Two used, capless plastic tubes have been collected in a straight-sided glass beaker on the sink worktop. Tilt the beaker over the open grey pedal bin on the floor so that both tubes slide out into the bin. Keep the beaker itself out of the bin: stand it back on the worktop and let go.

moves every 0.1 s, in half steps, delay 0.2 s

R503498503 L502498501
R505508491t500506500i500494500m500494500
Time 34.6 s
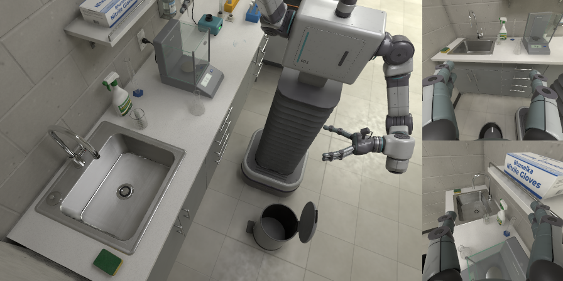C558 R459655520433537436429491569126t500425646i512574647m488574647e542610478 L611711380407529525528511595126t500575645i512426647m488426647e719744425

R509526474500500497500t500512500i500489500m500489500
R510544454499502494500t500511500i500489500m500489500
R510556441499502492500t500503501i500499500m500499500
R505564434499502492500t500509502i500493502m500493502
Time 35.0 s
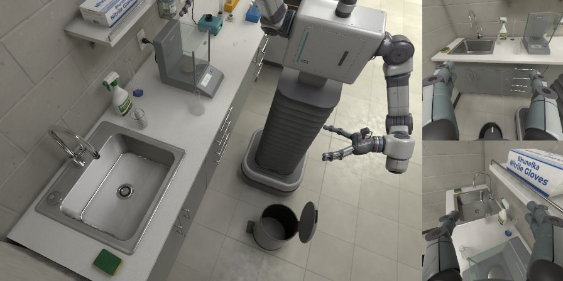C558 R460662513433539436429493570109t500437646i512562647m488562647e543612474 L611711380407529525528510595126t500575645i512426647m488426647e719744425

R498570431499502492500t500500499i500497499m500497499
R491574430502504491500t500500498i500498499m500498499 L502496504
R482576431502504491500t500498499i500502499m500502499e517538454
R475574433502506491500t500513501i500492501m500492501e512536463
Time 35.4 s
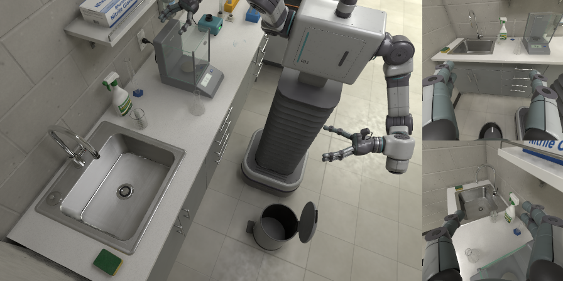C558 R459675500435543438430496571104t500438646i512559647m488559647e547620463 L611711380407529525528510595126t500575645i512426647m488426647e719744425

R468572435501506490500t500501500i500499500m500499500
R462572437502506491500t500505500i500495500m500495500
R456572440502508491500t500494499i500504499m500504499
R449572442502510491500t500496499
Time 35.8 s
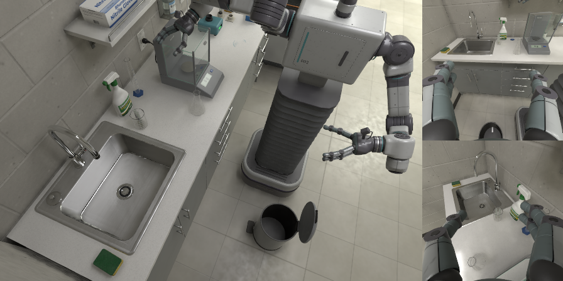C558 R451693484435548441433500574096t500443646i512556647m488556647e548628456 L611711380407529525528510595126t500575645i512426647m488426647e719744425

R447570445504510493500
R444570448504510493500
R442570451504512493500e483542483
R439570452504514493500
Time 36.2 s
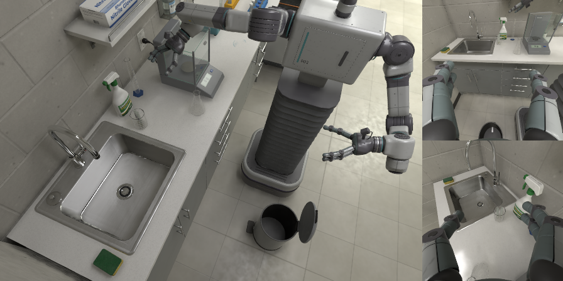C558 R441707474434553446438502578104t500439645i512560647m488560647e545638450 L611711380407529525528510595126t500575645i512426647m488426647e719744425

R438568456504514493500
R436570458505516491500
R435572462506518492500
R437574463506520492500
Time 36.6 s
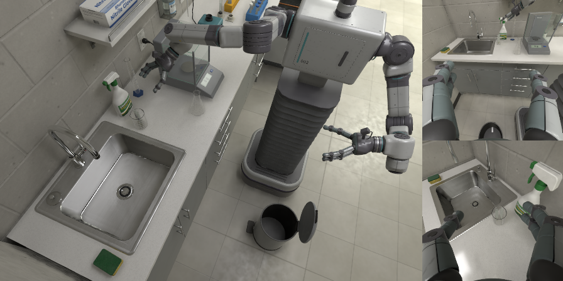C558 R426724463433559456447504585104t500439645i512560647m488560647e540648448 L611711380407529524528510595126t500575645i512426647m488426647e719744425

R440576469506524492500e470550498
R451572475506524492500
R461566481508526494500
R475554487507522495500
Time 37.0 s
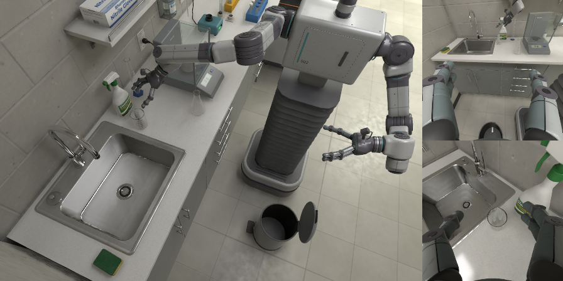C558 R414740457430565470462502592104t500439645i512560647m488560647e534658447 L611711380407529525528510595126t500575645i512426647m488426647e719744425

R485542493505520497500
R496524499504512498500
R502508501
R503498503500502500500
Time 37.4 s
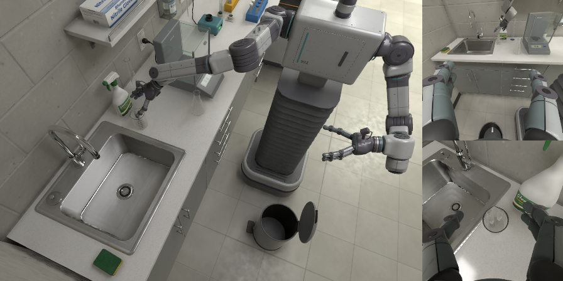C558 R411748455429568480473500596104t500439645i512560647m488560647e532664447 L611711380407529525528510595126t500575645i512426647m488426647e719744425

hold
hold
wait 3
R503494505
hold
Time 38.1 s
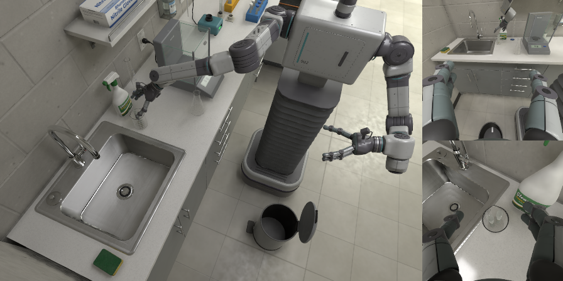C558 R411749455429568481474500596104t500439645i512560647m488560647e532664447 L611711380407529525528510595126t500575645i512426647m488426647e719744425

hold
hold
hold
Re513534487 Le497498497
Re525566479
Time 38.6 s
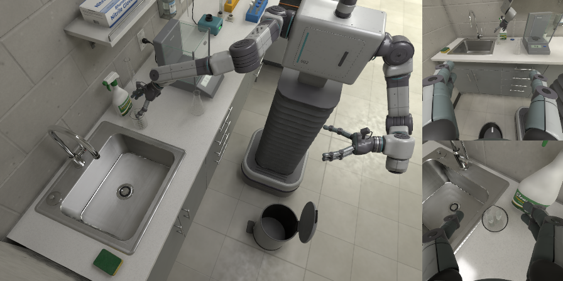C558 R411748456429568481473500596104t500439645i512560647m488560647e533664447 L611711380407529525528510595126t500575645i512426647m488426647e719744425

Re532590477
Re531590484
Re528594492
Re524590499
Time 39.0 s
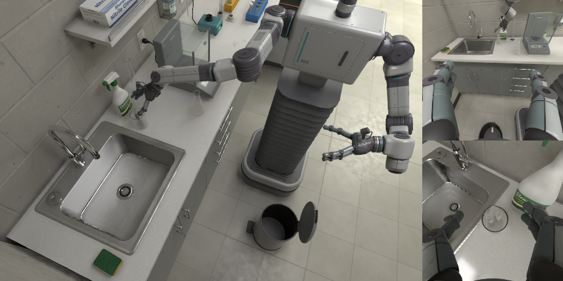C558 R411749456429568481473500596104t500439645i512560647m488560647e538680443 L611711380407529525528510595126t500575645i512426647m488426647e719744425

R502498504e522590505
Re518592513
Re515590520
Re512588526
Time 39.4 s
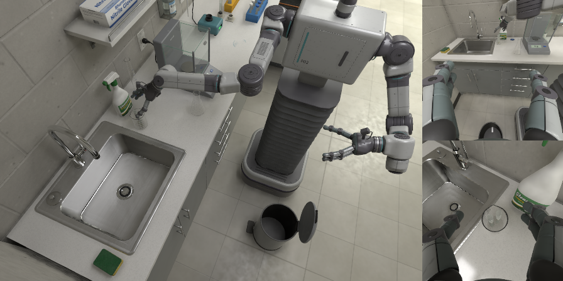C558 R411748456429568481474500596104t500439645i512560647m488560647e543698443 L611711380407529525528510595126t500575645i512426647m488426647e719744425

Re509588533
Re504584539
Re501580545
Re499580551
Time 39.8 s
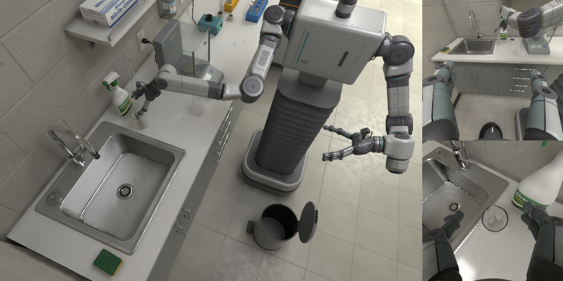C558 R411748456429568481474500596104t500439645i512560647m488560647e545716450 L611711380407529525528510595126t500575645i512426647m488426647e719744425

Re495574556
Re490570562
Re488566568
Re484560572
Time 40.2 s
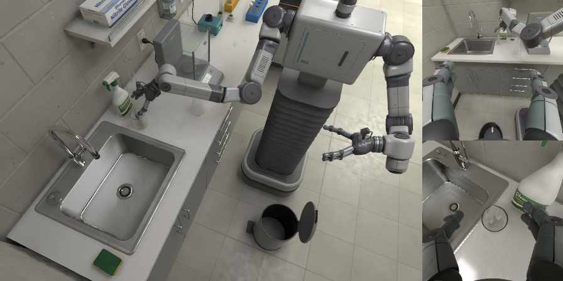C558 R411748456429568481474500596104t500439645i512560647m488560647e544731461 L611711380407529525528510595126t500575645i512426647m488426647e719744425

Re482550568
R502496501
hold
hold
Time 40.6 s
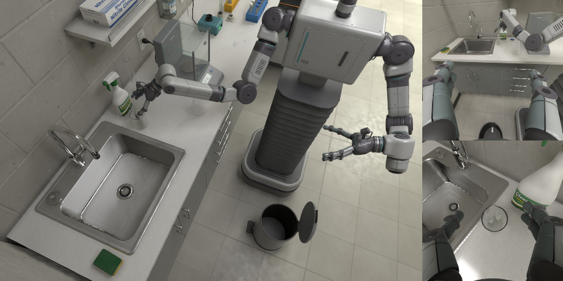C558 R411749456429568481474500596104t500439645i512560647m488560647e541741474 L611711381407529525528510595126t500575645i512426647m488426647e719744425

hold
hold
R499516504t500507500i500495500m500495500
R496538507t500508500e504514517
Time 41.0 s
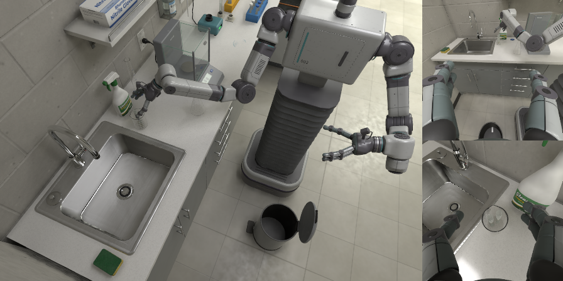C558 R411748456429568481473500596104t500439645i512560647m488560647e541741473 L611711380407529525528510595126t500575645i512426647m488426647e719744425

R495560506t500506500i500495500m500495500
R493570505t500501500i500495500m500495500
R495572503i500495500m500495500
R496566502t500501500i500495500m500495500
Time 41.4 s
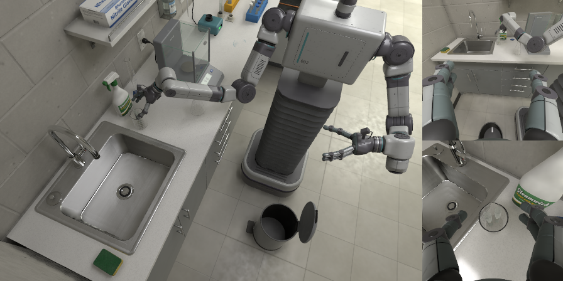C558 R410758456429568480473500596092t500446645i512555646m488555646e542744477 L611711380407529525528510595126t500575645i512426647m488426647e719744425

R499552502t500503500i500495500m500495500
R499538502t500504500i500495500m500495500
R500520503t500504500i500495500m500495500
R502508501t500503500i500495500m500495500
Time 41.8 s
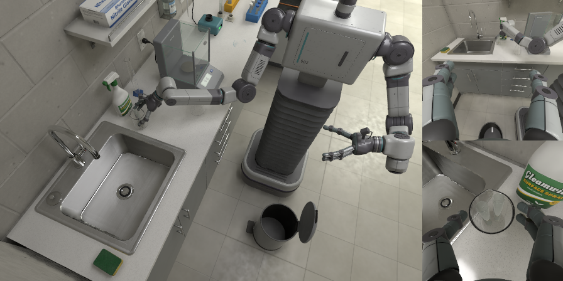C558 R409771456429568480473500596085t500447645i512549646m488549646e543746479 L611711380407529525528510595126t500575645i512426647m488426647e719744425

R502502501t500503500i500495500m500495500
Rt500504500i500495500m500495500
Rt500504500i500495500m500495500
Rt500504500i500495500m500495500
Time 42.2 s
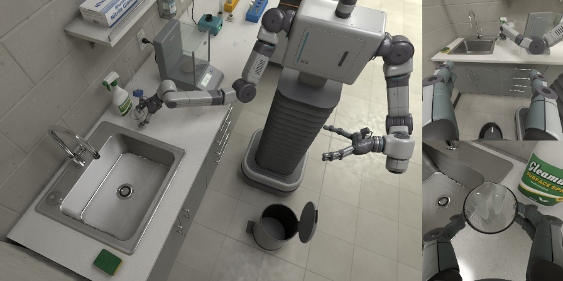C558 R409774456429568480473500596074t500452645i512542646m488542646e543746480 L611711380407529525528510595126t500575645i512426647m488426647e719744425

Rt500504500i500495500m500495500
Rt500505500i500495500m500495500
Rt500501500i500499500m500499500
Rt500505500i500497500m500497500
Rt500510499i500493499m500493499
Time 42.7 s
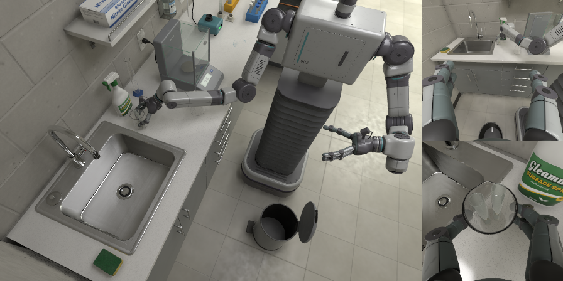C558 R409774456429568480473500596063t500458645i512537646m488537646e543746480 L611711380407529525528510595126t500575645i512426647m488426647e719744425

Rt500515499i500490499m500490499
Ri500490499m500490499
Rt500514498i500488498m500488498
R502494501
R502486501500498500500
R506474499
R512458495499492502500
R523448488499486502500
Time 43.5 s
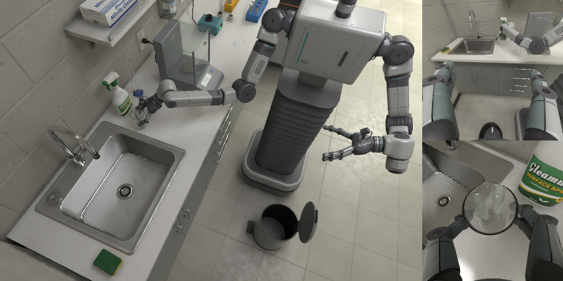C558 R409772456429568480473500596062t500458645i512537646m488537646e543746479 L611711380407529525528510595126t500575645i512426647m488426647e719744425

R538450477500478500500
R552458463500470500500
R562468450500464500500
R569476443500462500500e528514507
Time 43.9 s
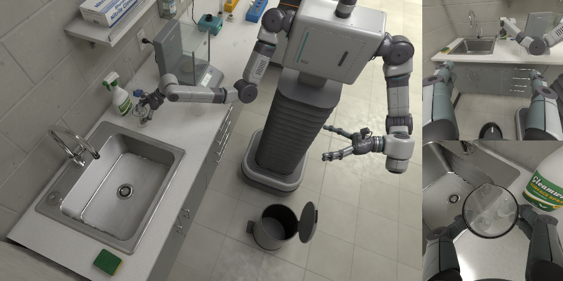C558 R416763451433568470459500591062t500458645i512536646m488537646e546747479 L611711380407529525528510595126t500575645i512426647m488426647e719744425

R571482434500460500500
R571484427499460502500
R572486422499460502500
R575486416499458502500
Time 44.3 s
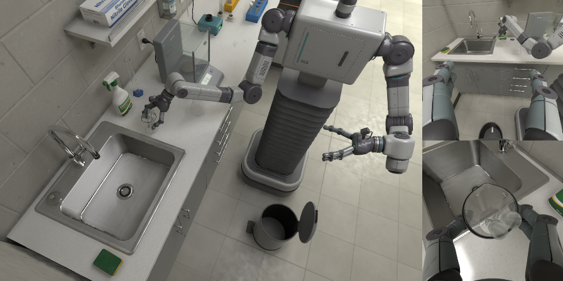C558 R430759437443567452435500576062t500458645i512536646m488537646e552749479 L611711380407529525528510595126t500575645i512426647m488426647e719744425

R572488414500458503500
R569488414500462503500
R567488413500462503500
R567488410500462503500
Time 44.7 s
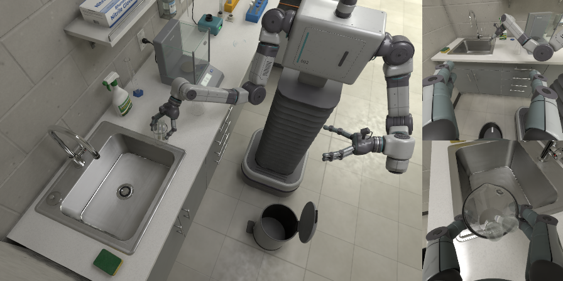C558 R447757416460566437415498552062t500458645i512536646m488537646e556750478 L611711380407529525528510595126t500575645i512426647m488426647e719744425

R567490407500462503500
R565490406499464504500
R565492406501464506500
R562494406499464507500
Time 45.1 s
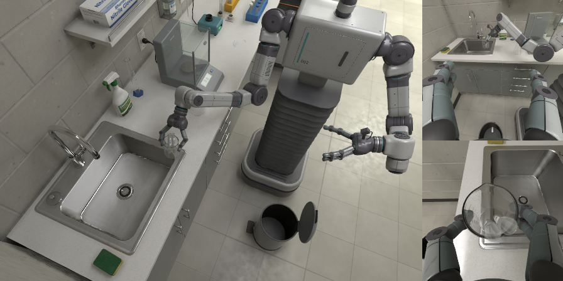C558 R459755399474566429405495531062t500458645i512536646m488537646e557748475 L611711380407529525528510595126t500575645i512426647m488426647e719744425

R561498405501464508500
R560502406501464508500
R561510405501464511500
R560516406501466514500
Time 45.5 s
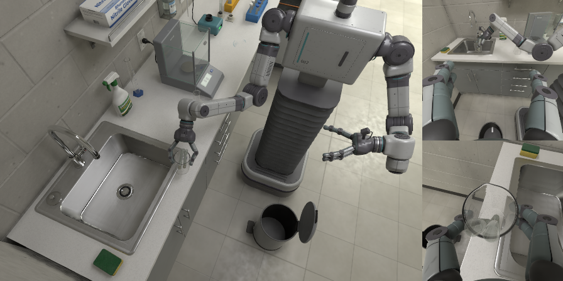C558 R472756378489566425401489505062t500458645i512536646m488537646e556745471 L611711380407529525528510595126t500575645i512426647m488426647e719744425

R559528411502468517500
R558540415502466520500
R549556432502470520500
R541564448501476521500
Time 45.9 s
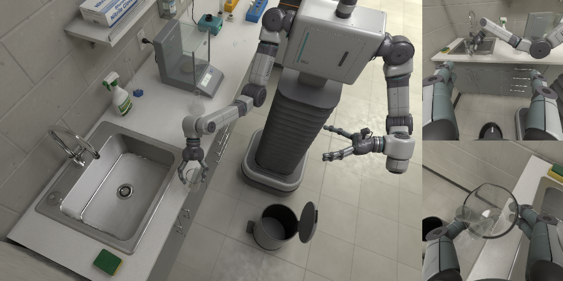C558 R484762359500566425404478481062t500458645i512536646m488537646e553741467 L611711380407529525528510595126t500575645i512426647m488426647e719744425

R530566467502482520500
R520556483500488516500
R509532495499494510500
R504510501
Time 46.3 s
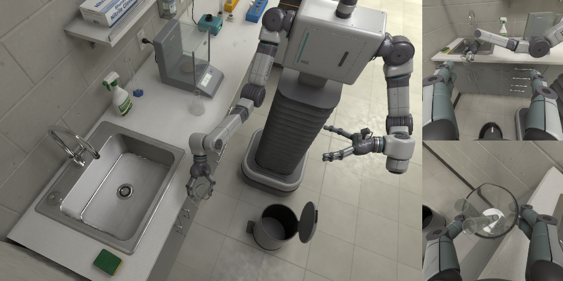C558 R491777350501567426412465467062t500458645i512536646m488537646e553740466 L611711380407529525528510595126t500575645i512426647m488426647e719744425

hold
hold
hold
hold
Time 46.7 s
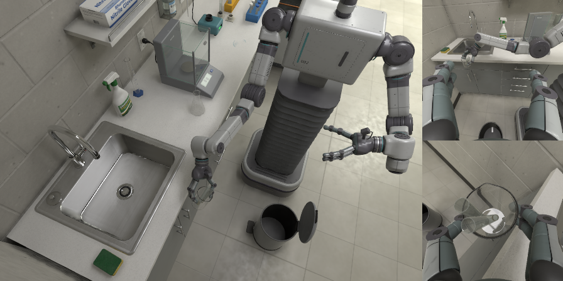C558 R492777350501567426413464467062t500458645i512536646m488537646e553740467 L611711380407529525528510595126t500575645i512426647m488426647e719744425

R497496503
hold
hold
hold
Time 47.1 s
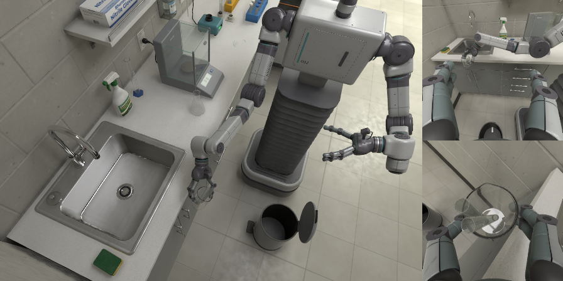C558 R491777350501567426413464467062t500458645i512536646m488537646e553740466 L611711380407529525528510595126t500575645i512426647m488426647e719744425

R500494503
L500500503
L500502503
Re498506496 L500506503e508502494
Re498514496 L500510503e510506491
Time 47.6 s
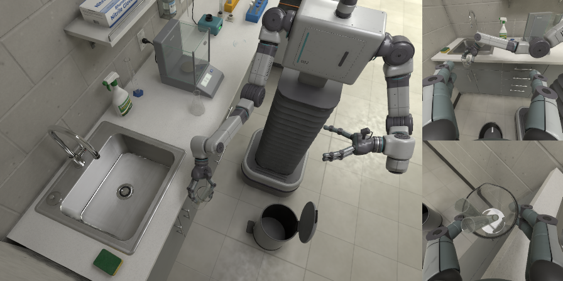C558 R491777350501567426413464467062t500458645i512536646m488537646e553740466 L611711380407529525528510595126t500575645i512426647m488426647e719744425

R502496501e499518494 L502516501e508512491
Re499518494 L502514501e504516493
Re499522494 L500518503e505518494
Re498526493 L499522504e506522492
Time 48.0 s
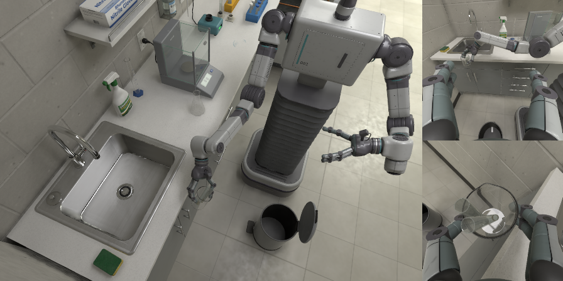C558 R491777350501567426413464467062t500458645i512536646m488537646e553744466 L611715380407529525528510595126t500575645i512426647m488426647e721747424

Re499528492 L500526503e505526491
Re498530490 L500528503e504528493
R500494503e498534490 L500530503e504532493
R500492503e498536490 L500532503e504534493
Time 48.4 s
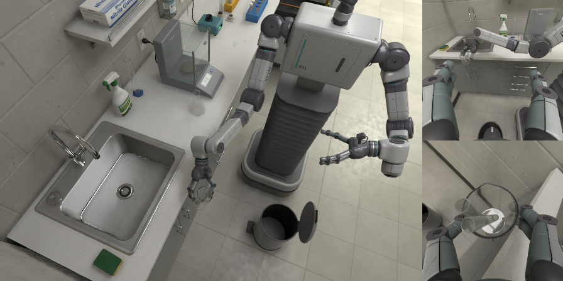C558 R491777350501568426413464467062t500458645i512536646m488537646e553750465 L611721380407529525528510595126t500575645i512426647m488426647e723752423

Re497538487 L500536503e504538493
Re496540486 L500538503e505540491
Re494542485 L500540503e503542490
Re496542483 L500542503e503544490
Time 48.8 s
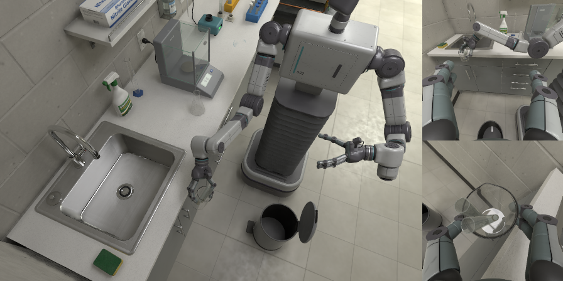C558 R491777350501567426413464467062t500458645i512536646m488537646e553759463 L611728380407529525528510595126t500575645i512426647m488426647e724760422

Re494540482 L499542502e502544491
Re494540482 L500544503e504544493
R500494503e493540481 L500544503e504544493
Re491540480 L500546503e504546493
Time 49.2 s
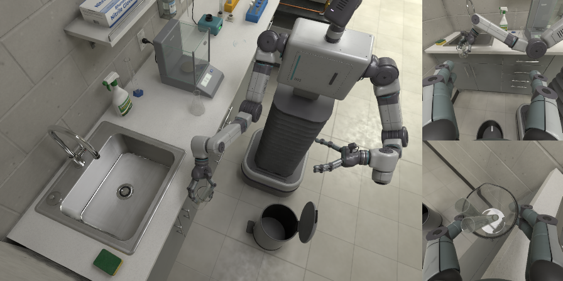C558 R491777350501568426413464467062t500458645i512536646m488537646e552768460 L611738380407529525528510595126t500575645i512426647m488426647e726769421

Re491540480 L500546503e504546493
Re492540478 L500546503e504546493
Re491540477 L500544503e502546491
Re489540475 L500542503e502546488
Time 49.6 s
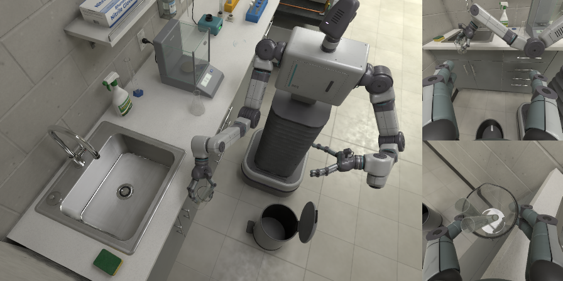C558 R491777350501567426413464467062t500458645i512536646m488537646e551777456 L611748380407529524528510595126t500575645i512426647m488426647e727778420

Re489540475 L500542503e502546488
Re488540474 L500540503e502546488
Re488538474 L500538503e500546487
Re486538473 L500538503e500546487
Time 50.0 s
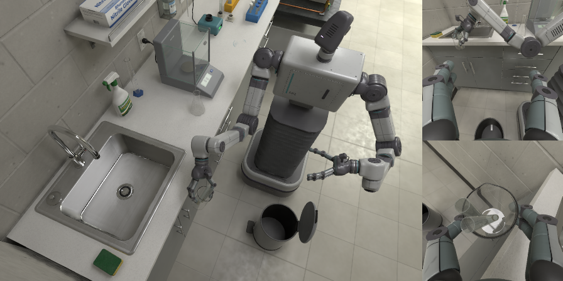C558 R491777350501567426413464467062t500458645i512536646m488537646e549785451 L611759380407529524528510595126t500575645i512426647m488426647e728788418

Re486538473 L500536503e502546486
Re486538470 L500536503e500546484
R500498503e486538470 L500534503e500548482
Re486536470 L500530503500500500500e500546482
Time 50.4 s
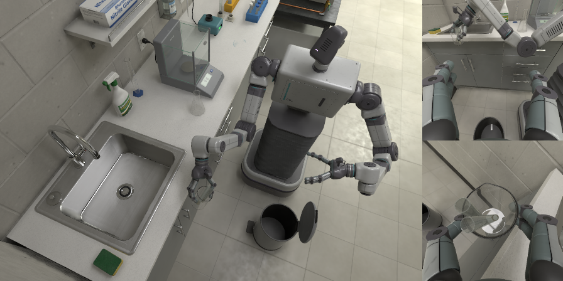C558 R491777350501567426413464467062t500458645i512536646m488537646e547794446 L611766380407529525528510595126t500575645i512426647m488426647e729798416

R499498502e486530473 L500528503e500540484
Re488524477 L499524504e500534487
Re490520481 L500518503e499526489
Re492518485 L500518503e499524492
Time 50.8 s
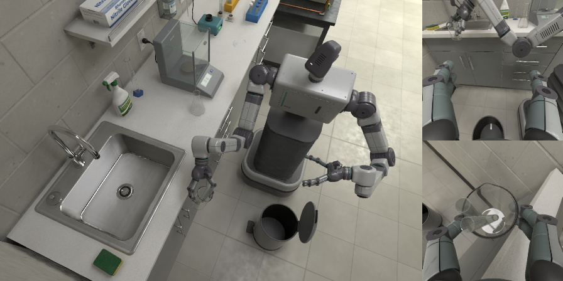C558 R491777350501567426413464467062t500458645i512536646m488537646e544801440 L611773380407529525528510595126t500575645i512426647m488426647e730806413

R500500503e493516486 L500516503e498522493
Re493512489 L500512503e498518493
L500508503e498512493
R499500502 Le498508496
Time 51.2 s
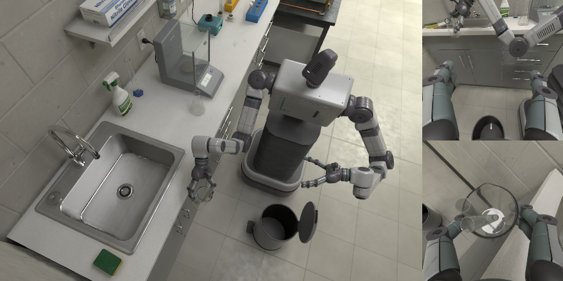C558 R491777350501567426413464467062t500458645i512536646m488537646e543804437 L611777380407529524528510595126t500575645i512426647m488426647e730810412

R500500503 L499502504
hold
L500500503
hold
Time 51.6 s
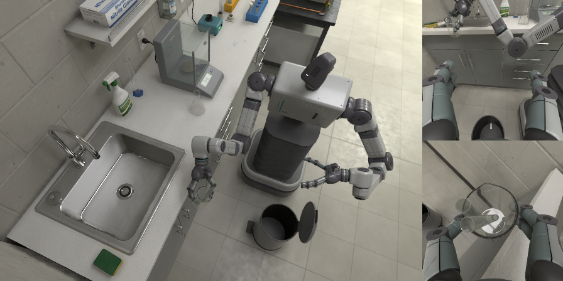C558 R491777350501567426413464467062t500458645i512536646m488537646e542805437 L611777380407529524528510595126t500575645i512426647m488426647e731811412

hold
R519508495500492503500
R541518488504482508500
R559526482505474512500
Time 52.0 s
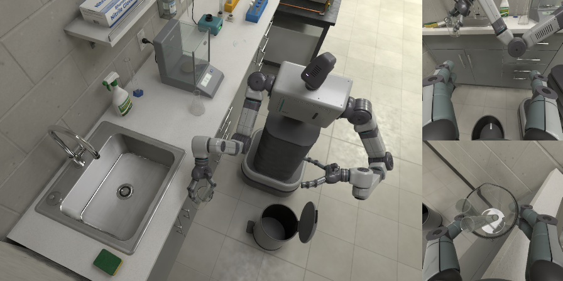C558 R492777350501567426413464466062t500458645i512536646m488537646e543805437 L611778380407529525528510595126t500575645i512426647m488426647e731811412

R568530481504468514500
R573538480504466517500
R575542482504466517500
R577548483506466518500
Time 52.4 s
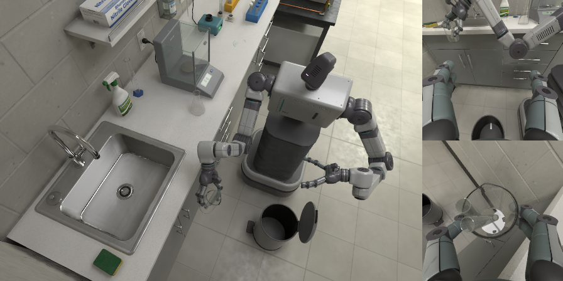C558 R506784345510571430427457447062t500458645i512536646m488537646e546808439 L612778380407529525528510595126t500575645i512426647m488426647e731811412

R574550483506468518500
R575556485505466519500
R574556486505468519500
R574562489506468521500
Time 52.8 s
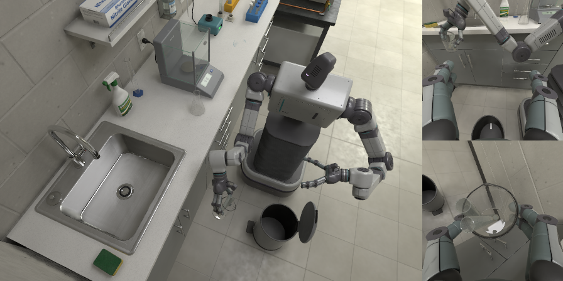C558 R523795341516575436448451430062t500458645i512536646m488537646e549813443 L612778380407529525528510595126t500575645i512426647m488426647e731811412

R574564489505468522500
R575570492505468522500
R573572493504470524500
R575576495504470524500
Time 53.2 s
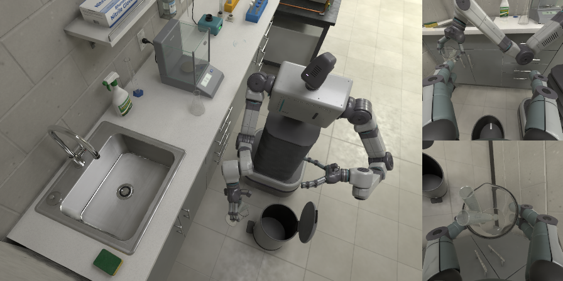C558 R536807339517580442471448420062t500458645i512536646m488537646e551817447 L612778380407529525528510595126t500575645i512426647m488426647e731811412

R573578496502472525500
R571580499502474525500
R571582499502474525500
R571586502501474527500
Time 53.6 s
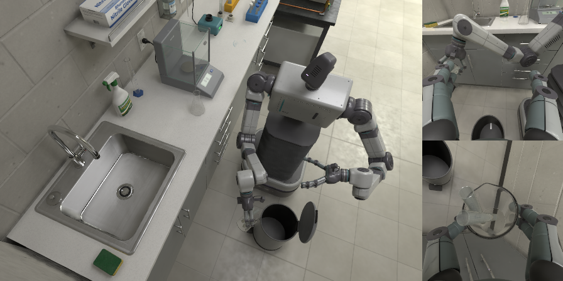C558 R552824337514584448498448415062t500458645i512536646m488537646e554821452 L612778380407529525528510595126t500575645i512426647m488426647e731811412

R570588504498474527500
R570590506497476529500
R566588508497478529500
R568592509496480530500
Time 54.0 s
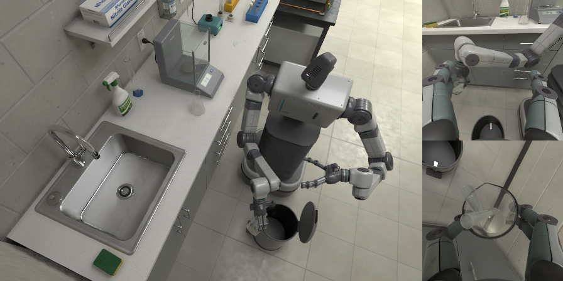C558 R566843337507587450523450416062t500458645i512536646m488537646e556824457 L612778380407529525528510595126t500575645i512426647m488426647e731811412

R562588510493482530500
R564592514492482532500
R561586514489484532500
R561586517486486533500
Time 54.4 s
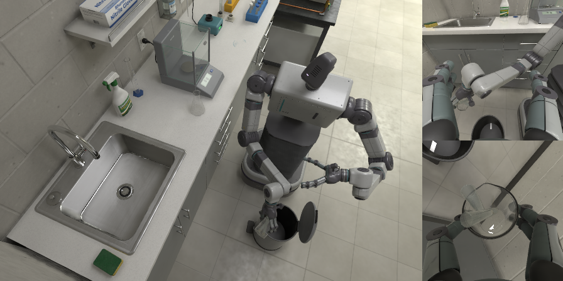C558 R580862338494585448545456423062t500458645i512536646m488537646e559827461 L612778380407529525528510595126t500575645i512426647m488426647e731811412

R554578519483488533500
R547566518480490530500
R542556519477492530500
R534540518474494528500
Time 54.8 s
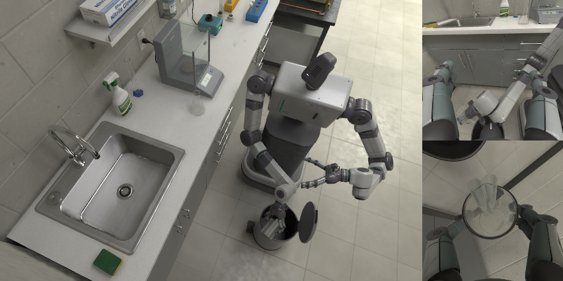C558 R591879341480576439562461432062t500458645i512536646m488537646e564828464 L612778380407529525528510595126t500575645i512426647m488426647e731811412

R527524517471496525500
R520506517468496523500
R514496517466496522500
R508492515465496517500
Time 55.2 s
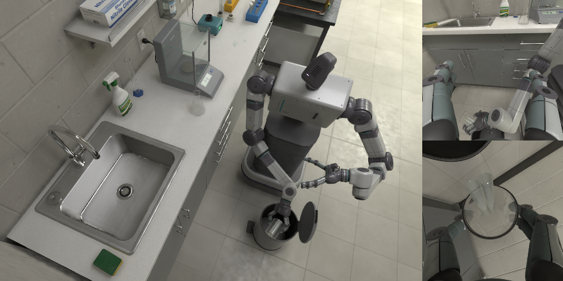C558 R598887344469559425572463441062t500458645i512536646m488537646e567829465 L612778380407529525528510595126t500575645i512426647m488426647e731811412

R508494515463496516500
R507494514463494513500
R507494514465490510500
R505496512468490507500
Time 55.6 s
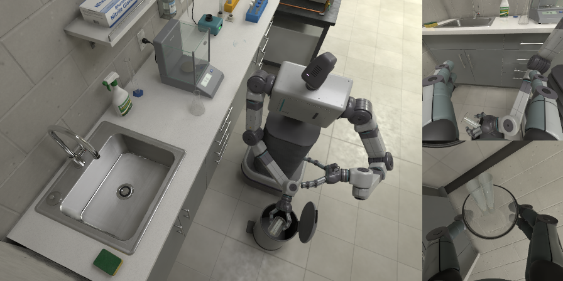C558 R600886347465534413579460453062t500458645i512536646m488537646e566829465 L612778380407529525528510595126t500575645i512426647m488426647e730811412

R505498512472490505500
R505494509476490504500
R502496507482492503500
R500496503490496502500
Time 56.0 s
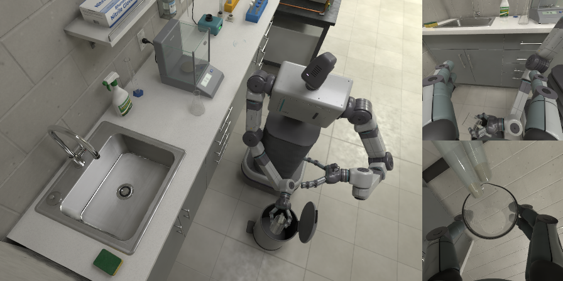C558 R602885349471512405584455468062t500458645i512536646m488537646e565828463 L612778380407529525528510595126t500575645i512426647m488426647e730811412

hold
R499496502
Rt500514498i500490499
hold
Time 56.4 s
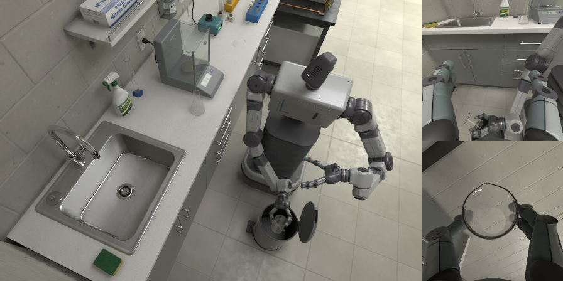C558 R602885349473506404585455473062t500458645i512536646m488537646e565827462 L612778380407529525528510595126t500575645i512426647m488426647e730811412

hold
hold
hold
hold
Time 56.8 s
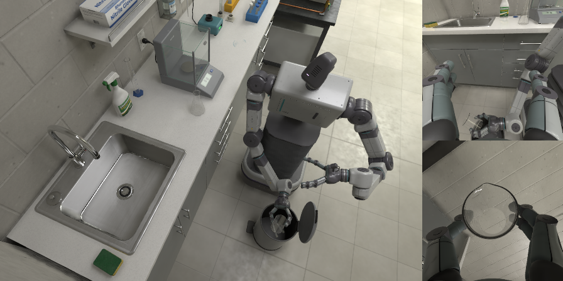C558 R602885349473506404585455473062t500458645i512536646m488537646e565827462 L612778380407529525528510595126t500575645i512426647m488426647e730811412

hold
hold
hold
hold
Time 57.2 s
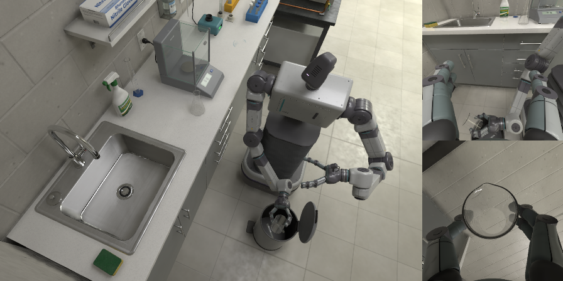C558 R602885349473506404585455473062t500458645i512536646m488537646e565827462 L612778380407529525528510595126t500575645i512426647m488426647e730811412

hold
hold
hold
hold
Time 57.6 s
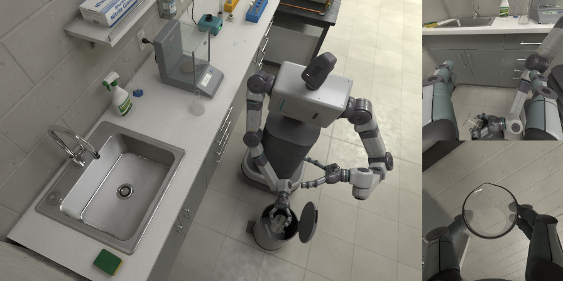C558 R602885349473506404585455473062t500458645i512536646m488537646e565827462 L612778380407529525528510595126t500575645i512426647m488426647e730811412

hold
hold
hold
hold
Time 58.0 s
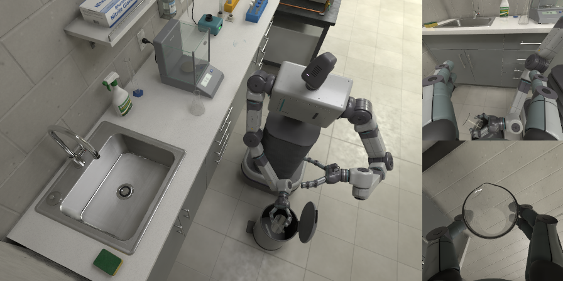C558 R602885349473506404585455473062t500458645i512536646m488537646e565827462 L612778380407529525528510595126t500575645i512426647m488426647e730811412

hold
hold
hold
hold
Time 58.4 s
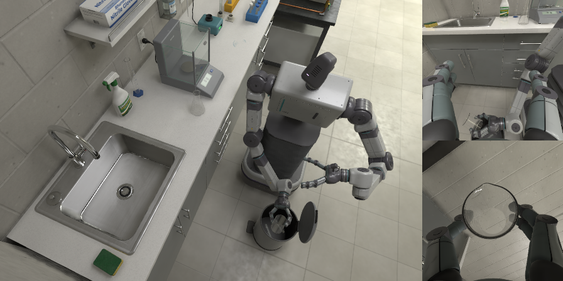C558 R602885349473506404585455473062t500458645i512536646m488537646e565827462 L612778380407529525528510595126t500575645i512426647m488426647e730811412

R497496497510504498500
R494496495519508495500
R492496491528510492500
R489498491530510489500
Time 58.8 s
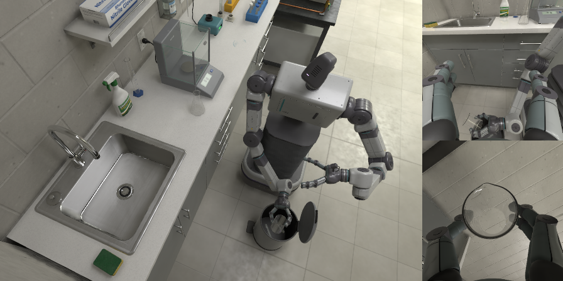C558 R602885348471511405584455470062t500458645i512536646m488537646e565828463 L612778380407529525528510595126t500575645i512426647m488426647e730811412

R491496490533508483500e492506509
R489498488532506480500
R489500488530502476500
R485496487527502471500
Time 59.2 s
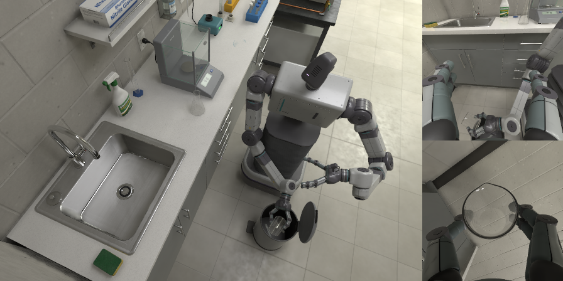C558 R600886346468534412577456455062t500458645i512536646m488537646e563829466 L612778380407529525528510595126t500575645i512426647m488426647e730811412

R480474486524504468500
R477446484520506467500
R472414484515508466500
R467396486511512468500e480498499
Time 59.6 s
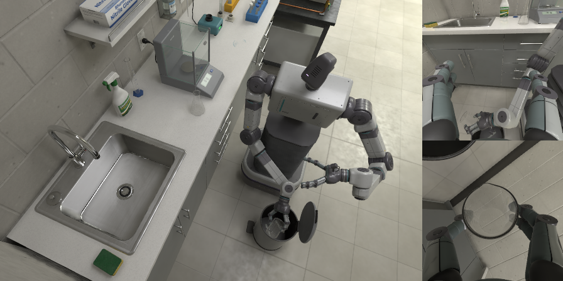C558 R596882343477558422564449443062t500458645i512536646m488537646e561830468 L612778380407529525528510595126t500575645i512426647m488426647e730811411

R463386488507514470500
R461382488505514473500
R460384492502514476500
R458386494501516477500
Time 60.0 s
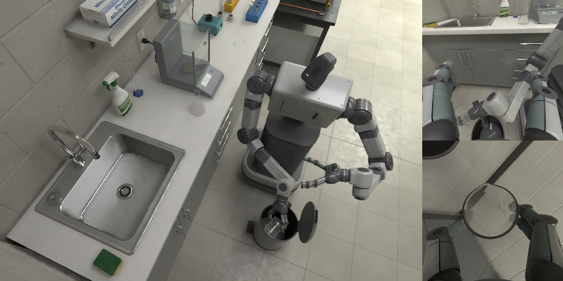C558 R590863340485567427549441436062t500458645i512536646m488537646e557830468 L612778380407529525528510595126t500575645i512426647m488426647e731811412

R457388495501516477500
R453388497499516479500e495488475
R450390500497516479500e493488474
R446388502497518479500e496486471
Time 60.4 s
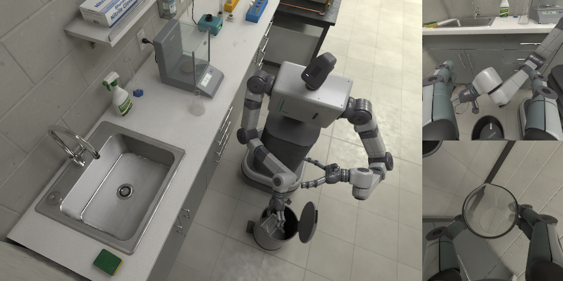C558 R581841339489570429531435431062t500458645i512536646m488537646e557829465 L612778380407529525528510595126t500575645i512426647m488426647e731811412

R445396506497518479500
R440392507497520479500
R434398510495522481500
R431398511495522481500
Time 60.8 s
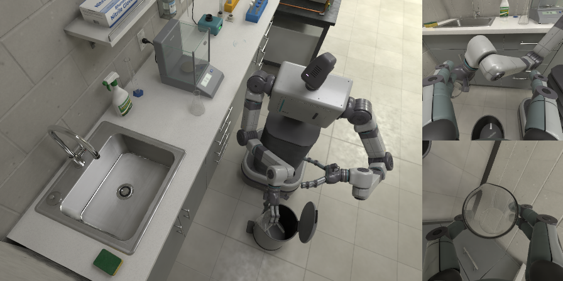C558 R570819339491570429512430430062t500458645i512536646m488537646e556826460 L612778380407529525528510595126t500575645i512426647m488426647e731811412

R428402515493522481500
R425404518493522481500
R422412521494522482500
R417412522491522482500
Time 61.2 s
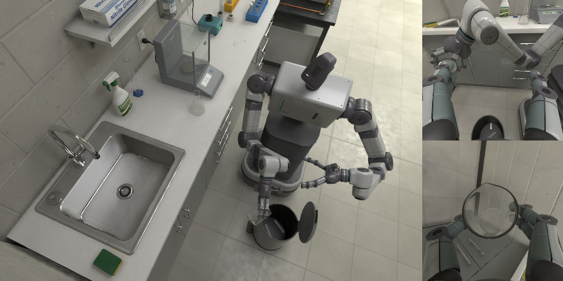C558 R556799342490568428491427432062t500458645i512536646m488537646e557822454 L612778380407529525528510595126t500575645i512426647m488426647e731811412

R414422525491522482500
R410424530490524484500
R409432531492524485500
R407436534492524485500
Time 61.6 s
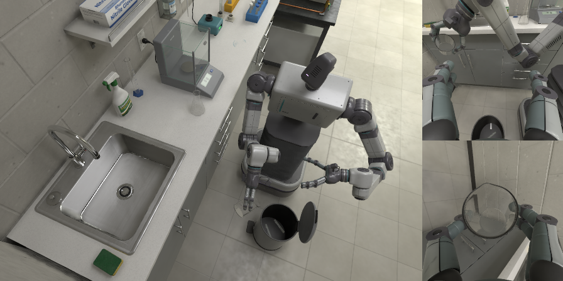C558 R536780347486565425469426441062t500458645i512536646m488537646e554818447 L612778380407529525528510595126t500575645i512426647m488426647e731811412

R401442537492524485500
R401448537490524487500
R399454541490526487500
R396458544490526487500
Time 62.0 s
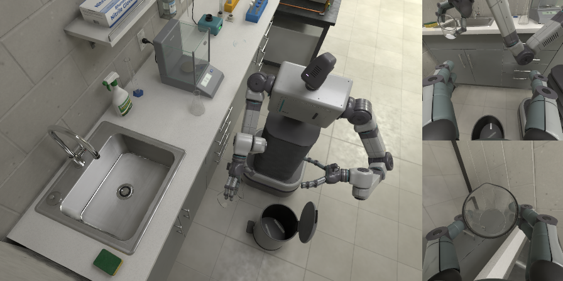C558 R516769354480562424452427452062t500458645i512536646m488537646e550813443 L612778380407529525528510595126t500575645i512426647m488426647e731811412

R396464544490524487500
R394468547491524490500
R398476545491522490500
R409482541492520491500
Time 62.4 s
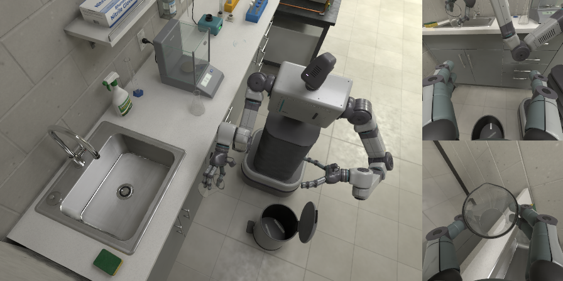C558 R497762361474560424439429465062t500458645i512536646m488537646e543809441 L612778380407529525528510595126t500575645i512426647m488426647e731811412

R424488535494518492500
R438490531494514495500
R463492519497508497500
hold
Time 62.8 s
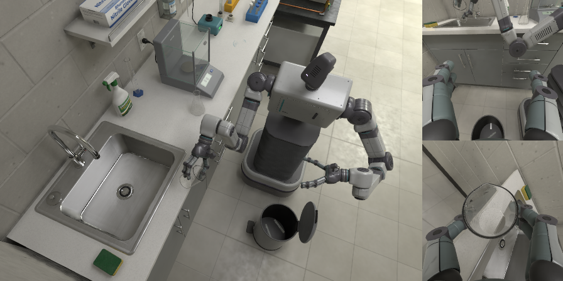C558 R479759369468558425430432478062t500458645i512536646m488537646e538807441 L611778380407529525528510595126t500575645i512426647m488426647e731811412

hold
R502498501
R500498503
hold
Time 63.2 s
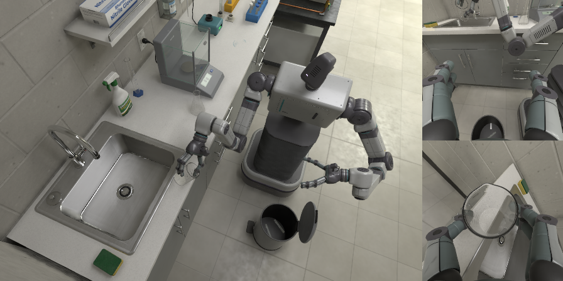C558 R476759371466557425429432480062t500458645i512536646m488537646e537807441 L611778380407529525528510595126t500575645i512426647m488426647e731811412

hold
R500498503
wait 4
L500496503e504494495
Le507490495
hold
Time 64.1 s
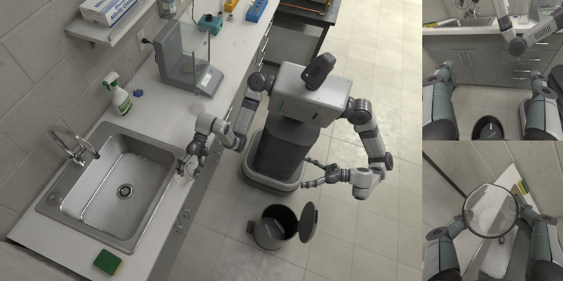C558 R476759371466557425430432480062t500458645i512536646m488537646e537807441 L611778380407529525528510595126t500575645i512426647m488426647e731811412

hold
hold
R500498503 L500496503
R500498503 L500492503
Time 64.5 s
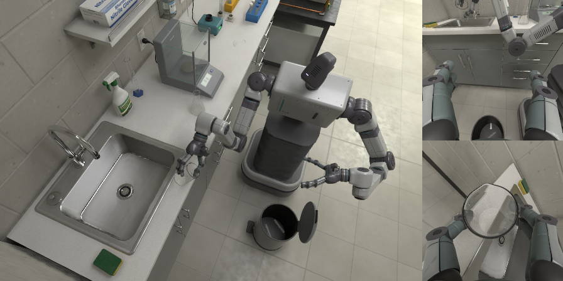C558 R476759371466557425429432480062t500458645i512536646m488537646e537807441 L611778380407529525528510595126t500575645i512426647m488426647e732810411

R500498503e501498514 L500486503499500502500e498490499
R499498502e505492519 L500480503e499482502
Re511488522 L502476504e496476505
R500502503e515488523 L502476504e495474503
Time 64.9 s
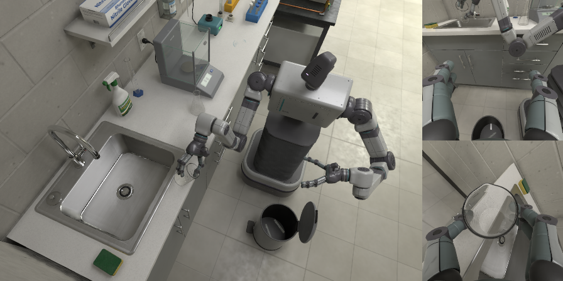C558 R476759370466557425430432480062t500458645i512536646m488537646e537806443 L611775380407528525528511595126t500575645i512426647m488426647e732807412

Re518484525 L500472503e495468503
Re518480528 L499466502e495462503
R500500503e520476532 L500464503e496460505
Re522474534 L500462503498500499500e495456506
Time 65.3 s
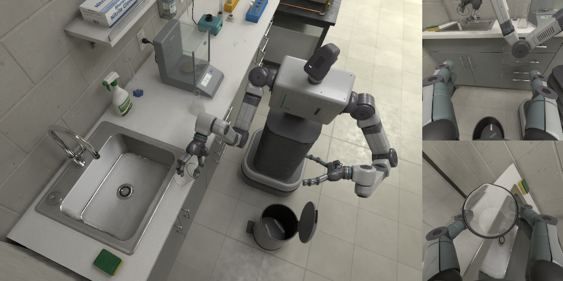C558 R476759370466557425430432480062t500458645i512536646m488537646e541802448 L612770381407528525528511595126t500575645i512426647m488426647e732801413

Re522472534 L500458503e495454506
Re520468535 L500456503e495452506
Re520466535 L499456502e495450506
Re520464532 L499454502e495450506
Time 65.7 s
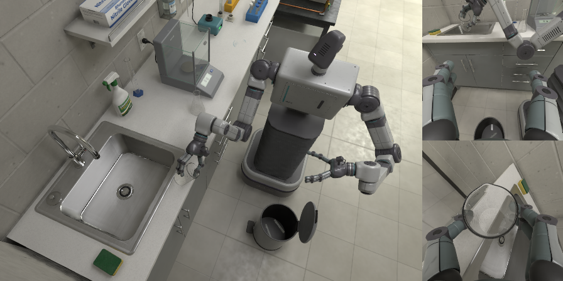C558 R476760371466557425430432480062t500458645i512536646m488537646e545797455 L612761381407529524529511595126t500575645i512426647m488426647e731791415

Re518464531 L500454503e496450505
Re517464530 L500452503e496450505
Re515464528 L500452500e496452505
Re517462527 L500452500e495450503
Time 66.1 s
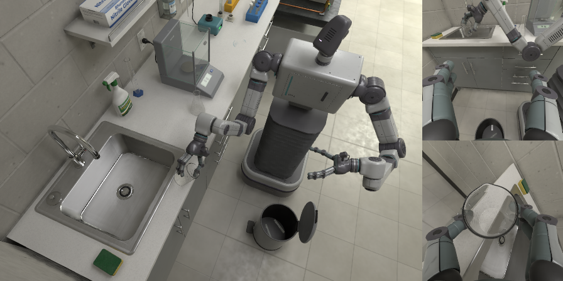C558 R476760371466557425429432480062t500458645i512536646m488537646e549789461 L612752381407529525529511595126t500575645i512426647m488426647e731781416

Re515462526 L500454503e496450505
Re514462524 L500456503e496452505
R500498503e514462524 L499456502e496452505
Re513460521 L499460502e498454506
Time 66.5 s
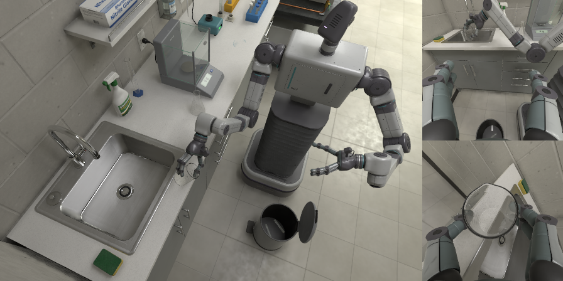C558 R476760371466557425429432480062t500458645i512536646m488537646e552782467 L612742381407529525529511595126t500575645i512426647m488426647e731771417

R500496503e512460520 L500464503e496456507
Re510466516 L500466503e498462506
Re507470514 L500468500e497466503
Re507478511 L500476500e497474500
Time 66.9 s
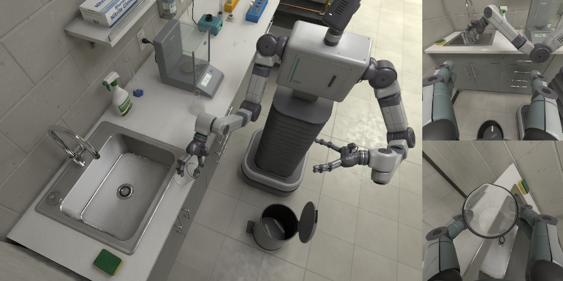C558 R476759371466557425430432480062t500458645i512536646m488537646e555774472 L612735381407529524529511595126t500575645i512426647m488426647e731761419

Re504480508 L499476502e497476500
R500494503 L500482503e498482499
L500484503e498486499
L500490503e498492499
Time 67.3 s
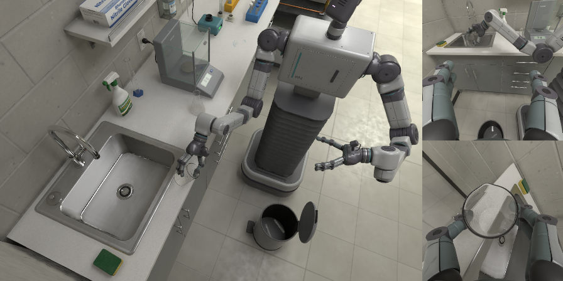C558 R476759371466557425429432480062t500458645i512536646m488537646e556770474 L611731380407529524529511595126t500575645i512426647m488426647e731756419

hold
hold
hold
hold
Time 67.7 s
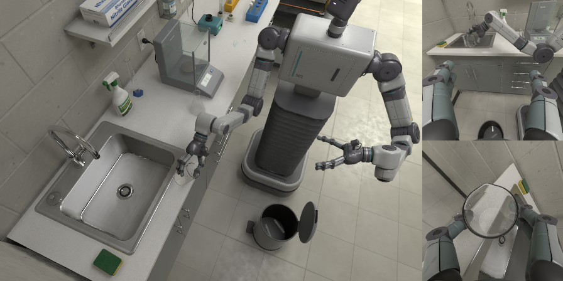C558 R476760371466558425429432480062t500458645i512536646m488537646e556769474 L611730380407529524529511595126t500575645i512426647m488426647e731755419

R487492513495506493500
R471490523490514487500
R459490531487520481500
R453490534485522477500
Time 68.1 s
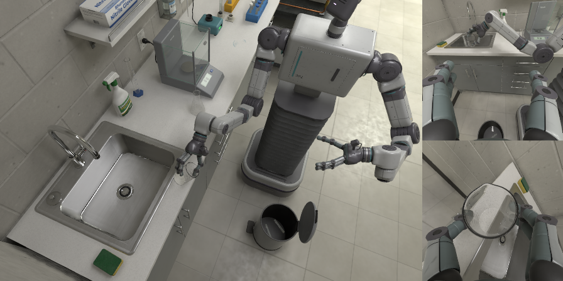C558 R473759373465557425426435485062t500458645i512536646m488537646e556769474 L612730380407529524529511595126t500575645i512426647m488426647e731755419

R450490539486524476500
R448490540486526476500
R450492542488528477500
R450494544488530477500
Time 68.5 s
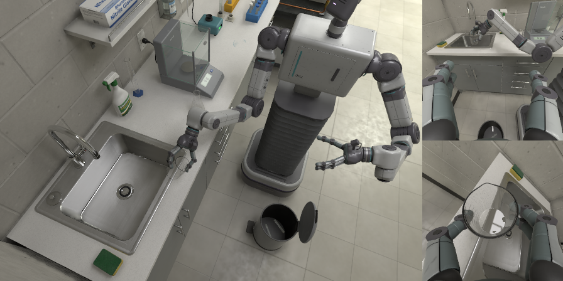C558 R463758380462555426415448504062t500458645i512536646m488537646e556767471 L611730380407529524529511595126t500575645i512426647m488426647e731755419

R448492547488532477500
R448494550489532478500
R449494552491532480500
R451494553491532480500
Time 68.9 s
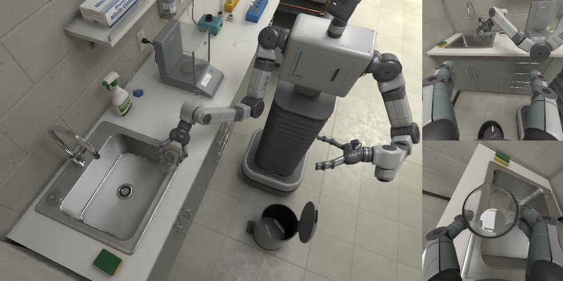C558 R452757389456556430411464527062t500458645i512536646m488537646e555765468 L611730380407529524529511595126t500575645i512426647m488426647e731755419

R450496557492532478500
R451496558494532479500
R449496564495534481500
R451498566496534483500
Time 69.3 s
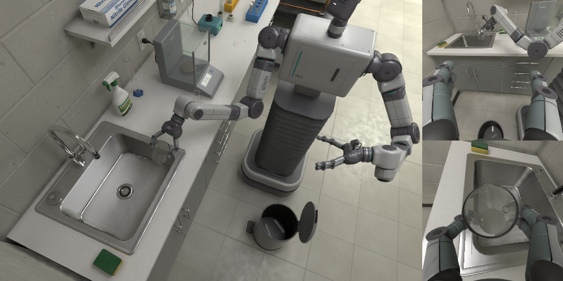C558 R441757402449560439416481552062t500458645i512536646m488537646e553762466 L611730380407529524529511595126t500575645i512426647m488426647e731755419

R450500570496536483500
R451500571497536485500
R449498580498536483500
R450500586500536484500
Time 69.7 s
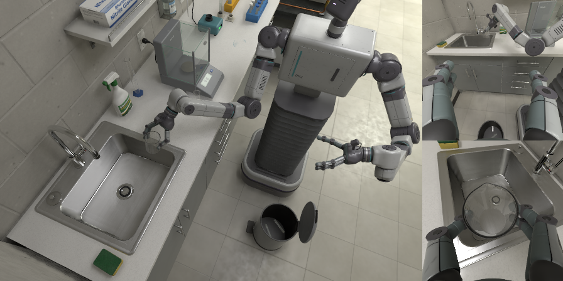C558 R431758415443564449429491569062t500458645i512536646m488537646e549759464 L611730380407529524529511595126t500575645i512426647m488426647e731755419

R449500593499538486500
R448502597499538489500
R448502600501536490500
R451504600501534493500
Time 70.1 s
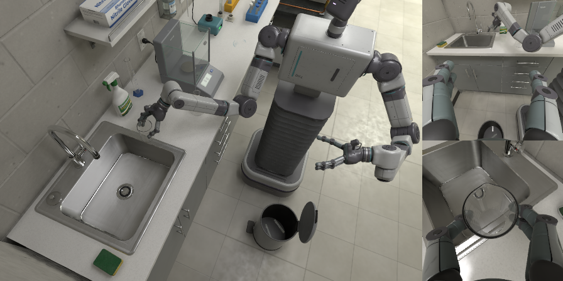C558 R420759433439570464449499586062t500458645i512536646m488537646e542757464 L611730380407529524529511595126t500575645i512426647m488426647e731755419

R453514594501530496500
R460526579501526498500
R472538555501518498500
R484546531500512500500
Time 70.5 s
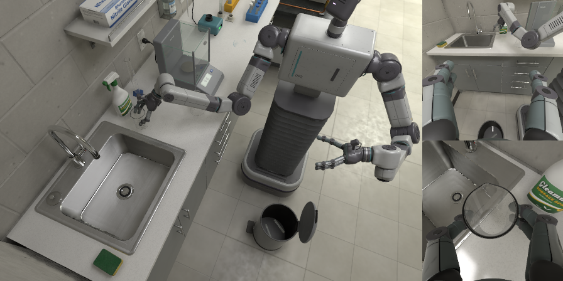C558 R410763452435573478468500595062t500458645i512536646m488537646e536756467 L611730380407529524529511595126t500575645i512426647m488426647e731755419

R496542515 L502498501502500501500
R501530506
R502518501500502500500
R502510501
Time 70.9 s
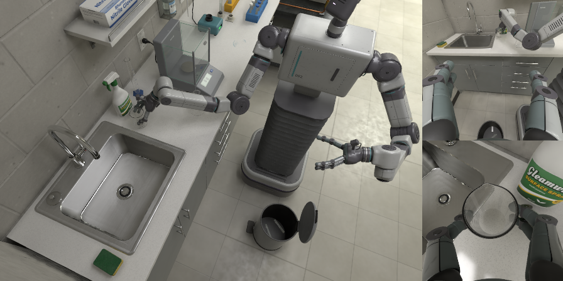C558 R408772456434573482473500596062t500458645i512536646m488537646e536758470 L611730380407528525528510595126t500575645i512426647m488426647e731755419

hold
hold
hold
hold
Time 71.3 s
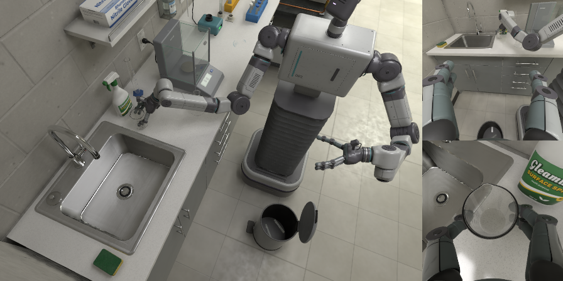C558 R408773456434573483474500597062t500458645i512536646m488537646e537759470 L611730380407528525528510595126t500575645i512426647m488426647e731755419

hold
R504496498
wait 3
Rt500511499i500492499m500491499
Rt500504500i500497500m500497500
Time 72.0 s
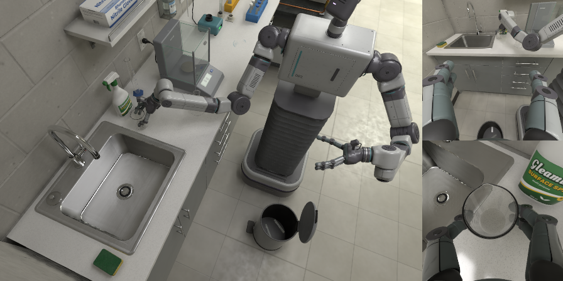C558 R408773456434573482474500597062t500458645i512536646m488537646e537759470 L611730380407528525528510595126t500575645i512426647m488426647e731755419

Rt500499500i500501500m500501500
Rt500499500i500501500m500501500
Rt500499500i500502500m500502500
Rt500498500i500502500m500502500
Rt500495500i500507500m500507500
Rt500490500i500513500m500512500
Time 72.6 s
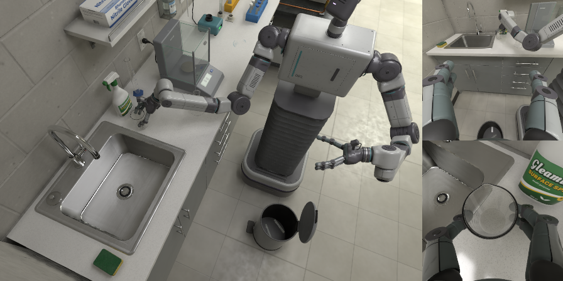C558 R408773456434573482474500597067t500455645i512538647m488539646e537759470 L611730380407528525528511595126t500575645i512426647m488426647e731755419

Rt500486500i500517500m500516500
Rt500485500i500518500m500518500
Rt500489500i500513500
hold
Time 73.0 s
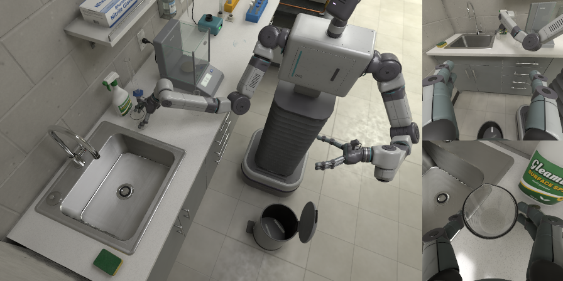C558 R408773456434573482474500597098t500441646i512556647m488556647e537759470 L611730380407528525528511595126t500575645i512426647m488426647e731755419

hold
hold
hold
hold
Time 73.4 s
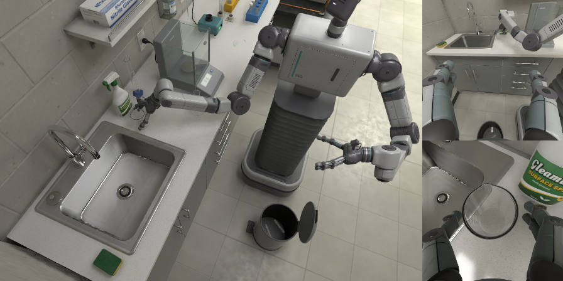C558 R408773456434573482474500597111t500435646i512563647m488563647e537759470 L611730380407528525528511595126t500575645i512426647m488426647e731755419

Rt500501500
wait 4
R503494503
R505488504
R509474505
R515456504
R520432507e498492490
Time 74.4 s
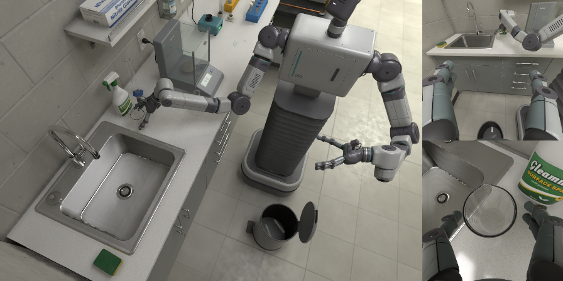C558 R409771456434573482474500597110t500436646i512563647m488563647e537758469 L611730380407528525528510595126t500575645i512426647m488426647e731755419

R526414509
R532402511
R538400511
R541408510
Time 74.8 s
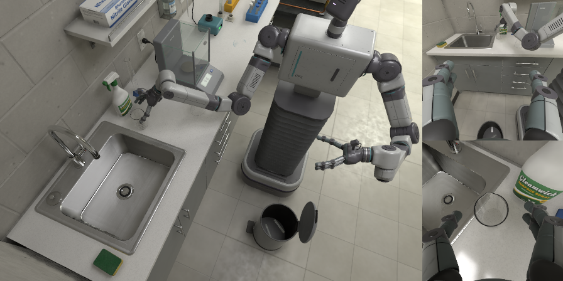C558 R414755458434573482474500597110t500436646i512563647m488563647e537756466 L611730380407528525528510595126t500575645i512426647m488426647e731756419

R538420511
R529442509
R519464508
R509484505
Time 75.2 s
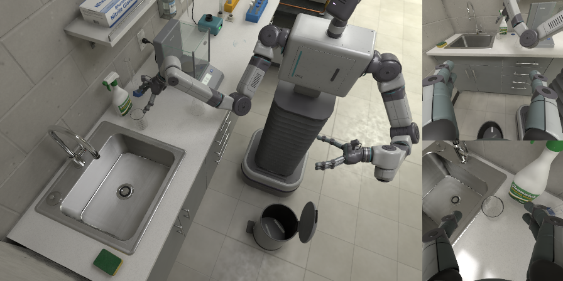C558 R421739459434573482474500597110t500436646i512563647m488563647e536752462 L611730380407528525528511595126t500575645i512426647m488426647e731756419

R503492503
hold
hold
hold
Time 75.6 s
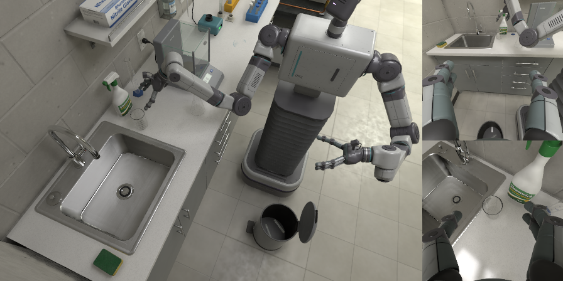C558 R423738460434573482474500597110t500436646i512563647m488563647e536751462 L611730380407528525528510595126t500575645i512426647m488426647e731756419

hold
hold
hold
hold
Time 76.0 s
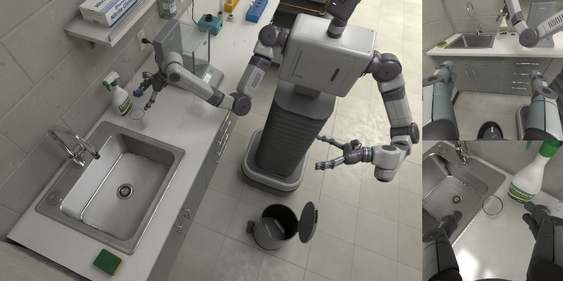C558 R423738460434573482474500597110t500436646i512563647m488563647e536751462 L611730380407528525528511595126t500575645i512426647m488426647e731756419

hold
hold
hold
hold
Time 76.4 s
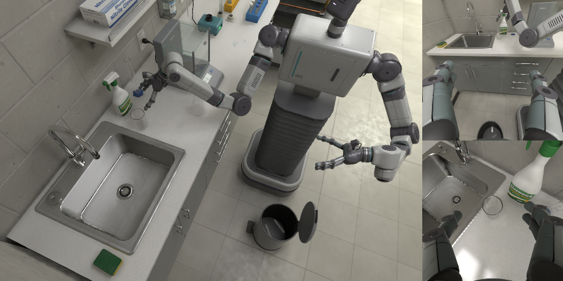C558 R423738460434573482474500597110t500436646i512563647m488563647e536751462 L611730380407528525528511595126t500575645i512426647m488426647e731756419

done
